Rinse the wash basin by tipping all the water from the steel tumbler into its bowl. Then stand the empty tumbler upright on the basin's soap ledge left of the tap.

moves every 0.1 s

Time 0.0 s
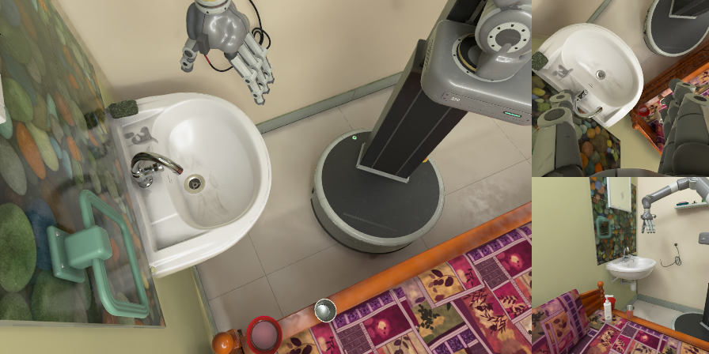C566 R477645373500600500594500466153t500408676i530590678m500590678r470590678e563554417

Rt500501500i500499500m500499500r500499500
R502502498t500509500i500491500m500491500r500491500
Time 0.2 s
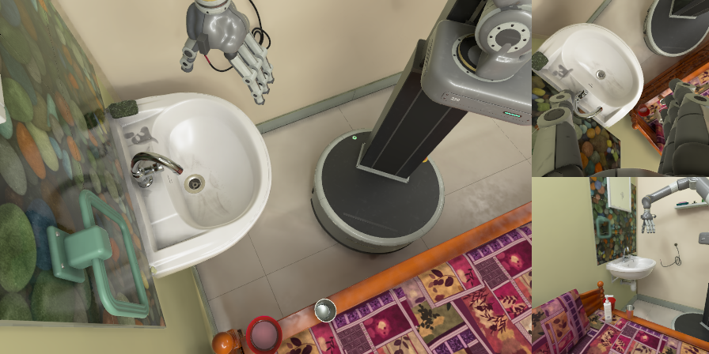C566 R477645373500600500594500466153t500408676i530590678m500590678r470590678e563554417

R505506495500501500500t500512500i500488500m500488500r500488500
R510513490500503500500t500511499i500489499m500489499r500489499
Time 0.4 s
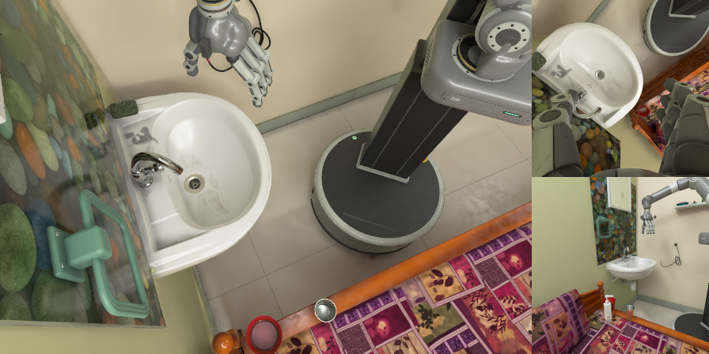C566 R478647372500600500594500465140t500417677i530580679m500580679r470580679e563554417

R516520484500506500500t500508499i500490499m500490499r500490499
R523528477500509500500t500507500i500489500m500489500r500489500
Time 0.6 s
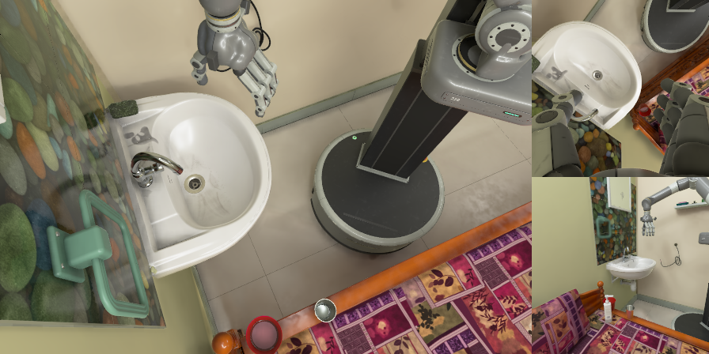C566 R481651369500600500592500462132t500421676i530576678m500576678r470576678e563554416

R528536471500511500500t500507500i500488500m500488500r500488500
R531541467500513500500t500507500i500488500m500488500r500488500
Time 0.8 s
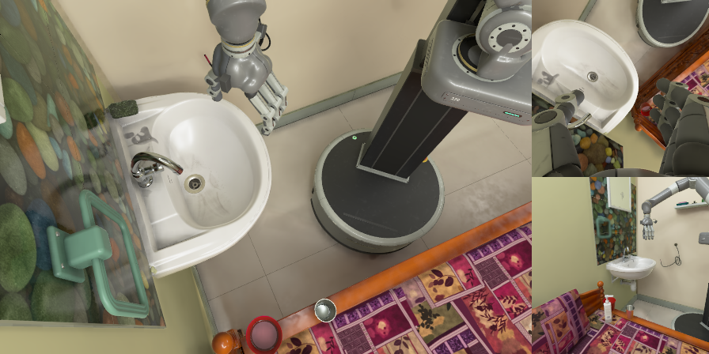C566 R489661361500600500588500452118t500426676i530566678m500566678r470566678e563553414

R532543466499515500500t500507500i500488500m500488500r500488500e493503490
R533543466499517500500t500508499i500495500m500495500r500495500e491505489
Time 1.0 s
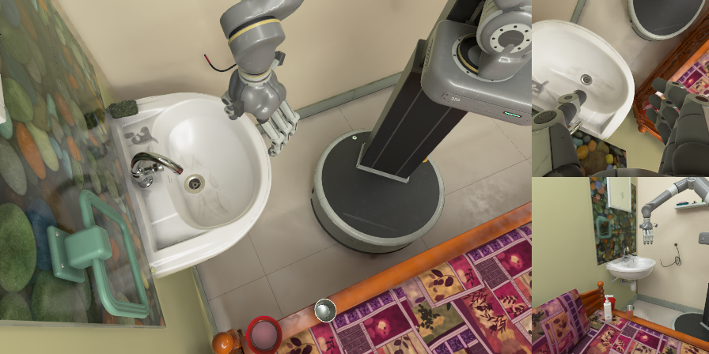C566 R494668355500600500583500444110t500428676i530561678m500561678r470561678e561554412

R533543467498519500500t500509499i500495500m500495500r500495500e490506485
R532542466498521501500t500509499i500497500m500497500r500497500e489506481
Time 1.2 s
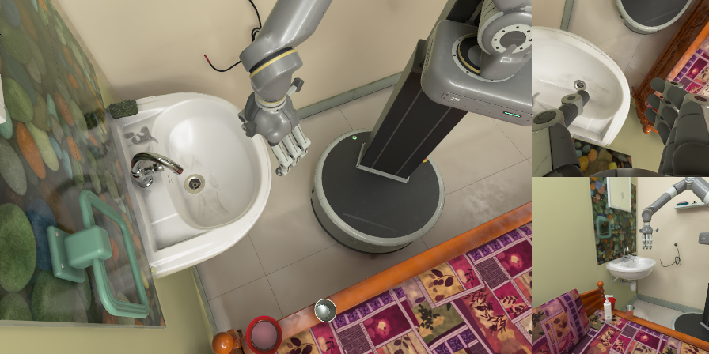C566 R503680346500600499571499430100t500435676i530558678m500558678r470558678e559555408

R531542467498522501500t500504500i500499500m500499500r500499500
R530542468497523500500t500507501i500494500m500494500r500494500
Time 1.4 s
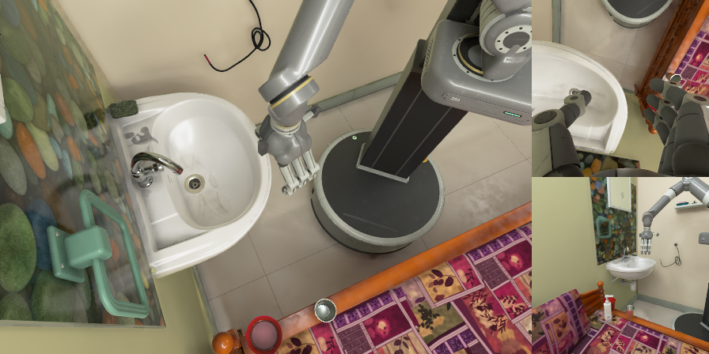C566 R510690339499600498558499419097t500437676i530557678m500557678r470557678e556557403

R529541469496525500500t500503500i500499500m500499500r500499500
R527540470496526500500t500502500i500499500m500499500r500499500
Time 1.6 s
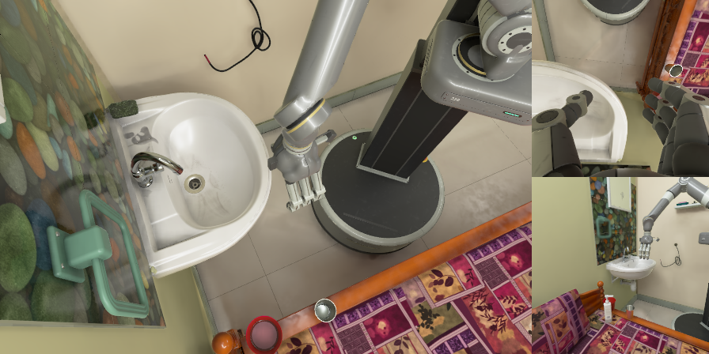C566 R516699332498600496541497409092t500440676i530555678m500555678r470555678e553559396

R526538472495525500500t500513500i500494500m500494500r500494500
R525536473494525500500t500502500i500499500m500499500r500499500
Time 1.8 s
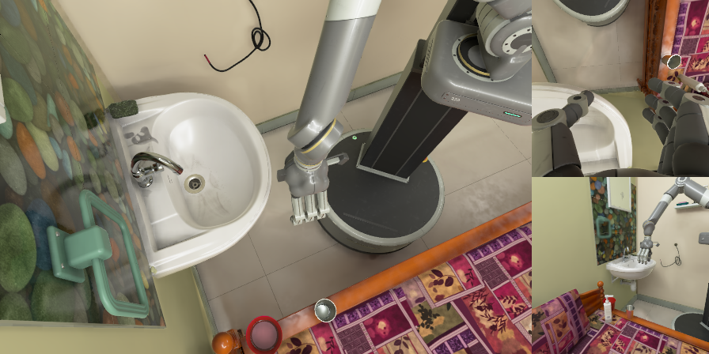C566 R522707325498600492523493403085t500444676i530552678m500552678r470552678e551561389

R523535475494526500500i500501500m500501500r500501500
R521532477493525499500
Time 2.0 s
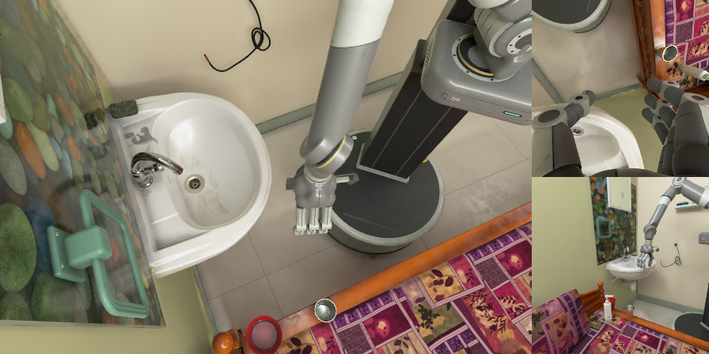C566 R525713321496599490508490401085t500444676i530553678m500553678r470553678e550563380

R518528480493522499500e500509466
R514525483494520499500e504507463
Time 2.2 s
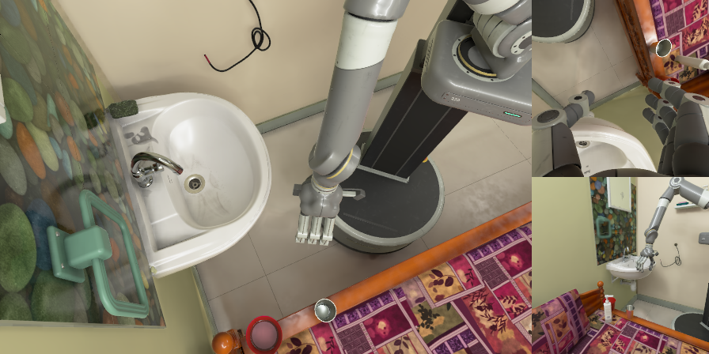C566 R530721315495599484487484402089t500443676i530555678m500555678r470555678e550566373

R514524484494519499500i500501500m500501500r500501500
R514523484493519499500
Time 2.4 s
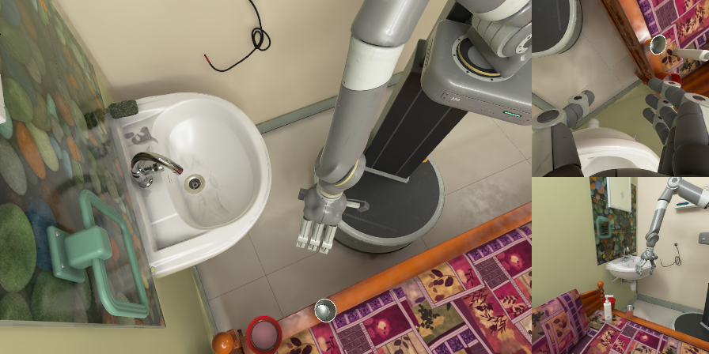C566 R533727312493598481473480406089t500443676i530555678m500555678r470555678e552567363

R513521485492518498500
R513522485492519498500
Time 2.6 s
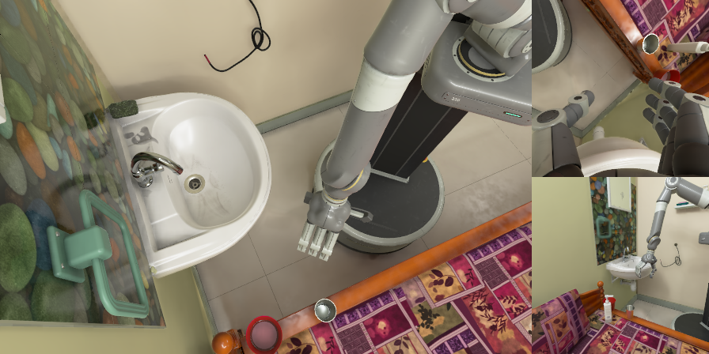C566 R536731308492597476460475412090t500443676i530555678m500555678r470555678e556569351

R514527483490523497500e517522451
R516531479487527496500e508530461
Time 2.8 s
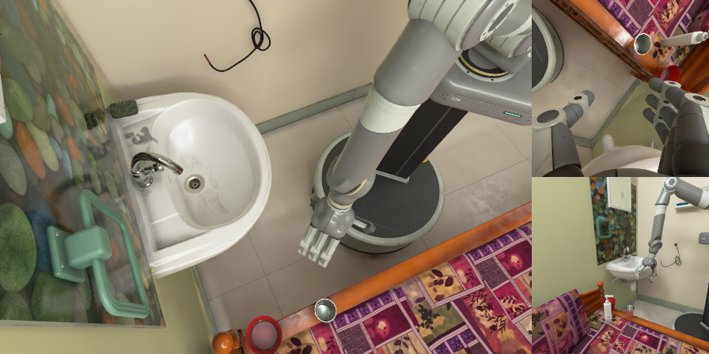C566 R539738304490595470443469423090t500443676i530555678m500555678r470555678e560573341

R515532481485528495500e498535473
R514531482484527494500e488539485
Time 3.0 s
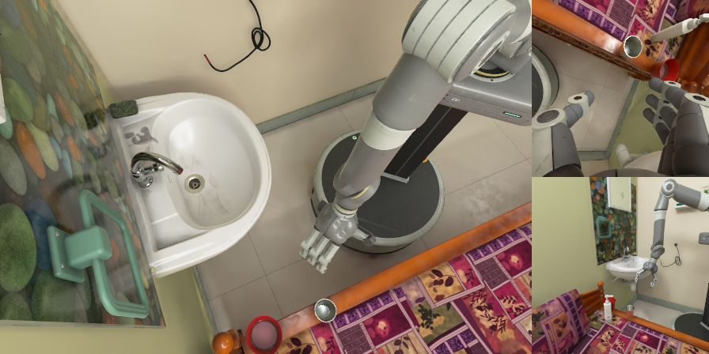C566 R542745299486591461428464441090t500443676i530555678m500555678r470555678e559581334

R514531483483526493500e478543497
R513531483481525492500e471549507
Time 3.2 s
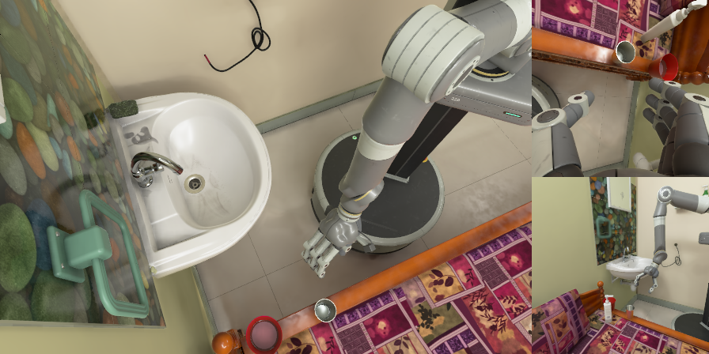C566 R545750296484588455418463456090t500443676i530555678m500555678r470555678e555590333

R512531484480524491500
R511530484479523489500
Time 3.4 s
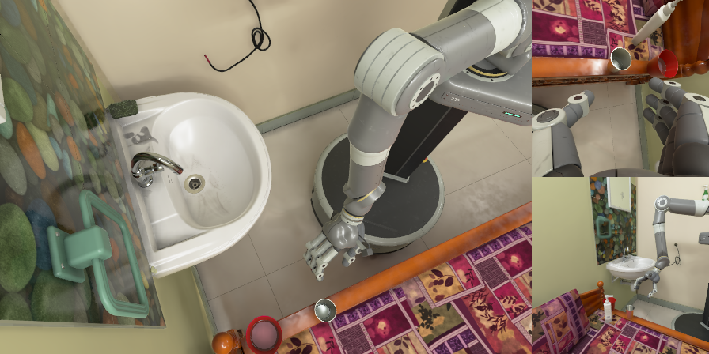C566 R547756293480582446410463477090t500443676i530555678m500555678r470555678e549602336

R510530484477521488500
R507529485476520488500
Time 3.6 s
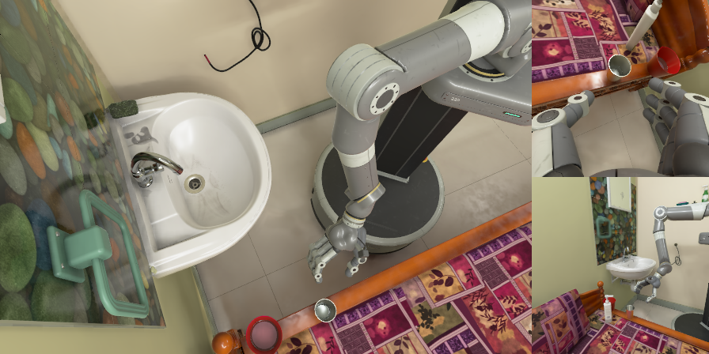C566 R550765288477572435404472503090t500443676i530555678m500555678r470555678e541616343

R506528486477518488500e481573539
R504526487478515488500e491569536
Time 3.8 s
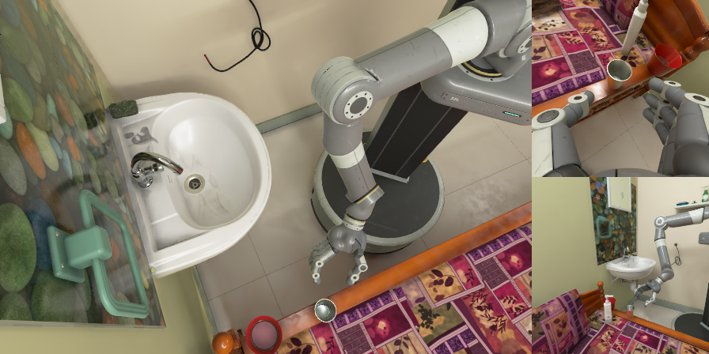C566 R550769286474565429403479516090t500443676i530555678m500555678r470555678e536632352

R503524489480512490500e496563536
R500520492483509491500
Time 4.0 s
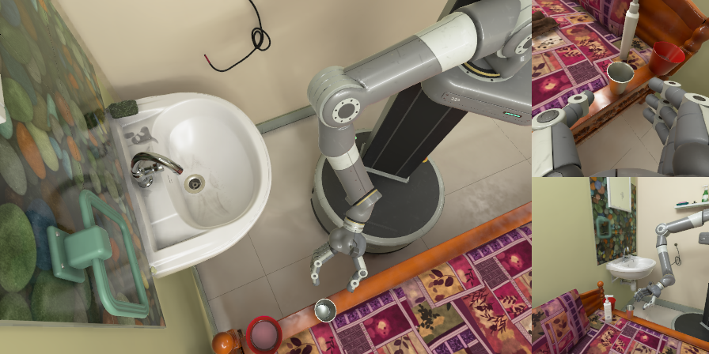C566 R551775283472556422404490527090t500443676i530555678m500555678r470555678e536646359

R499513494488506494500
R499507496493503497500
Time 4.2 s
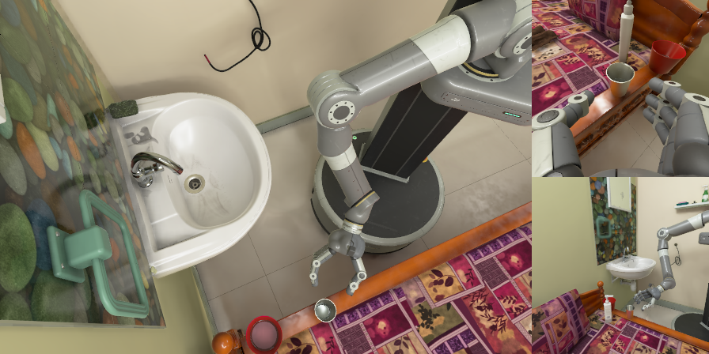C566 R551778282471550418406499533090t500443676i530555678m500555678r470555678e536654364

R499503498497501498500
hold
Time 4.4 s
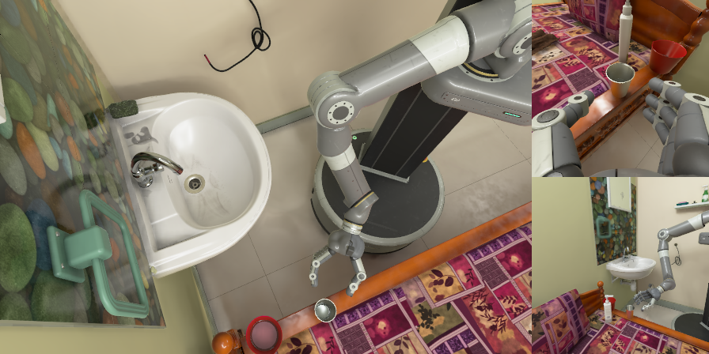C566 R551779282471549418406500533090t500443676i530555678m500555678r470555678e537656365

hold
hold
R499501497
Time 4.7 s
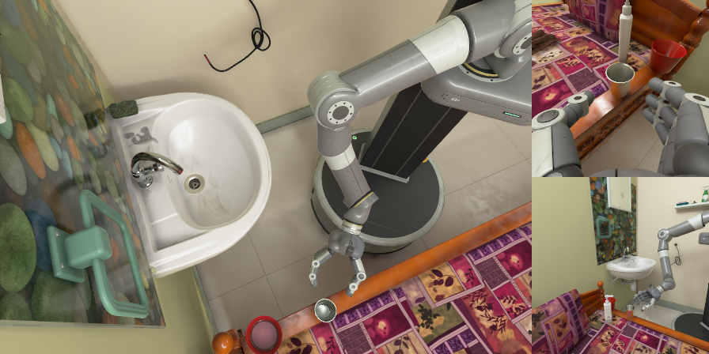C566 R551778282471549418406500533090t500443676i530555678m500555678r470555678e537656365

R498503494
Re504500489
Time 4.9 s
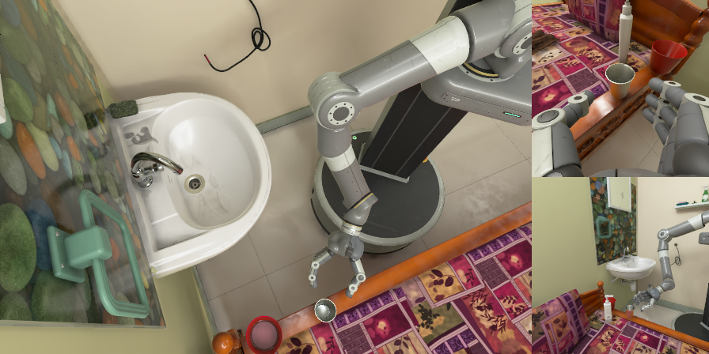C566 R550779280471549418406500533090t500443676i530555678m500555678r470555678e537656364

Re504496484
R500500500e505495482
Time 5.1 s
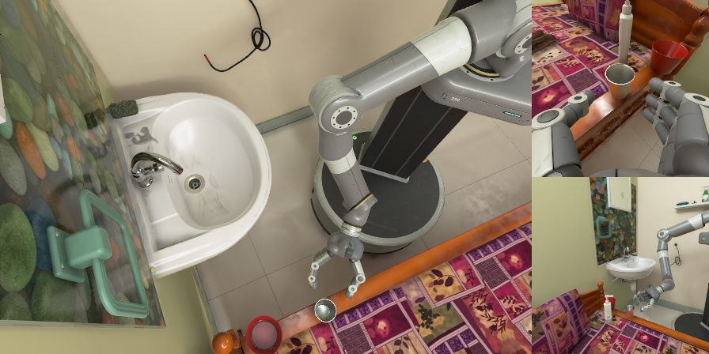C566 R550779280471549418406500533090t500443676i530555678m500555678r470555678e538655361

R499501498t500505500i500495500m500495500r500495500e505496483
R496504490e507502484
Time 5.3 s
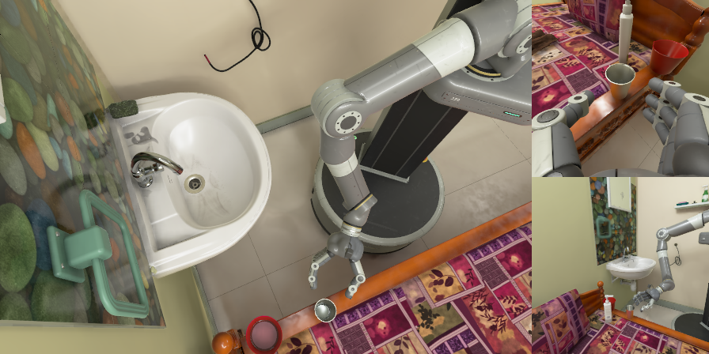C566 R550779280471549418406500533090t500443676i530555678m500555678r470555678e539654357

R494510482i500495500m500495500r500495500
R492513476500501500500t500505500i500495500m500495500r500495500
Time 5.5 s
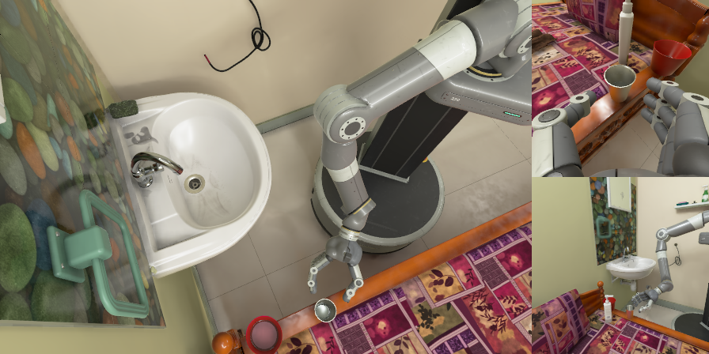C566 R549781277471549417406500533083t500446676i530552678m500551678r470551678e541656354

R492514475t500505500i500495500m500495500r500495500
R493513477i500495500m500495500r500495500e515508478
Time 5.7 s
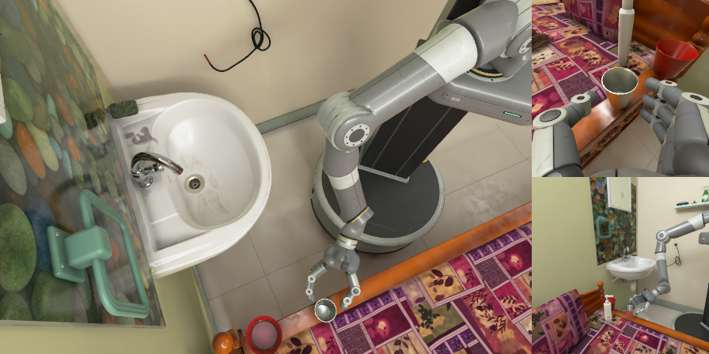C566 R547784272471548418406500534078t500448676i530549678m500549678r470549678e543659351

R493511480t500505500i500495500m500495500r500495500e516504474
R496508486t500505500i500495500m500495500r500495500e511502483
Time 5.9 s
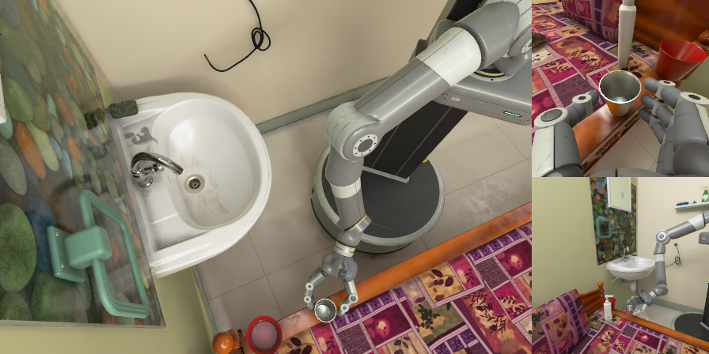C566 R546787266471548417406501534073t500450676i530546678m500546678r470546678e547660345

R498505492t500505500i500495500m500495500r500495500
R498501497t500505500i500495500m500495500r500495500
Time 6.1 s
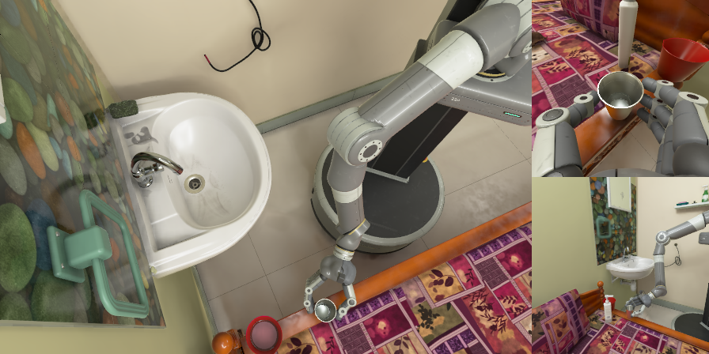C566 R545788264471548418406500534067t500453676i530543678m500543678r470543678e548660344

Rt500505500i500495500m500495500r500495500
Rt500505500i500495500m500495500r500495500
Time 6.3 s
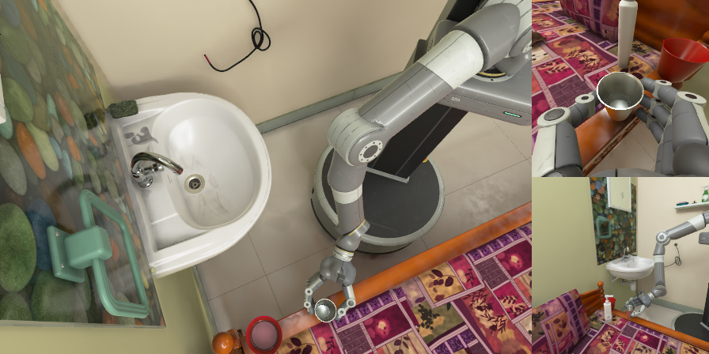C566 R545789263471548418406500534062t500456676i530541678m500541678r470541678e548660343

Rt500505500i500495500m500495500r500495500
Rt500505500i500495500m500495500r500495500
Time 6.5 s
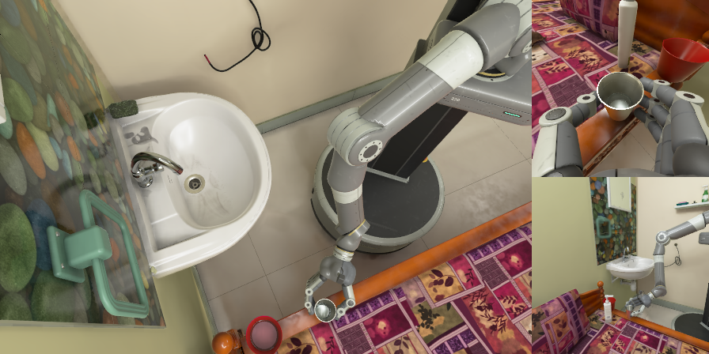C566 R545789263470549418406500534056t500458676i530537678m500537678r470537678e548660343

Rt500501500i500495500m500499500r500495500
Ri500500499r500495500
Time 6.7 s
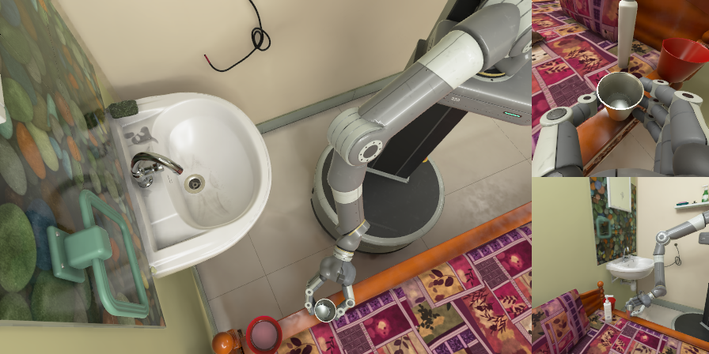C566 R545789263470549418406500534055t500459676i530536678m500537678r470534678e548660344

Ri500501500r500495500
Rr500495500
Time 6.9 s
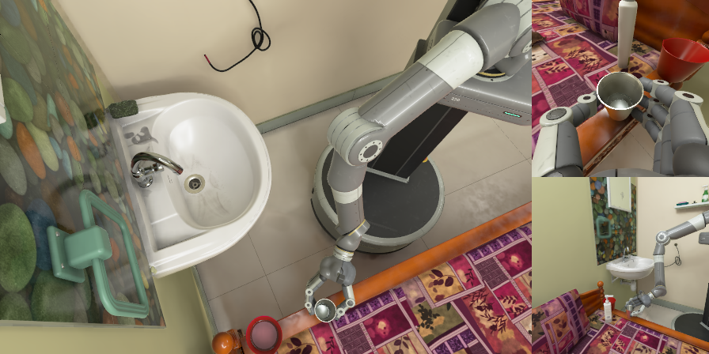C566 R545789263470549418406500534056t500459676i530537678m500537678r470532678e548660344

Rr500499500
Rt500506498i500497499m500497499r500498499
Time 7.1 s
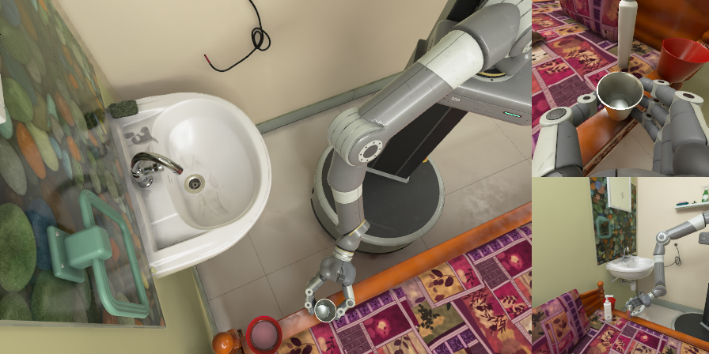C566 R545789263470549418406500534056t500458676i530537678m500537678r470531678e548660343

Rt500512498i500494499m500494499r500496499
Rt500515497i500493499m500493499r500494498
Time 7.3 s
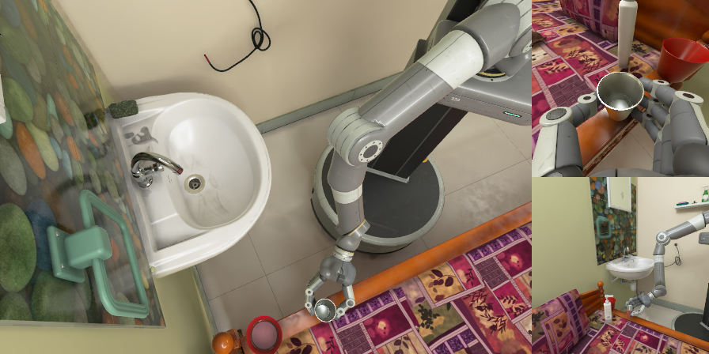C566 R545789263470549418406500534054t500460676i530536678m500537678r470531678e548660343

R500499500t500513497m500493499r500493498
R500496500t500513497i500493499m500492499r500492498
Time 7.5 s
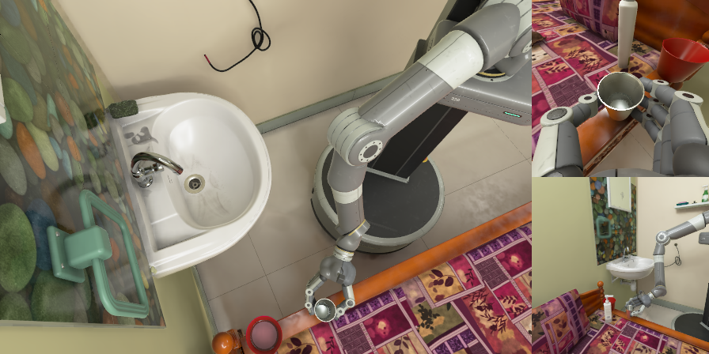C566 R545789263470549418406500534053t500461676i530536678m500537678r470531678e548660343

R500490500e493493506
R500482500
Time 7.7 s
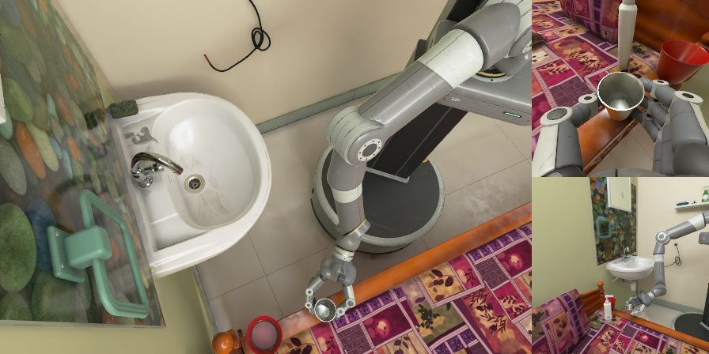C566 R545787263470548418406500534052t500461676i530536678m500536678r470531678e547659344

R500474501m500492498
R500466499
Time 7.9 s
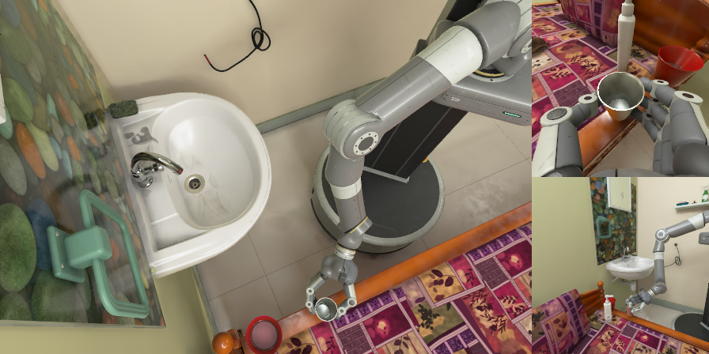C566 R545781264470549418406500534052t500461676i530536678m500536678r470531678e544654345

R500462499
R500466500
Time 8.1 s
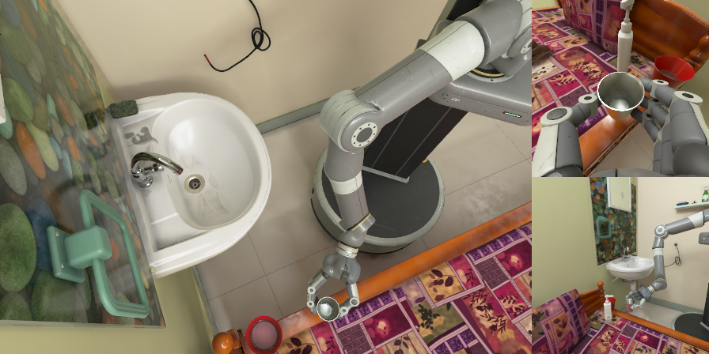C566 R545773263470549418406500534052t500461676i530536678m500536678r470531678e542647346

R500473500
R500481500
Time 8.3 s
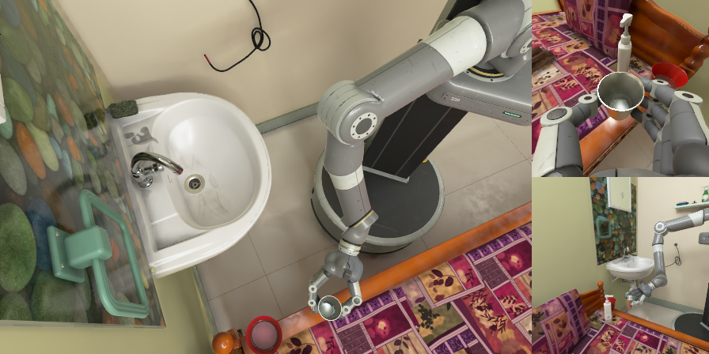C566 R545767264470549418406500534052t500461676i530536678m500536678r470531678e540641347

R500489500
R500495499
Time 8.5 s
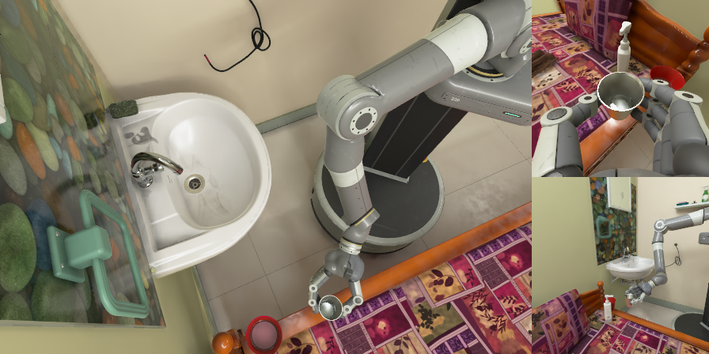C566 R545764264470549418406500534052t500461676i530536678m500536678r470531678e540638347

hold
hold
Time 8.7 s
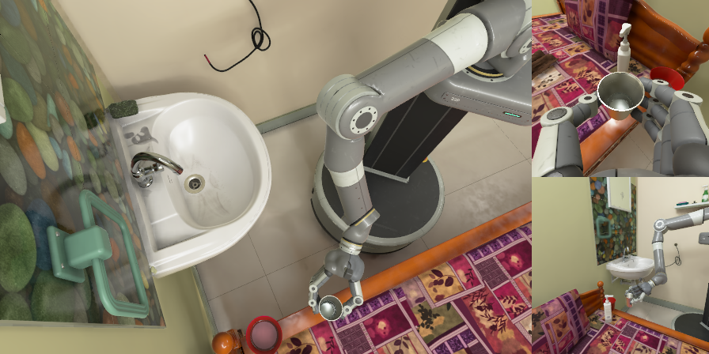C566 R545763263470549418406500534052t500461676i530536678m500536678r470531678e539638347

hold
R500494501500501500500
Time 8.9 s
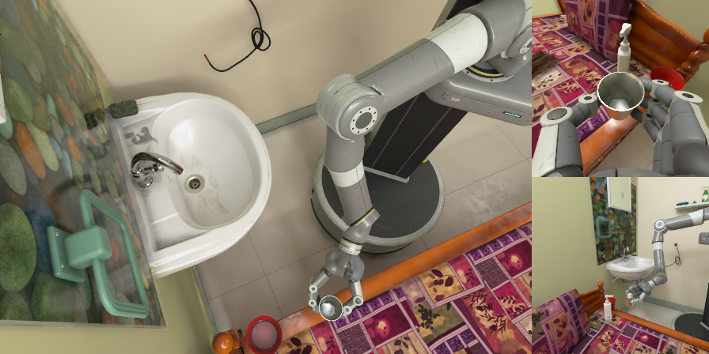C566 R545764263470549418406500534052t500461676i530536678m500536678r470531678e539638347

R499486503500503500500
R497476504500506500500e497482502
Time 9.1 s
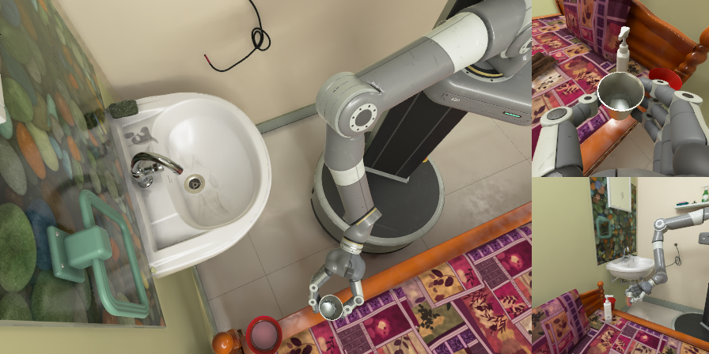C566 R544762264469549418406500535052t500461676i530536678m500536678r470531678e539636348

R495467506500509500500
R491456510500513500500
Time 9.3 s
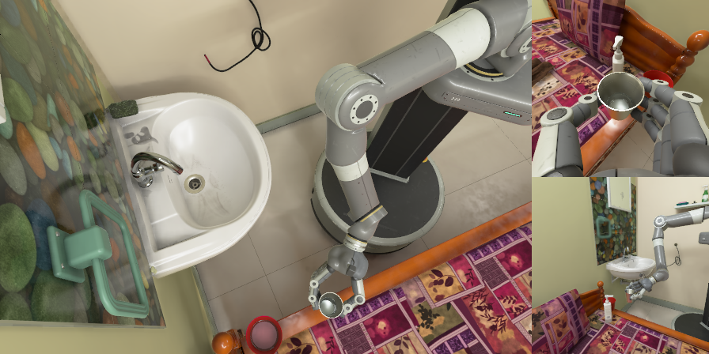C566 R544756265465549420408500540052t500461676i530536678m500536678r470531678e538630349

R487448515500516500500
R483446520500517501500
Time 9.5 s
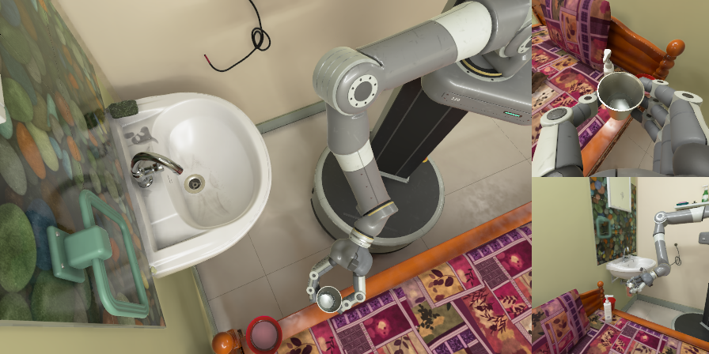C566 R540742269454549426415500553052t500461676i530536678m500536678r470531678e536622353

R479448524500518501500e494463521
R475452529499518500500e496467523
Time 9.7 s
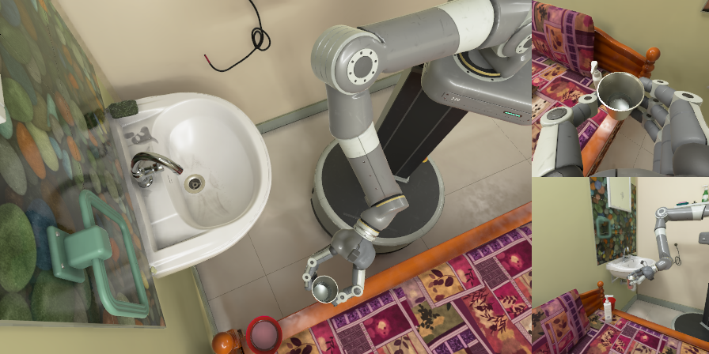C566 R536731274445549433423500563052t500461676i530536678m500536678r470531678e534614357

R471457533499518500500
R467462537500518501500
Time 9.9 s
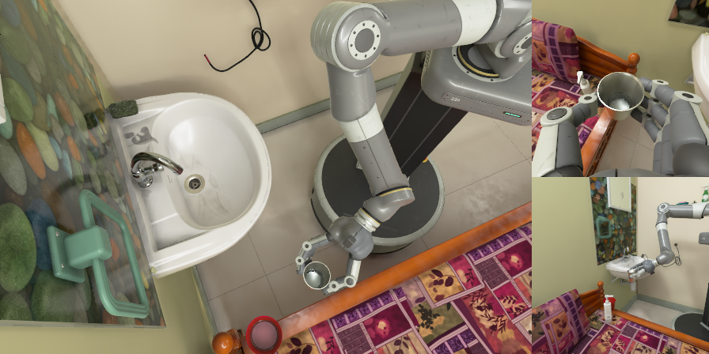C566 R531724280438549438429500571052t500461676i530536678m500536678r470531678e534607363

R465467539500518501500
R463473542500518501500
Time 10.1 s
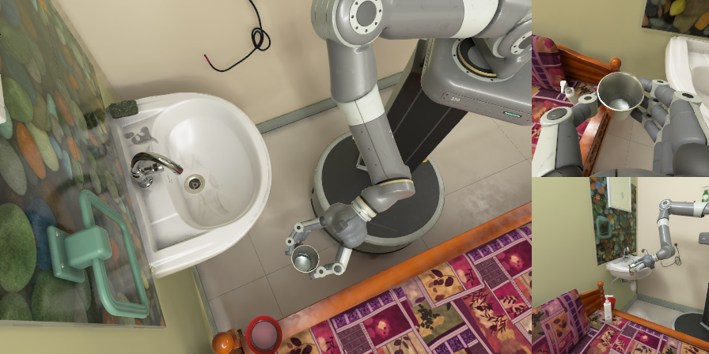C566 R522714291429549450442500581052t500461676i530536678m500536678r470531678e534600369

R461477544499517501500
R461482545500516500500
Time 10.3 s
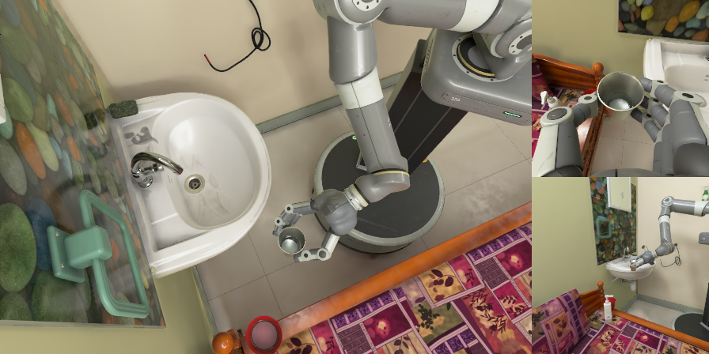C566 R513709301423549459453500588052t500461676i530536678m500536678r470531678e534595376

R460486546500516500500e502483528
R459490547500516501500e501488528
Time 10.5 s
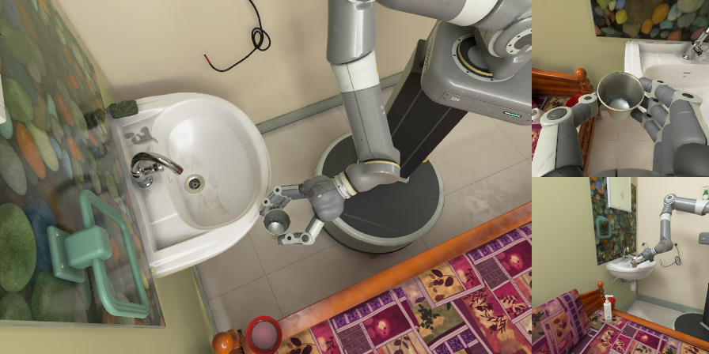C566 R505706311419549468464500593052t500461676i530536678m500536678r470531678e534590382

R458493548500515501500
R458497548500514500500
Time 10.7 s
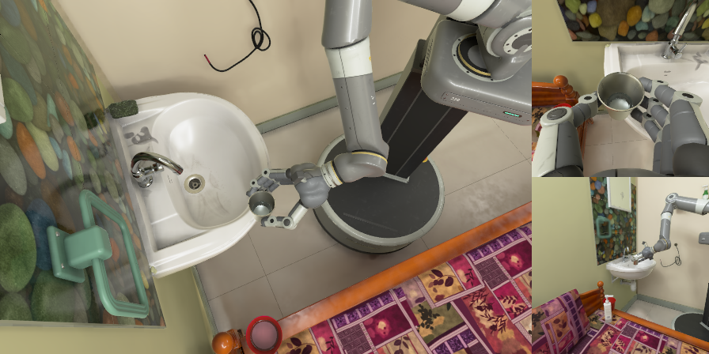C566 R498705319416549475472500596052t500461676i530536678m500536678r470531678e535588388

R459500547500514500500
R459504547500514500500e500500520
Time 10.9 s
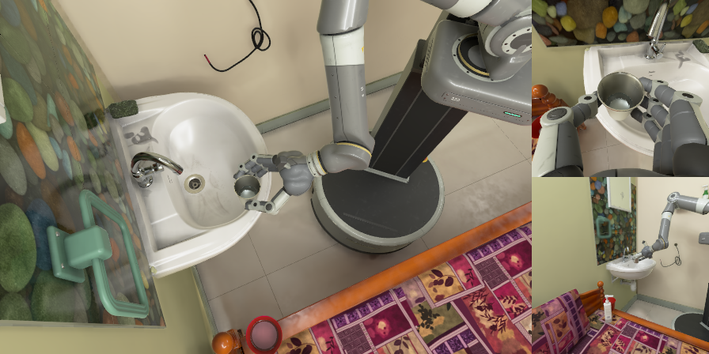C566 R486704333414549486485500599052t500461676i530536678m500536678r470531678e536586392

R459508547501514499500e499504519
R459512547503512498500e499505515
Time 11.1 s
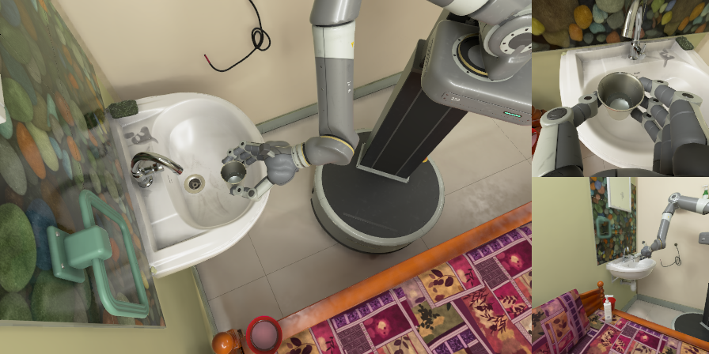C566 R477706343413550496495500600052t500461676i530536678m500536678r470531678e535587397

R459515545506510497500e498506509
R460520543510507496500e496510502
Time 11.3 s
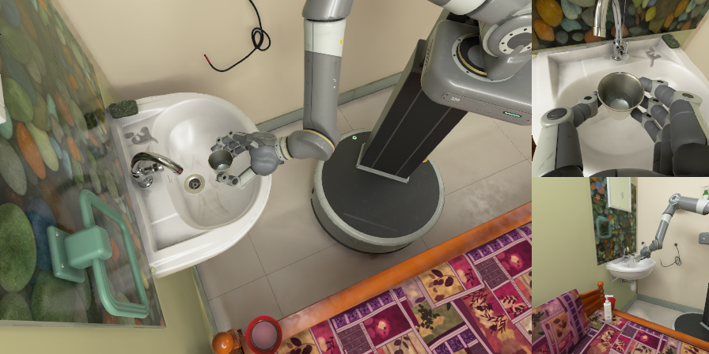C566 R468710354414551505503496600052t500461676i530536678m500536678r470531678e535588399

R461524540515503495500e495513496
R465528535519499494500e493518489
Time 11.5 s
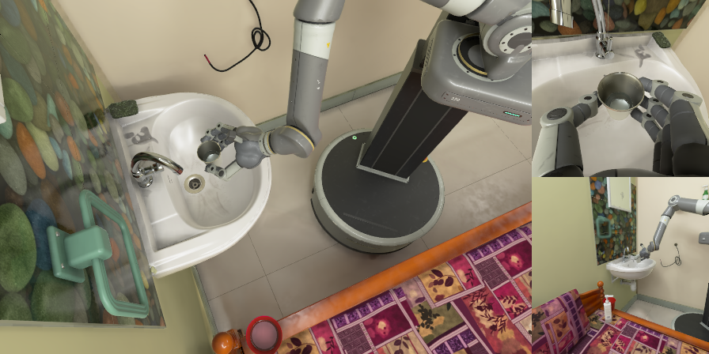C566 R461714361416553511505488599052t500461676i530536678m500536678r470531678e534591398

R468531529522497493500e492521483
R473534522524494492500e492525478
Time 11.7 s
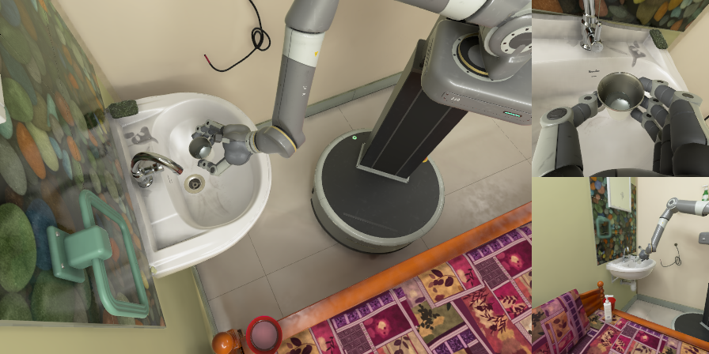C566 R454720369418555518503473596052t500461676i530536678m500536678r470531678e532596395

R478535517525491491500e493527476
R483533511525489490500e494528476
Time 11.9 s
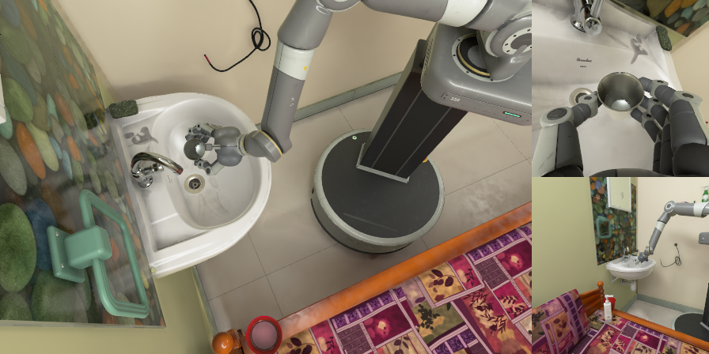C566 R447730375421556525494452587052t500461676i530536678m500536678r470530678e530602390

R487531506524488490500
R491528501522488491500
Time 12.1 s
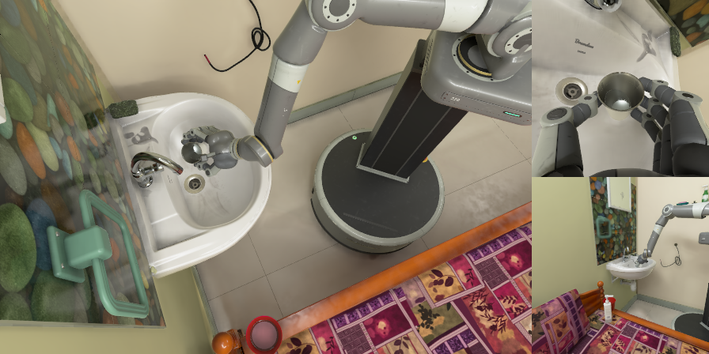C566 R443737377423557529482438576052t500461676i530536678m500536678r470530678e529609385

R494522499519488493500
R497514499515490494500
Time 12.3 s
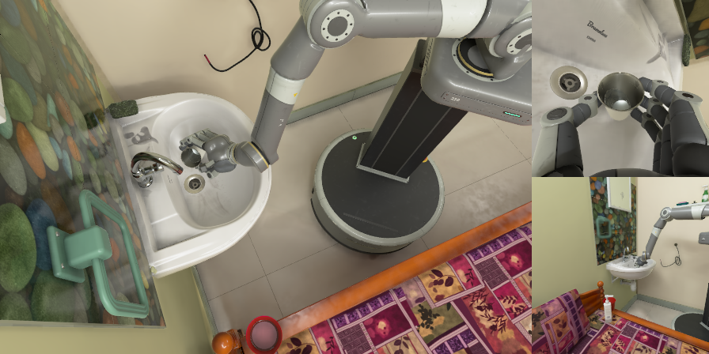C566 R442741377424557530474431567052t500461676i530536678m500536678r470530678e529613380

R498507499512492495500
R498504499510492496500
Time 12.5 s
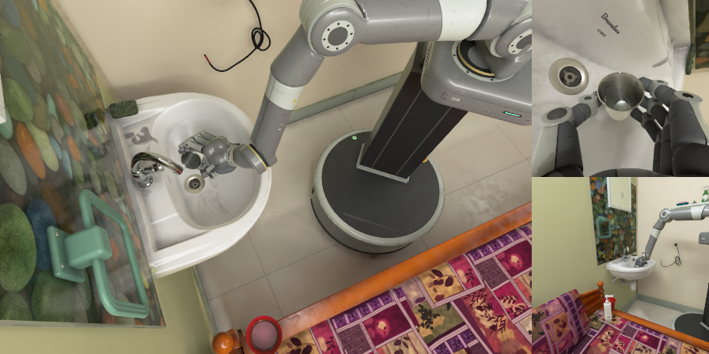C566 R441744377424557531465424555052t500461676i530536678m500536678r470530678e529615378

R499504498509493496500
R499503499509493497500e500505495
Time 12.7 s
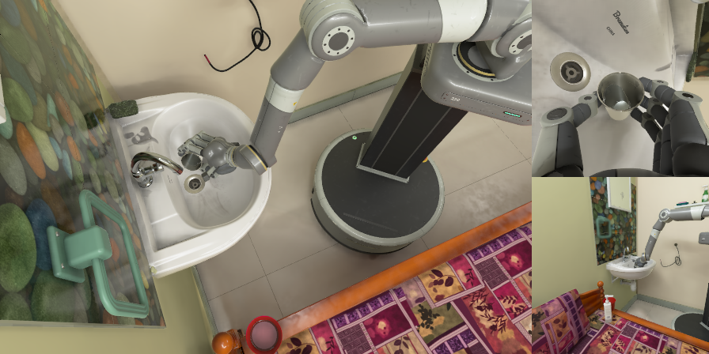C566 R441745376424558531460422548052t500461676i530536678m500536678r470530678e529616376

R498502499509493497500
R498501499509494496500
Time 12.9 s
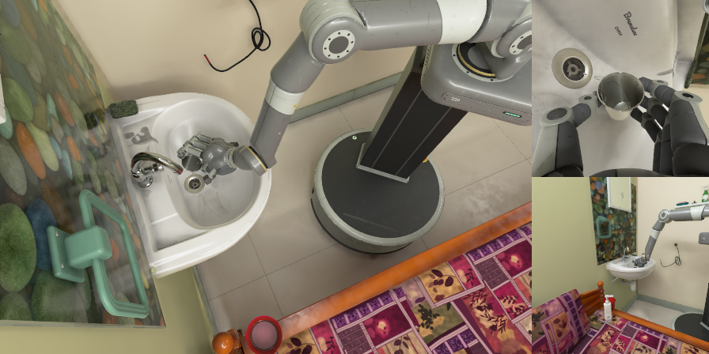C566 R440746376424557531456420540052t500461676i530536678m500536678r470530678e529617375

R498501498509494496500
R499501498509493497500
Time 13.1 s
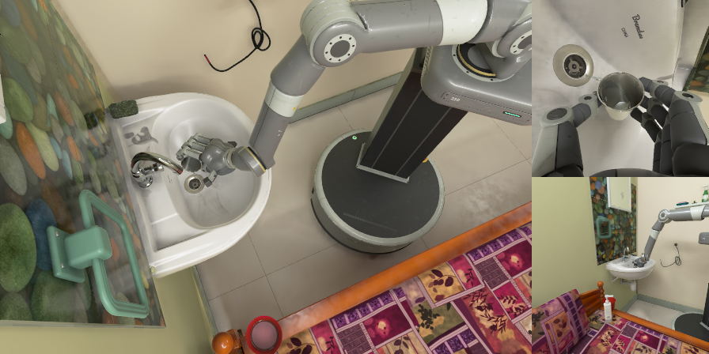C566 R440746376424557531452419534052t500461676i530536678m500536678r470530678e530617373

R499500499509493498500
R499499498509493498500
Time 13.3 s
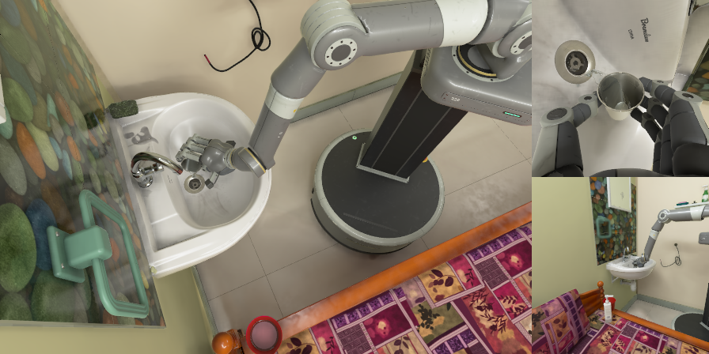C566 R439746376424557531448418523052t500461676i530536678m500536678r470530678e530617372

R498499497509494497500
R498498498510494497500
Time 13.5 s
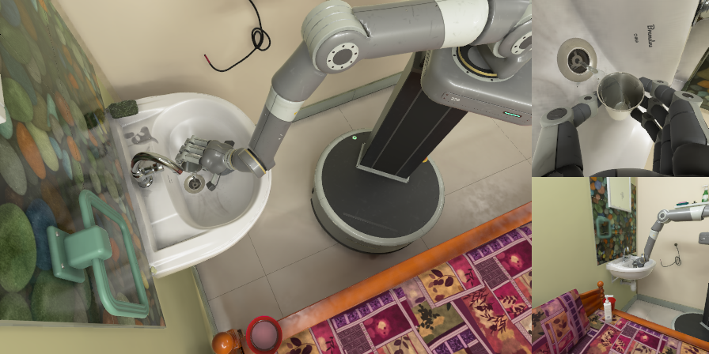C566 R439746375423556531446417515052t500461676i530536678m500536678r470530678e530617370

R499498498510493498500e501502494
R500497497510493498500
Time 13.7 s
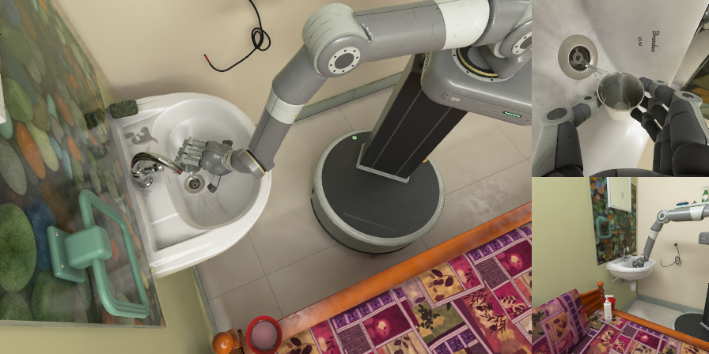C566 R439746374422555531444418505052t500461676i530536678m500536678r470530678e531618368

R499497497511493498500
R498495496514492498500
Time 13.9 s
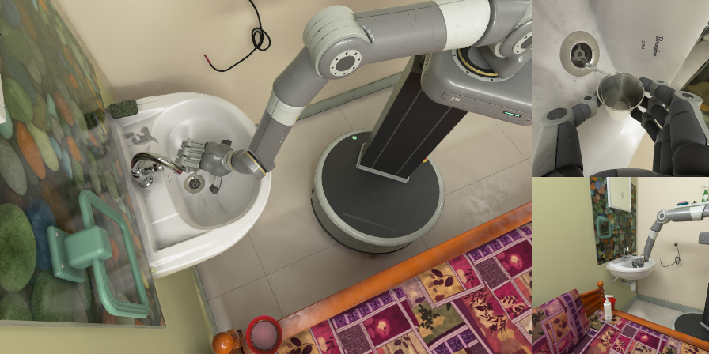C566 R438745374422554531442418498052t500461676i530536678m500536678r470530678e531618366

R499493494517490497500
R499491494519489496500e505496487
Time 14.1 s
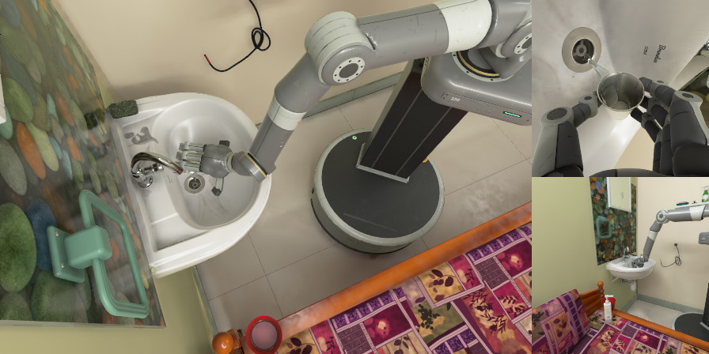C566 R438743373421552532441421480052t500461676i530536678m500536678r470530678e532618363

R499490494519489495500
R499489495518490495500
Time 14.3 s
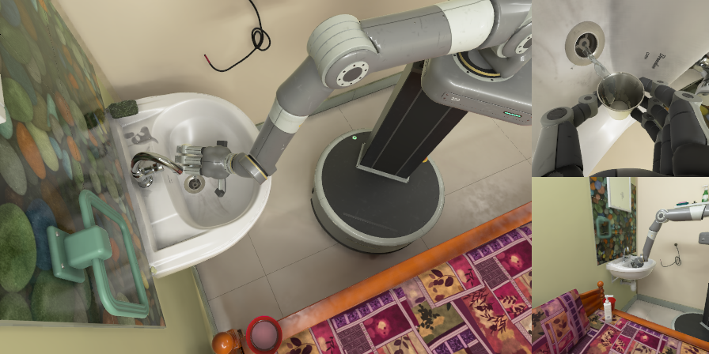C566 R438741371420550532441428464052t500461676i530536678m500536678r470530678e533617360

R500490495515491496500
R500492496511494497500
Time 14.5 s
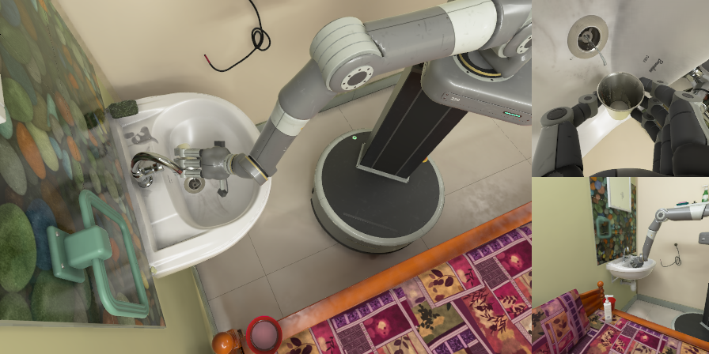C566 R438739370419549533441435452052t500461676i530536678m500536678r470530678e534616357

R500495498506497498500
R500497499503499499500
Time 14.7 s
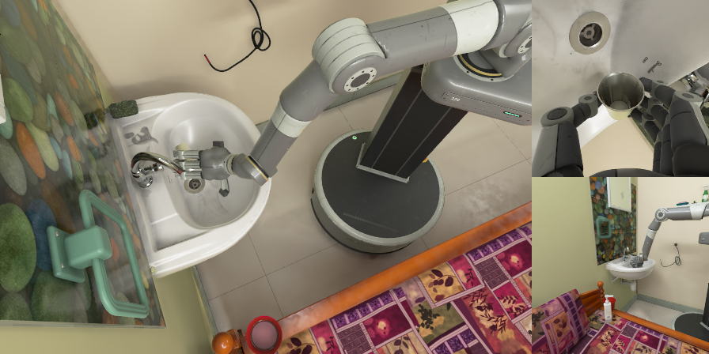C566 R438738370419548533442438447052t500461676i530536678m500536678r470530678e535615356

R500499500
hold
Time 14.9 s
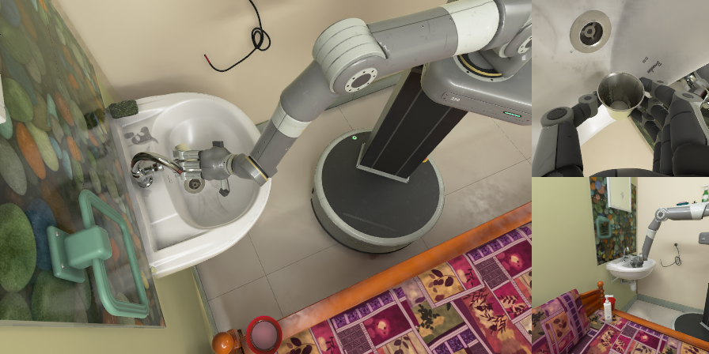C566 R438738370419548533442440446052t500461676i530536678m500536678r470530678e535615356

hold
R503497500497501501500
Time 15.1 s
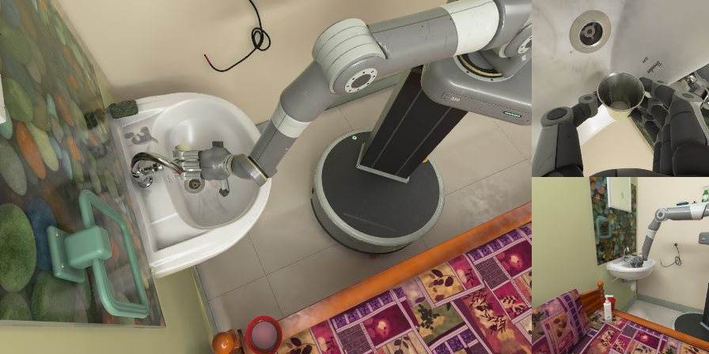C566 R437738370419548533441439446052t500461676i530536678m500536678r470530678e535615356

R506494499494502502500
R510489498490505504500
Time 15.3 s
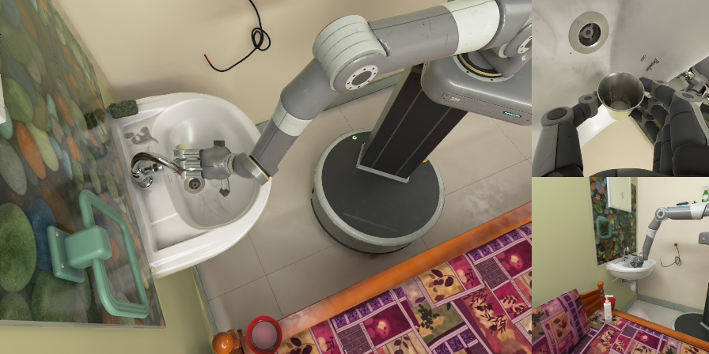C566 R438737370419549533442437448052t500461676i530536678m500536678r470530678e535613356

R515484497485507506500e500479509
R521480493480510507500
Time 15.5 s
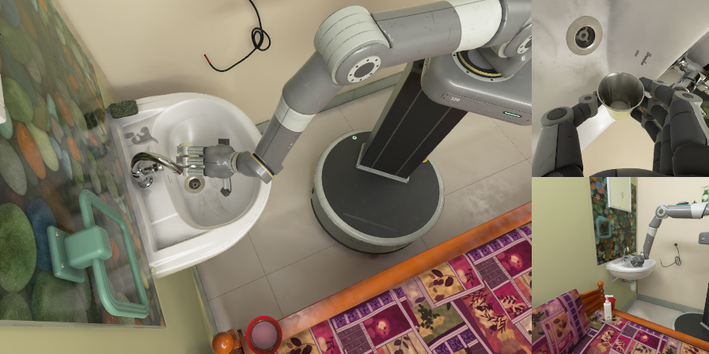C566 R441734369419549532442431457052t500461676i530536678m500536678r470530678e535608358

R524477489477512508500
R525477483475512509500
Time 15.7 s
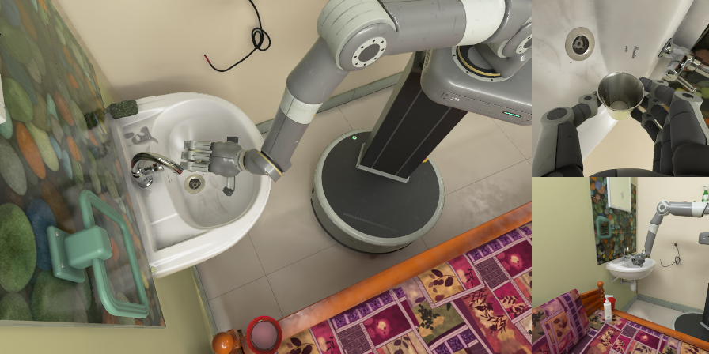C566 R447728366418549530444420479052t500461676i530536678m500536678r470530678e536602359

R525478479475513508500
R523479477475513508500e506478503
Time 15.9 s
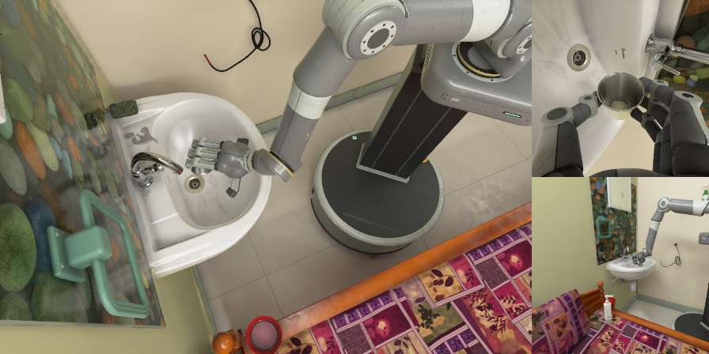C566 R452725363418549528447415495052t500461676i530536678m500536678r470530678e538596360

R522481474475513508500e505481504
R520483472475513508500
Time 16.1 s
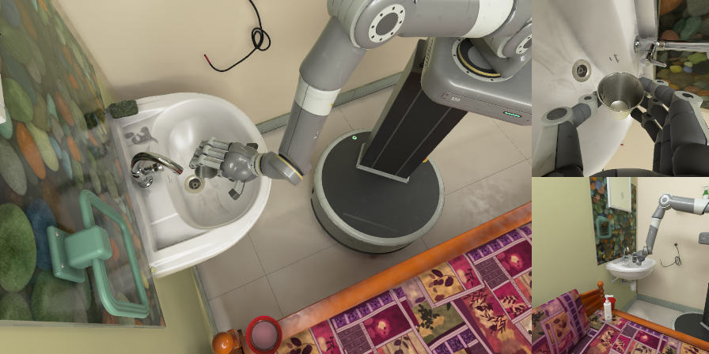C566 R458719356417550527455414522052t500461676i530536678m500536678r470530678e539592361

R517483469475513508500
R515485467474512507500
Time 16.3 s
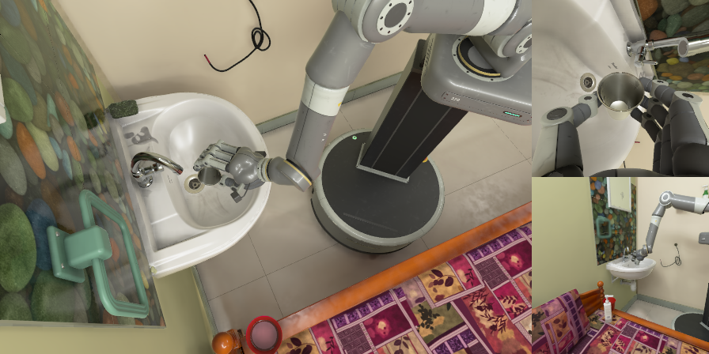C566 R462715349417550525463417542052t500461676i530536678m500536678r470530678e540589360

R512486466474512507500e504492499
R508488466474513506500e503496497
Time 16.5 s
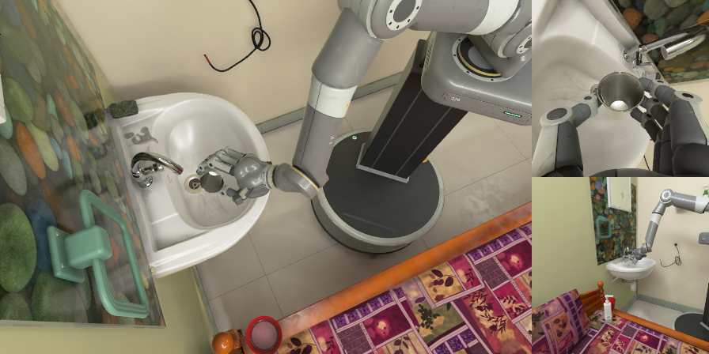C566 R464712342416550523472426561052t500461676i530536678m500536678r470530678e541587359

R504489465474513506500e503498495
R498490464473513506500
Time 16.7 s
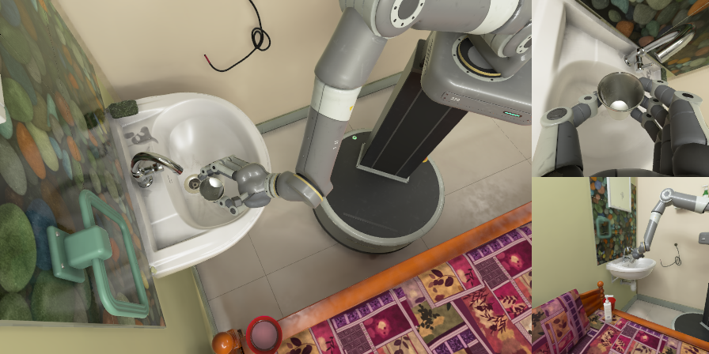C566 R465710334416551521483439577052t500461676i530536678m500536678r470530678e542586358

R493492466473512506500
R486495468473512506500
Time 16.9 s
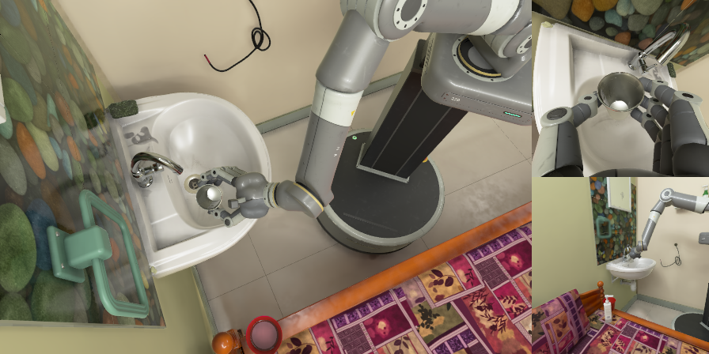C566 R464708326416551519494456590052t500461676i530536678m500536678r470530678e542587357

R480497469474512505500e494513501
R471499474475511504500
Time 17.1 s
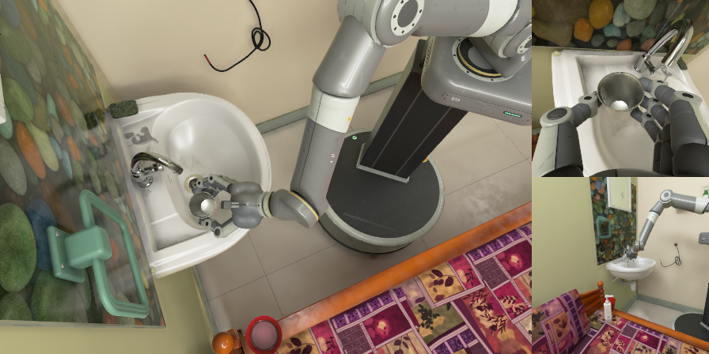C566 R460707319416551517504475597052t500461676i530536678m500536678r470530678e541590357

R465500479477509503500
R465502485485504502500
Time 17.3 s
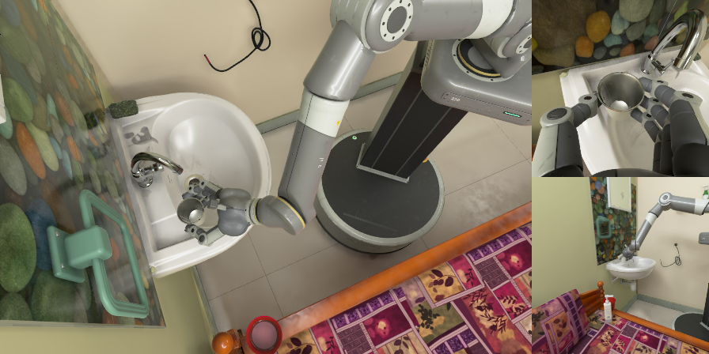C566 R452707314416552514512493599052t500461676i530536678m500536678r470530678e539594358

R469503492493500501500
R477503497497498501500
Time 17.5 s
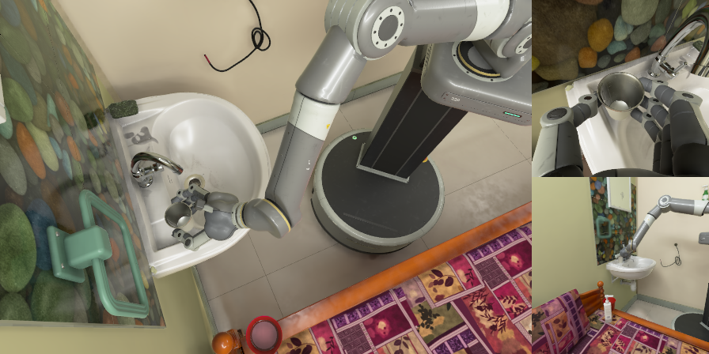C566 R445708312415552512514499599052t500461676i530536678m500536678r470530678e538597358

R485502500
R493500501
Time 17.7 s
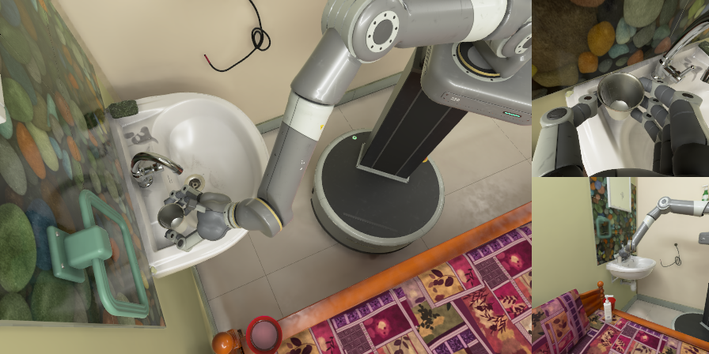C566 R441709312415552511513500599052t500461676i530536678m500536678r470530678e537599358

hold
hold
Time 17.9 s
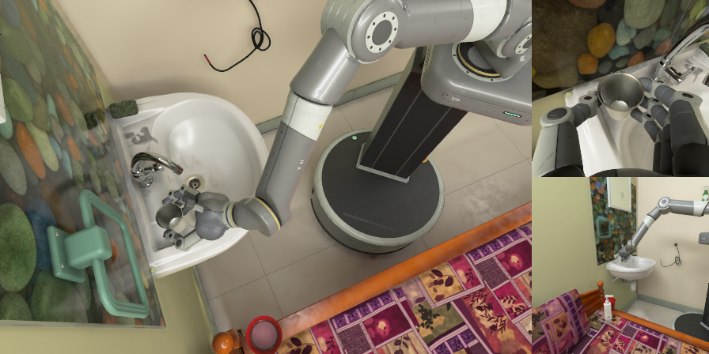C566 R441709312415551510512500599052t500461676i530536678m500536678r470530678e537599359

hold
R498501500
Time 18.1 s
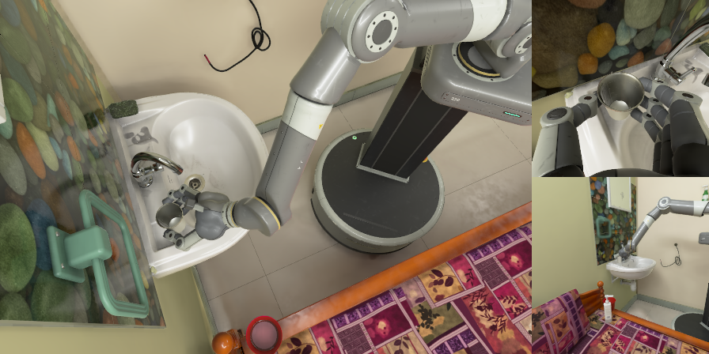C566 R441709312415551510512500599052t500461676i530536678m500536678r470530678e537599359

R495502500
R490504500
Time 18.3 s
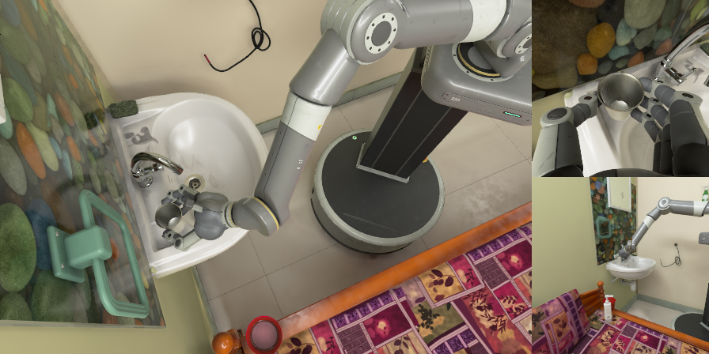C566 R440709312415551510512500599052t500461676i530536678m500536678r470530678e537600359

R486506500
R485510500e495517502
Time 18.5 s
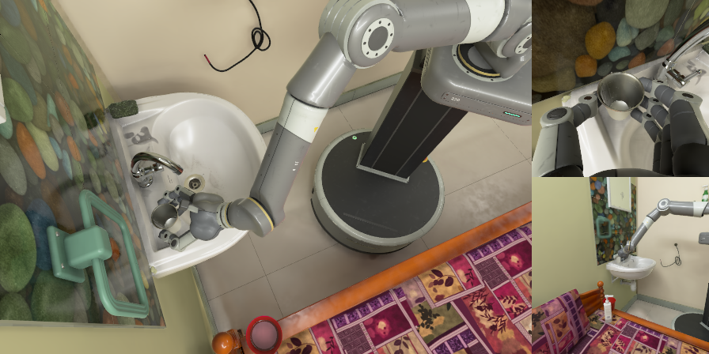C566 R436710312415551511512500599052t500461676i530536678m500536678r470530678e536602358

R487513501
R491513501
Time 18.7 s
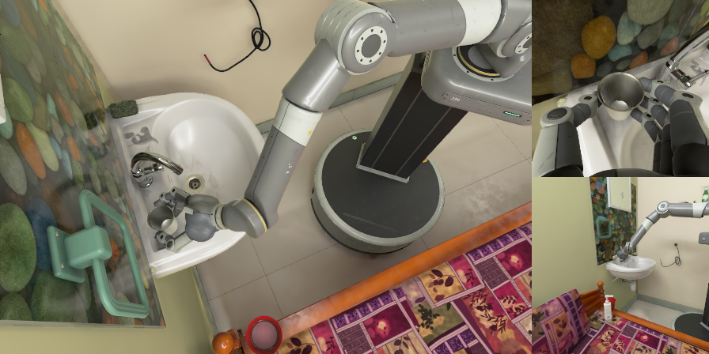C566 R434713312415552511512500599052t500461676i530536678m500536678r470530678e535607359

R496511500
R500510500
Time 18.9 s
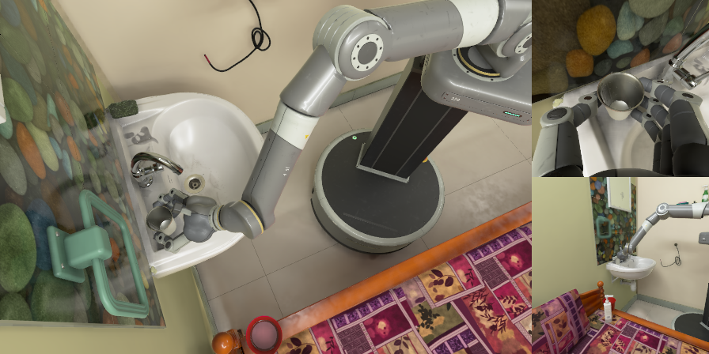C566 R432716312415552511512500599052t500461676i530536678m500536678r470530678e535609358

R500508500
R500507500
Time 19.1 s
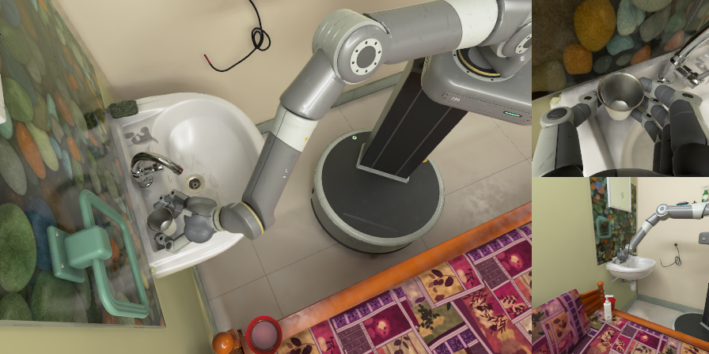C566 R432718312415551510512500599052t500461676i530536678m500536678r470530678e535611358

R500505500
hold
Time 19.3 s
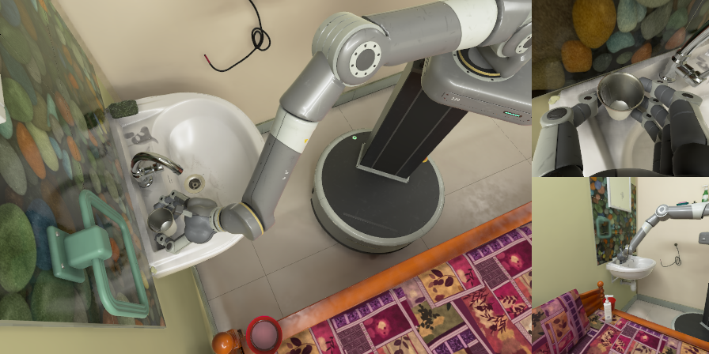C566 R432719312415551510512500599052t500461676i530536678m500536678r470530678e535612358

hold
Rt500506499i500496499m500496499r500496499
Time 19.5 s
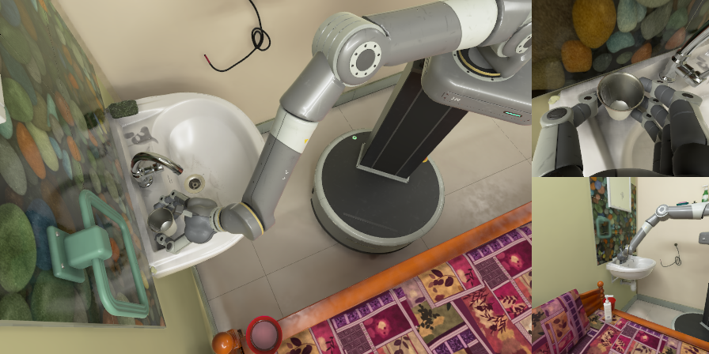C566 R432719312415551510512500599052t500461676i530536678m500536678r470530678e535612358

R501500500t500499500i500500501m500500501r500500501
Rt500499500i500502500m500502500r500502500
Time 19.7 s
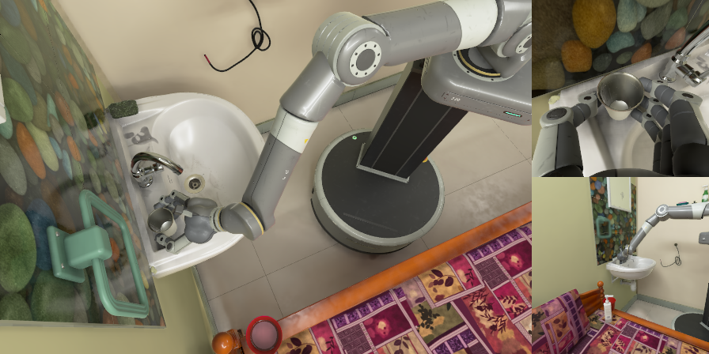C566 R432719312415551510512500599054t500460676i530536678m500537678r470531678e535612358

Rt500498500i500503500m500503500r500503500
Rt500497500i500504500m500504500r500504500
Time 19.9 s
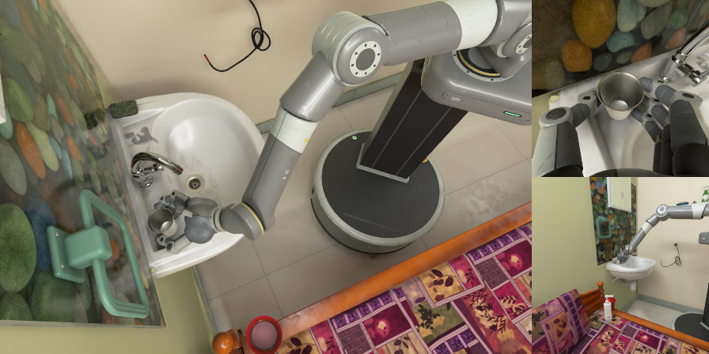C566 R432719312415551510512500599056t500459676i530537678m500538678r470532678e535612358

Rt500492500i500508500m500507500r500512500
R503497499t500487500i500513500m500512500r500518500
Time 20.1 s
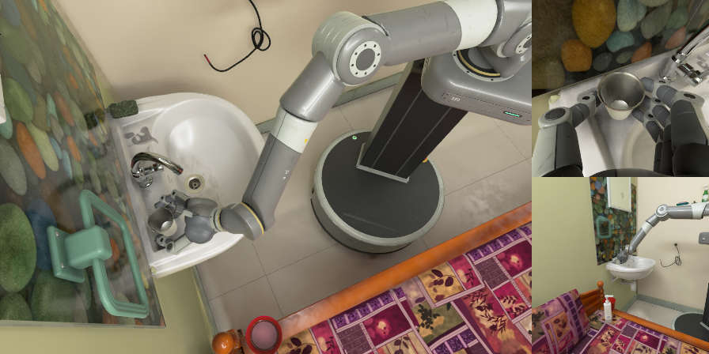C566 R432719312415551510512500599061t500457676i530540678m500541678r470536678e535612358

R508495499t500490500
R516490498
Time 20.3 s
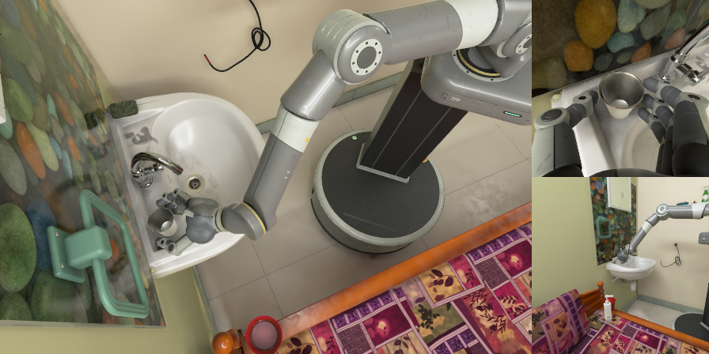C566 R433718312415551510512500599073t500451676i530547679m500547678r470545678e535610358

R524485496
R530480494
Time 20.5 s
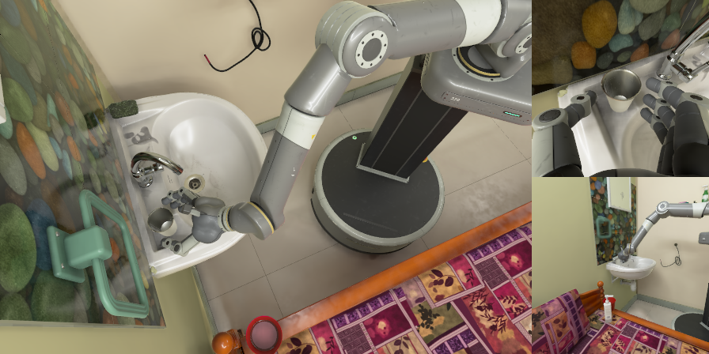C566 R439715311415551510512500599080t500447676i530551678m500551678r470551678e536605357

R534479493e508472500
R532481493
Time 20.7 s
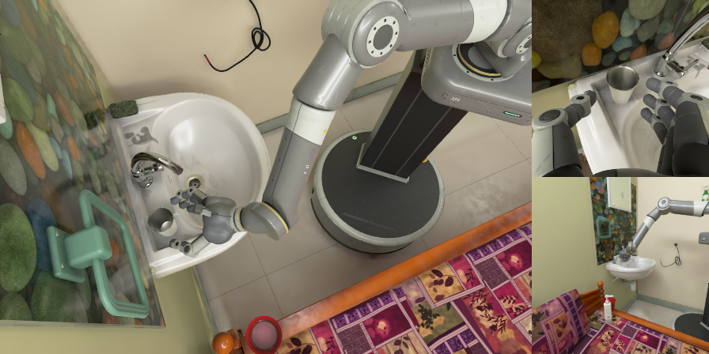C566 R447710309415551510511500599081t500447676i530551678m500551678r470551678e538599357

R526484495
R517488495
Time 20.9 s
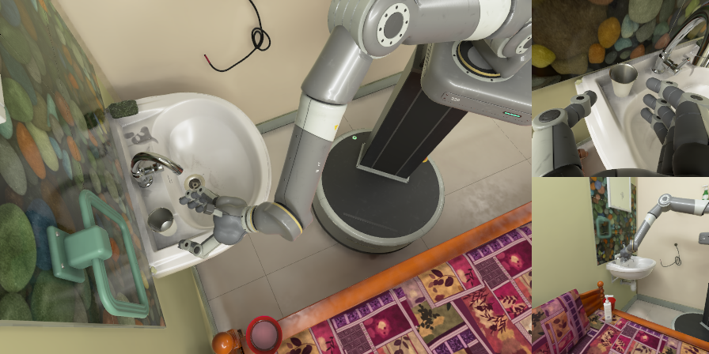C566 R451707309415551510511500599081t500447676i530551678m500551678r470551678e540594357

R511493497
hold
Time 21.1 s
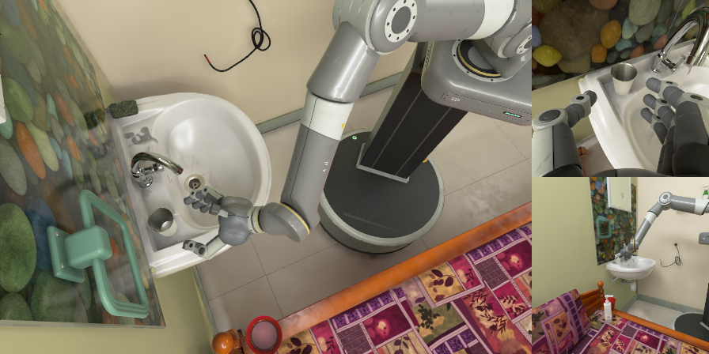C566 R455705308415551510512500599081t500447676i530551678m500551678r470551678e540592356

R501499500
hold
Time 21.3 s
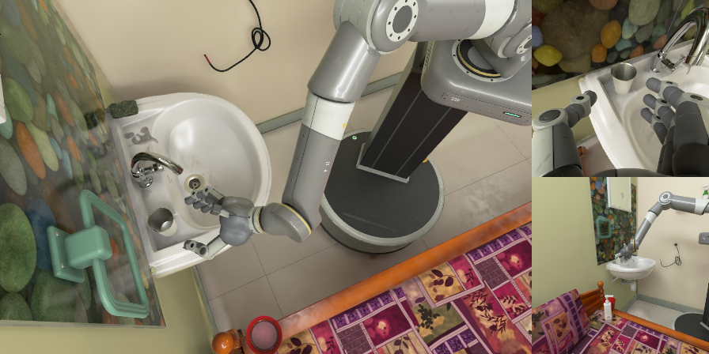C566 R455705308415551510512500599081t500447676i530551678m500551678r470551678e541592356

hold
hold
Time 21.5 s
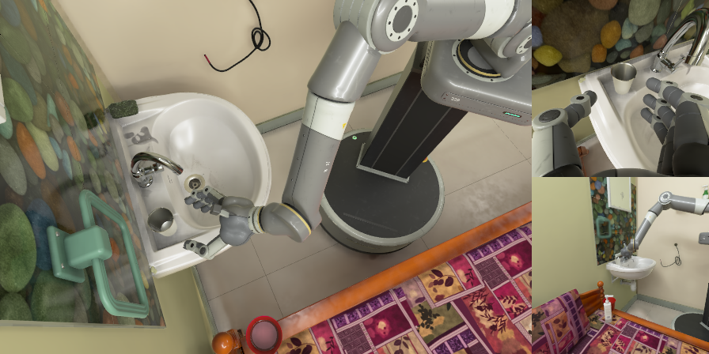C566 R455705308415551510512500599081t500447676i530551678m500551678r470551678e541592356

hold
hold
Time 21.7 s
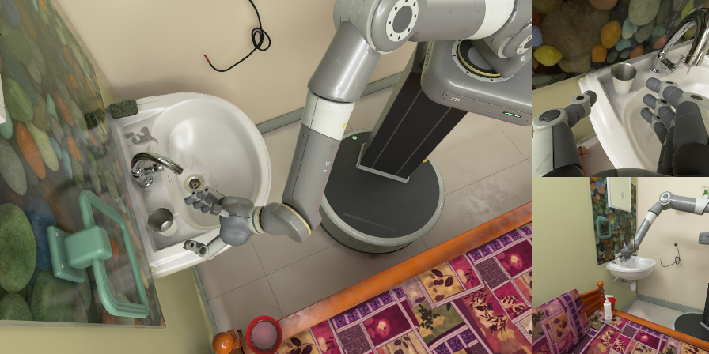C566 R455705308415551510512500599081t500447676i530551678m500551678r470551678e541592356

hold
hold
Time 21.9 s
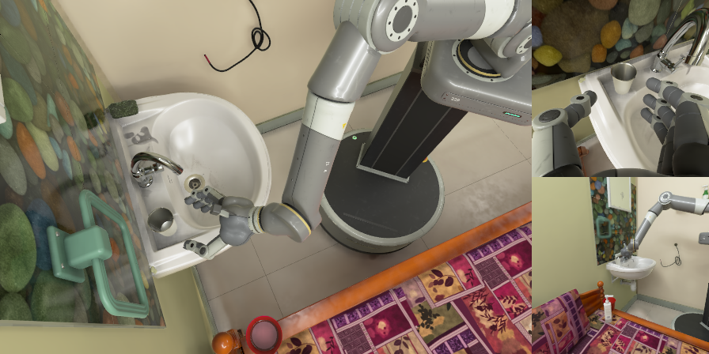C566 R455705308415551510512500599081t500447676i530551678m500551678r470551678e541592356

hold
hold
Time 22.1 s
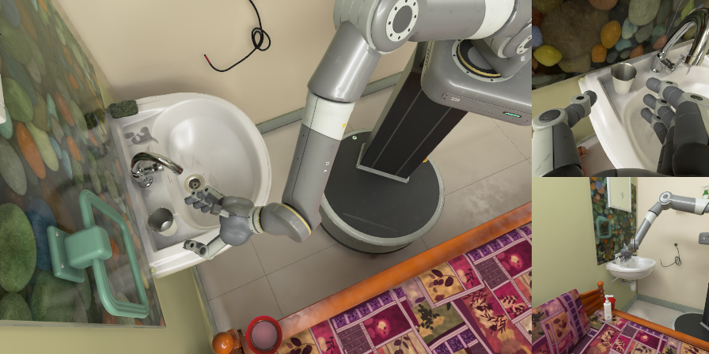C566 R455705308415551510512500599081t500447676i530551678m500551678r470551678e541592356

hold
hold
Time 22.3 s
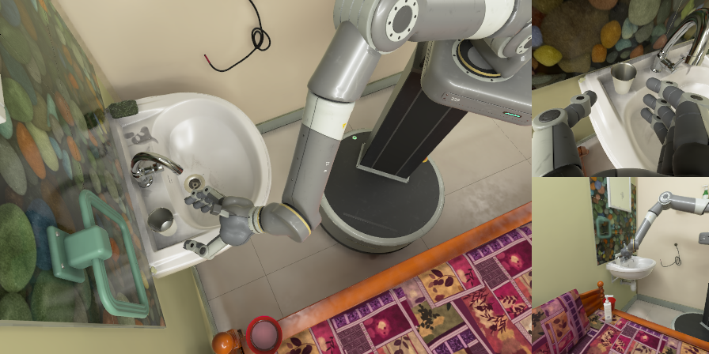C566 R455705308415551510512500599081t500447676i530551678m500551678r470551678e541592356

hold
hold
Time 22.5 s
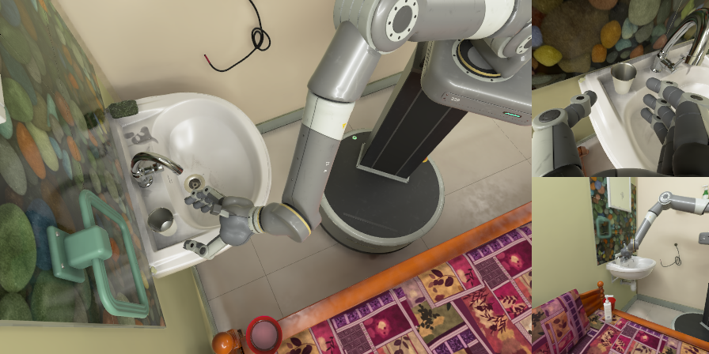C566 R455705308415551510512500599081t500447676i530551678m500551678r470551678e541592356

done
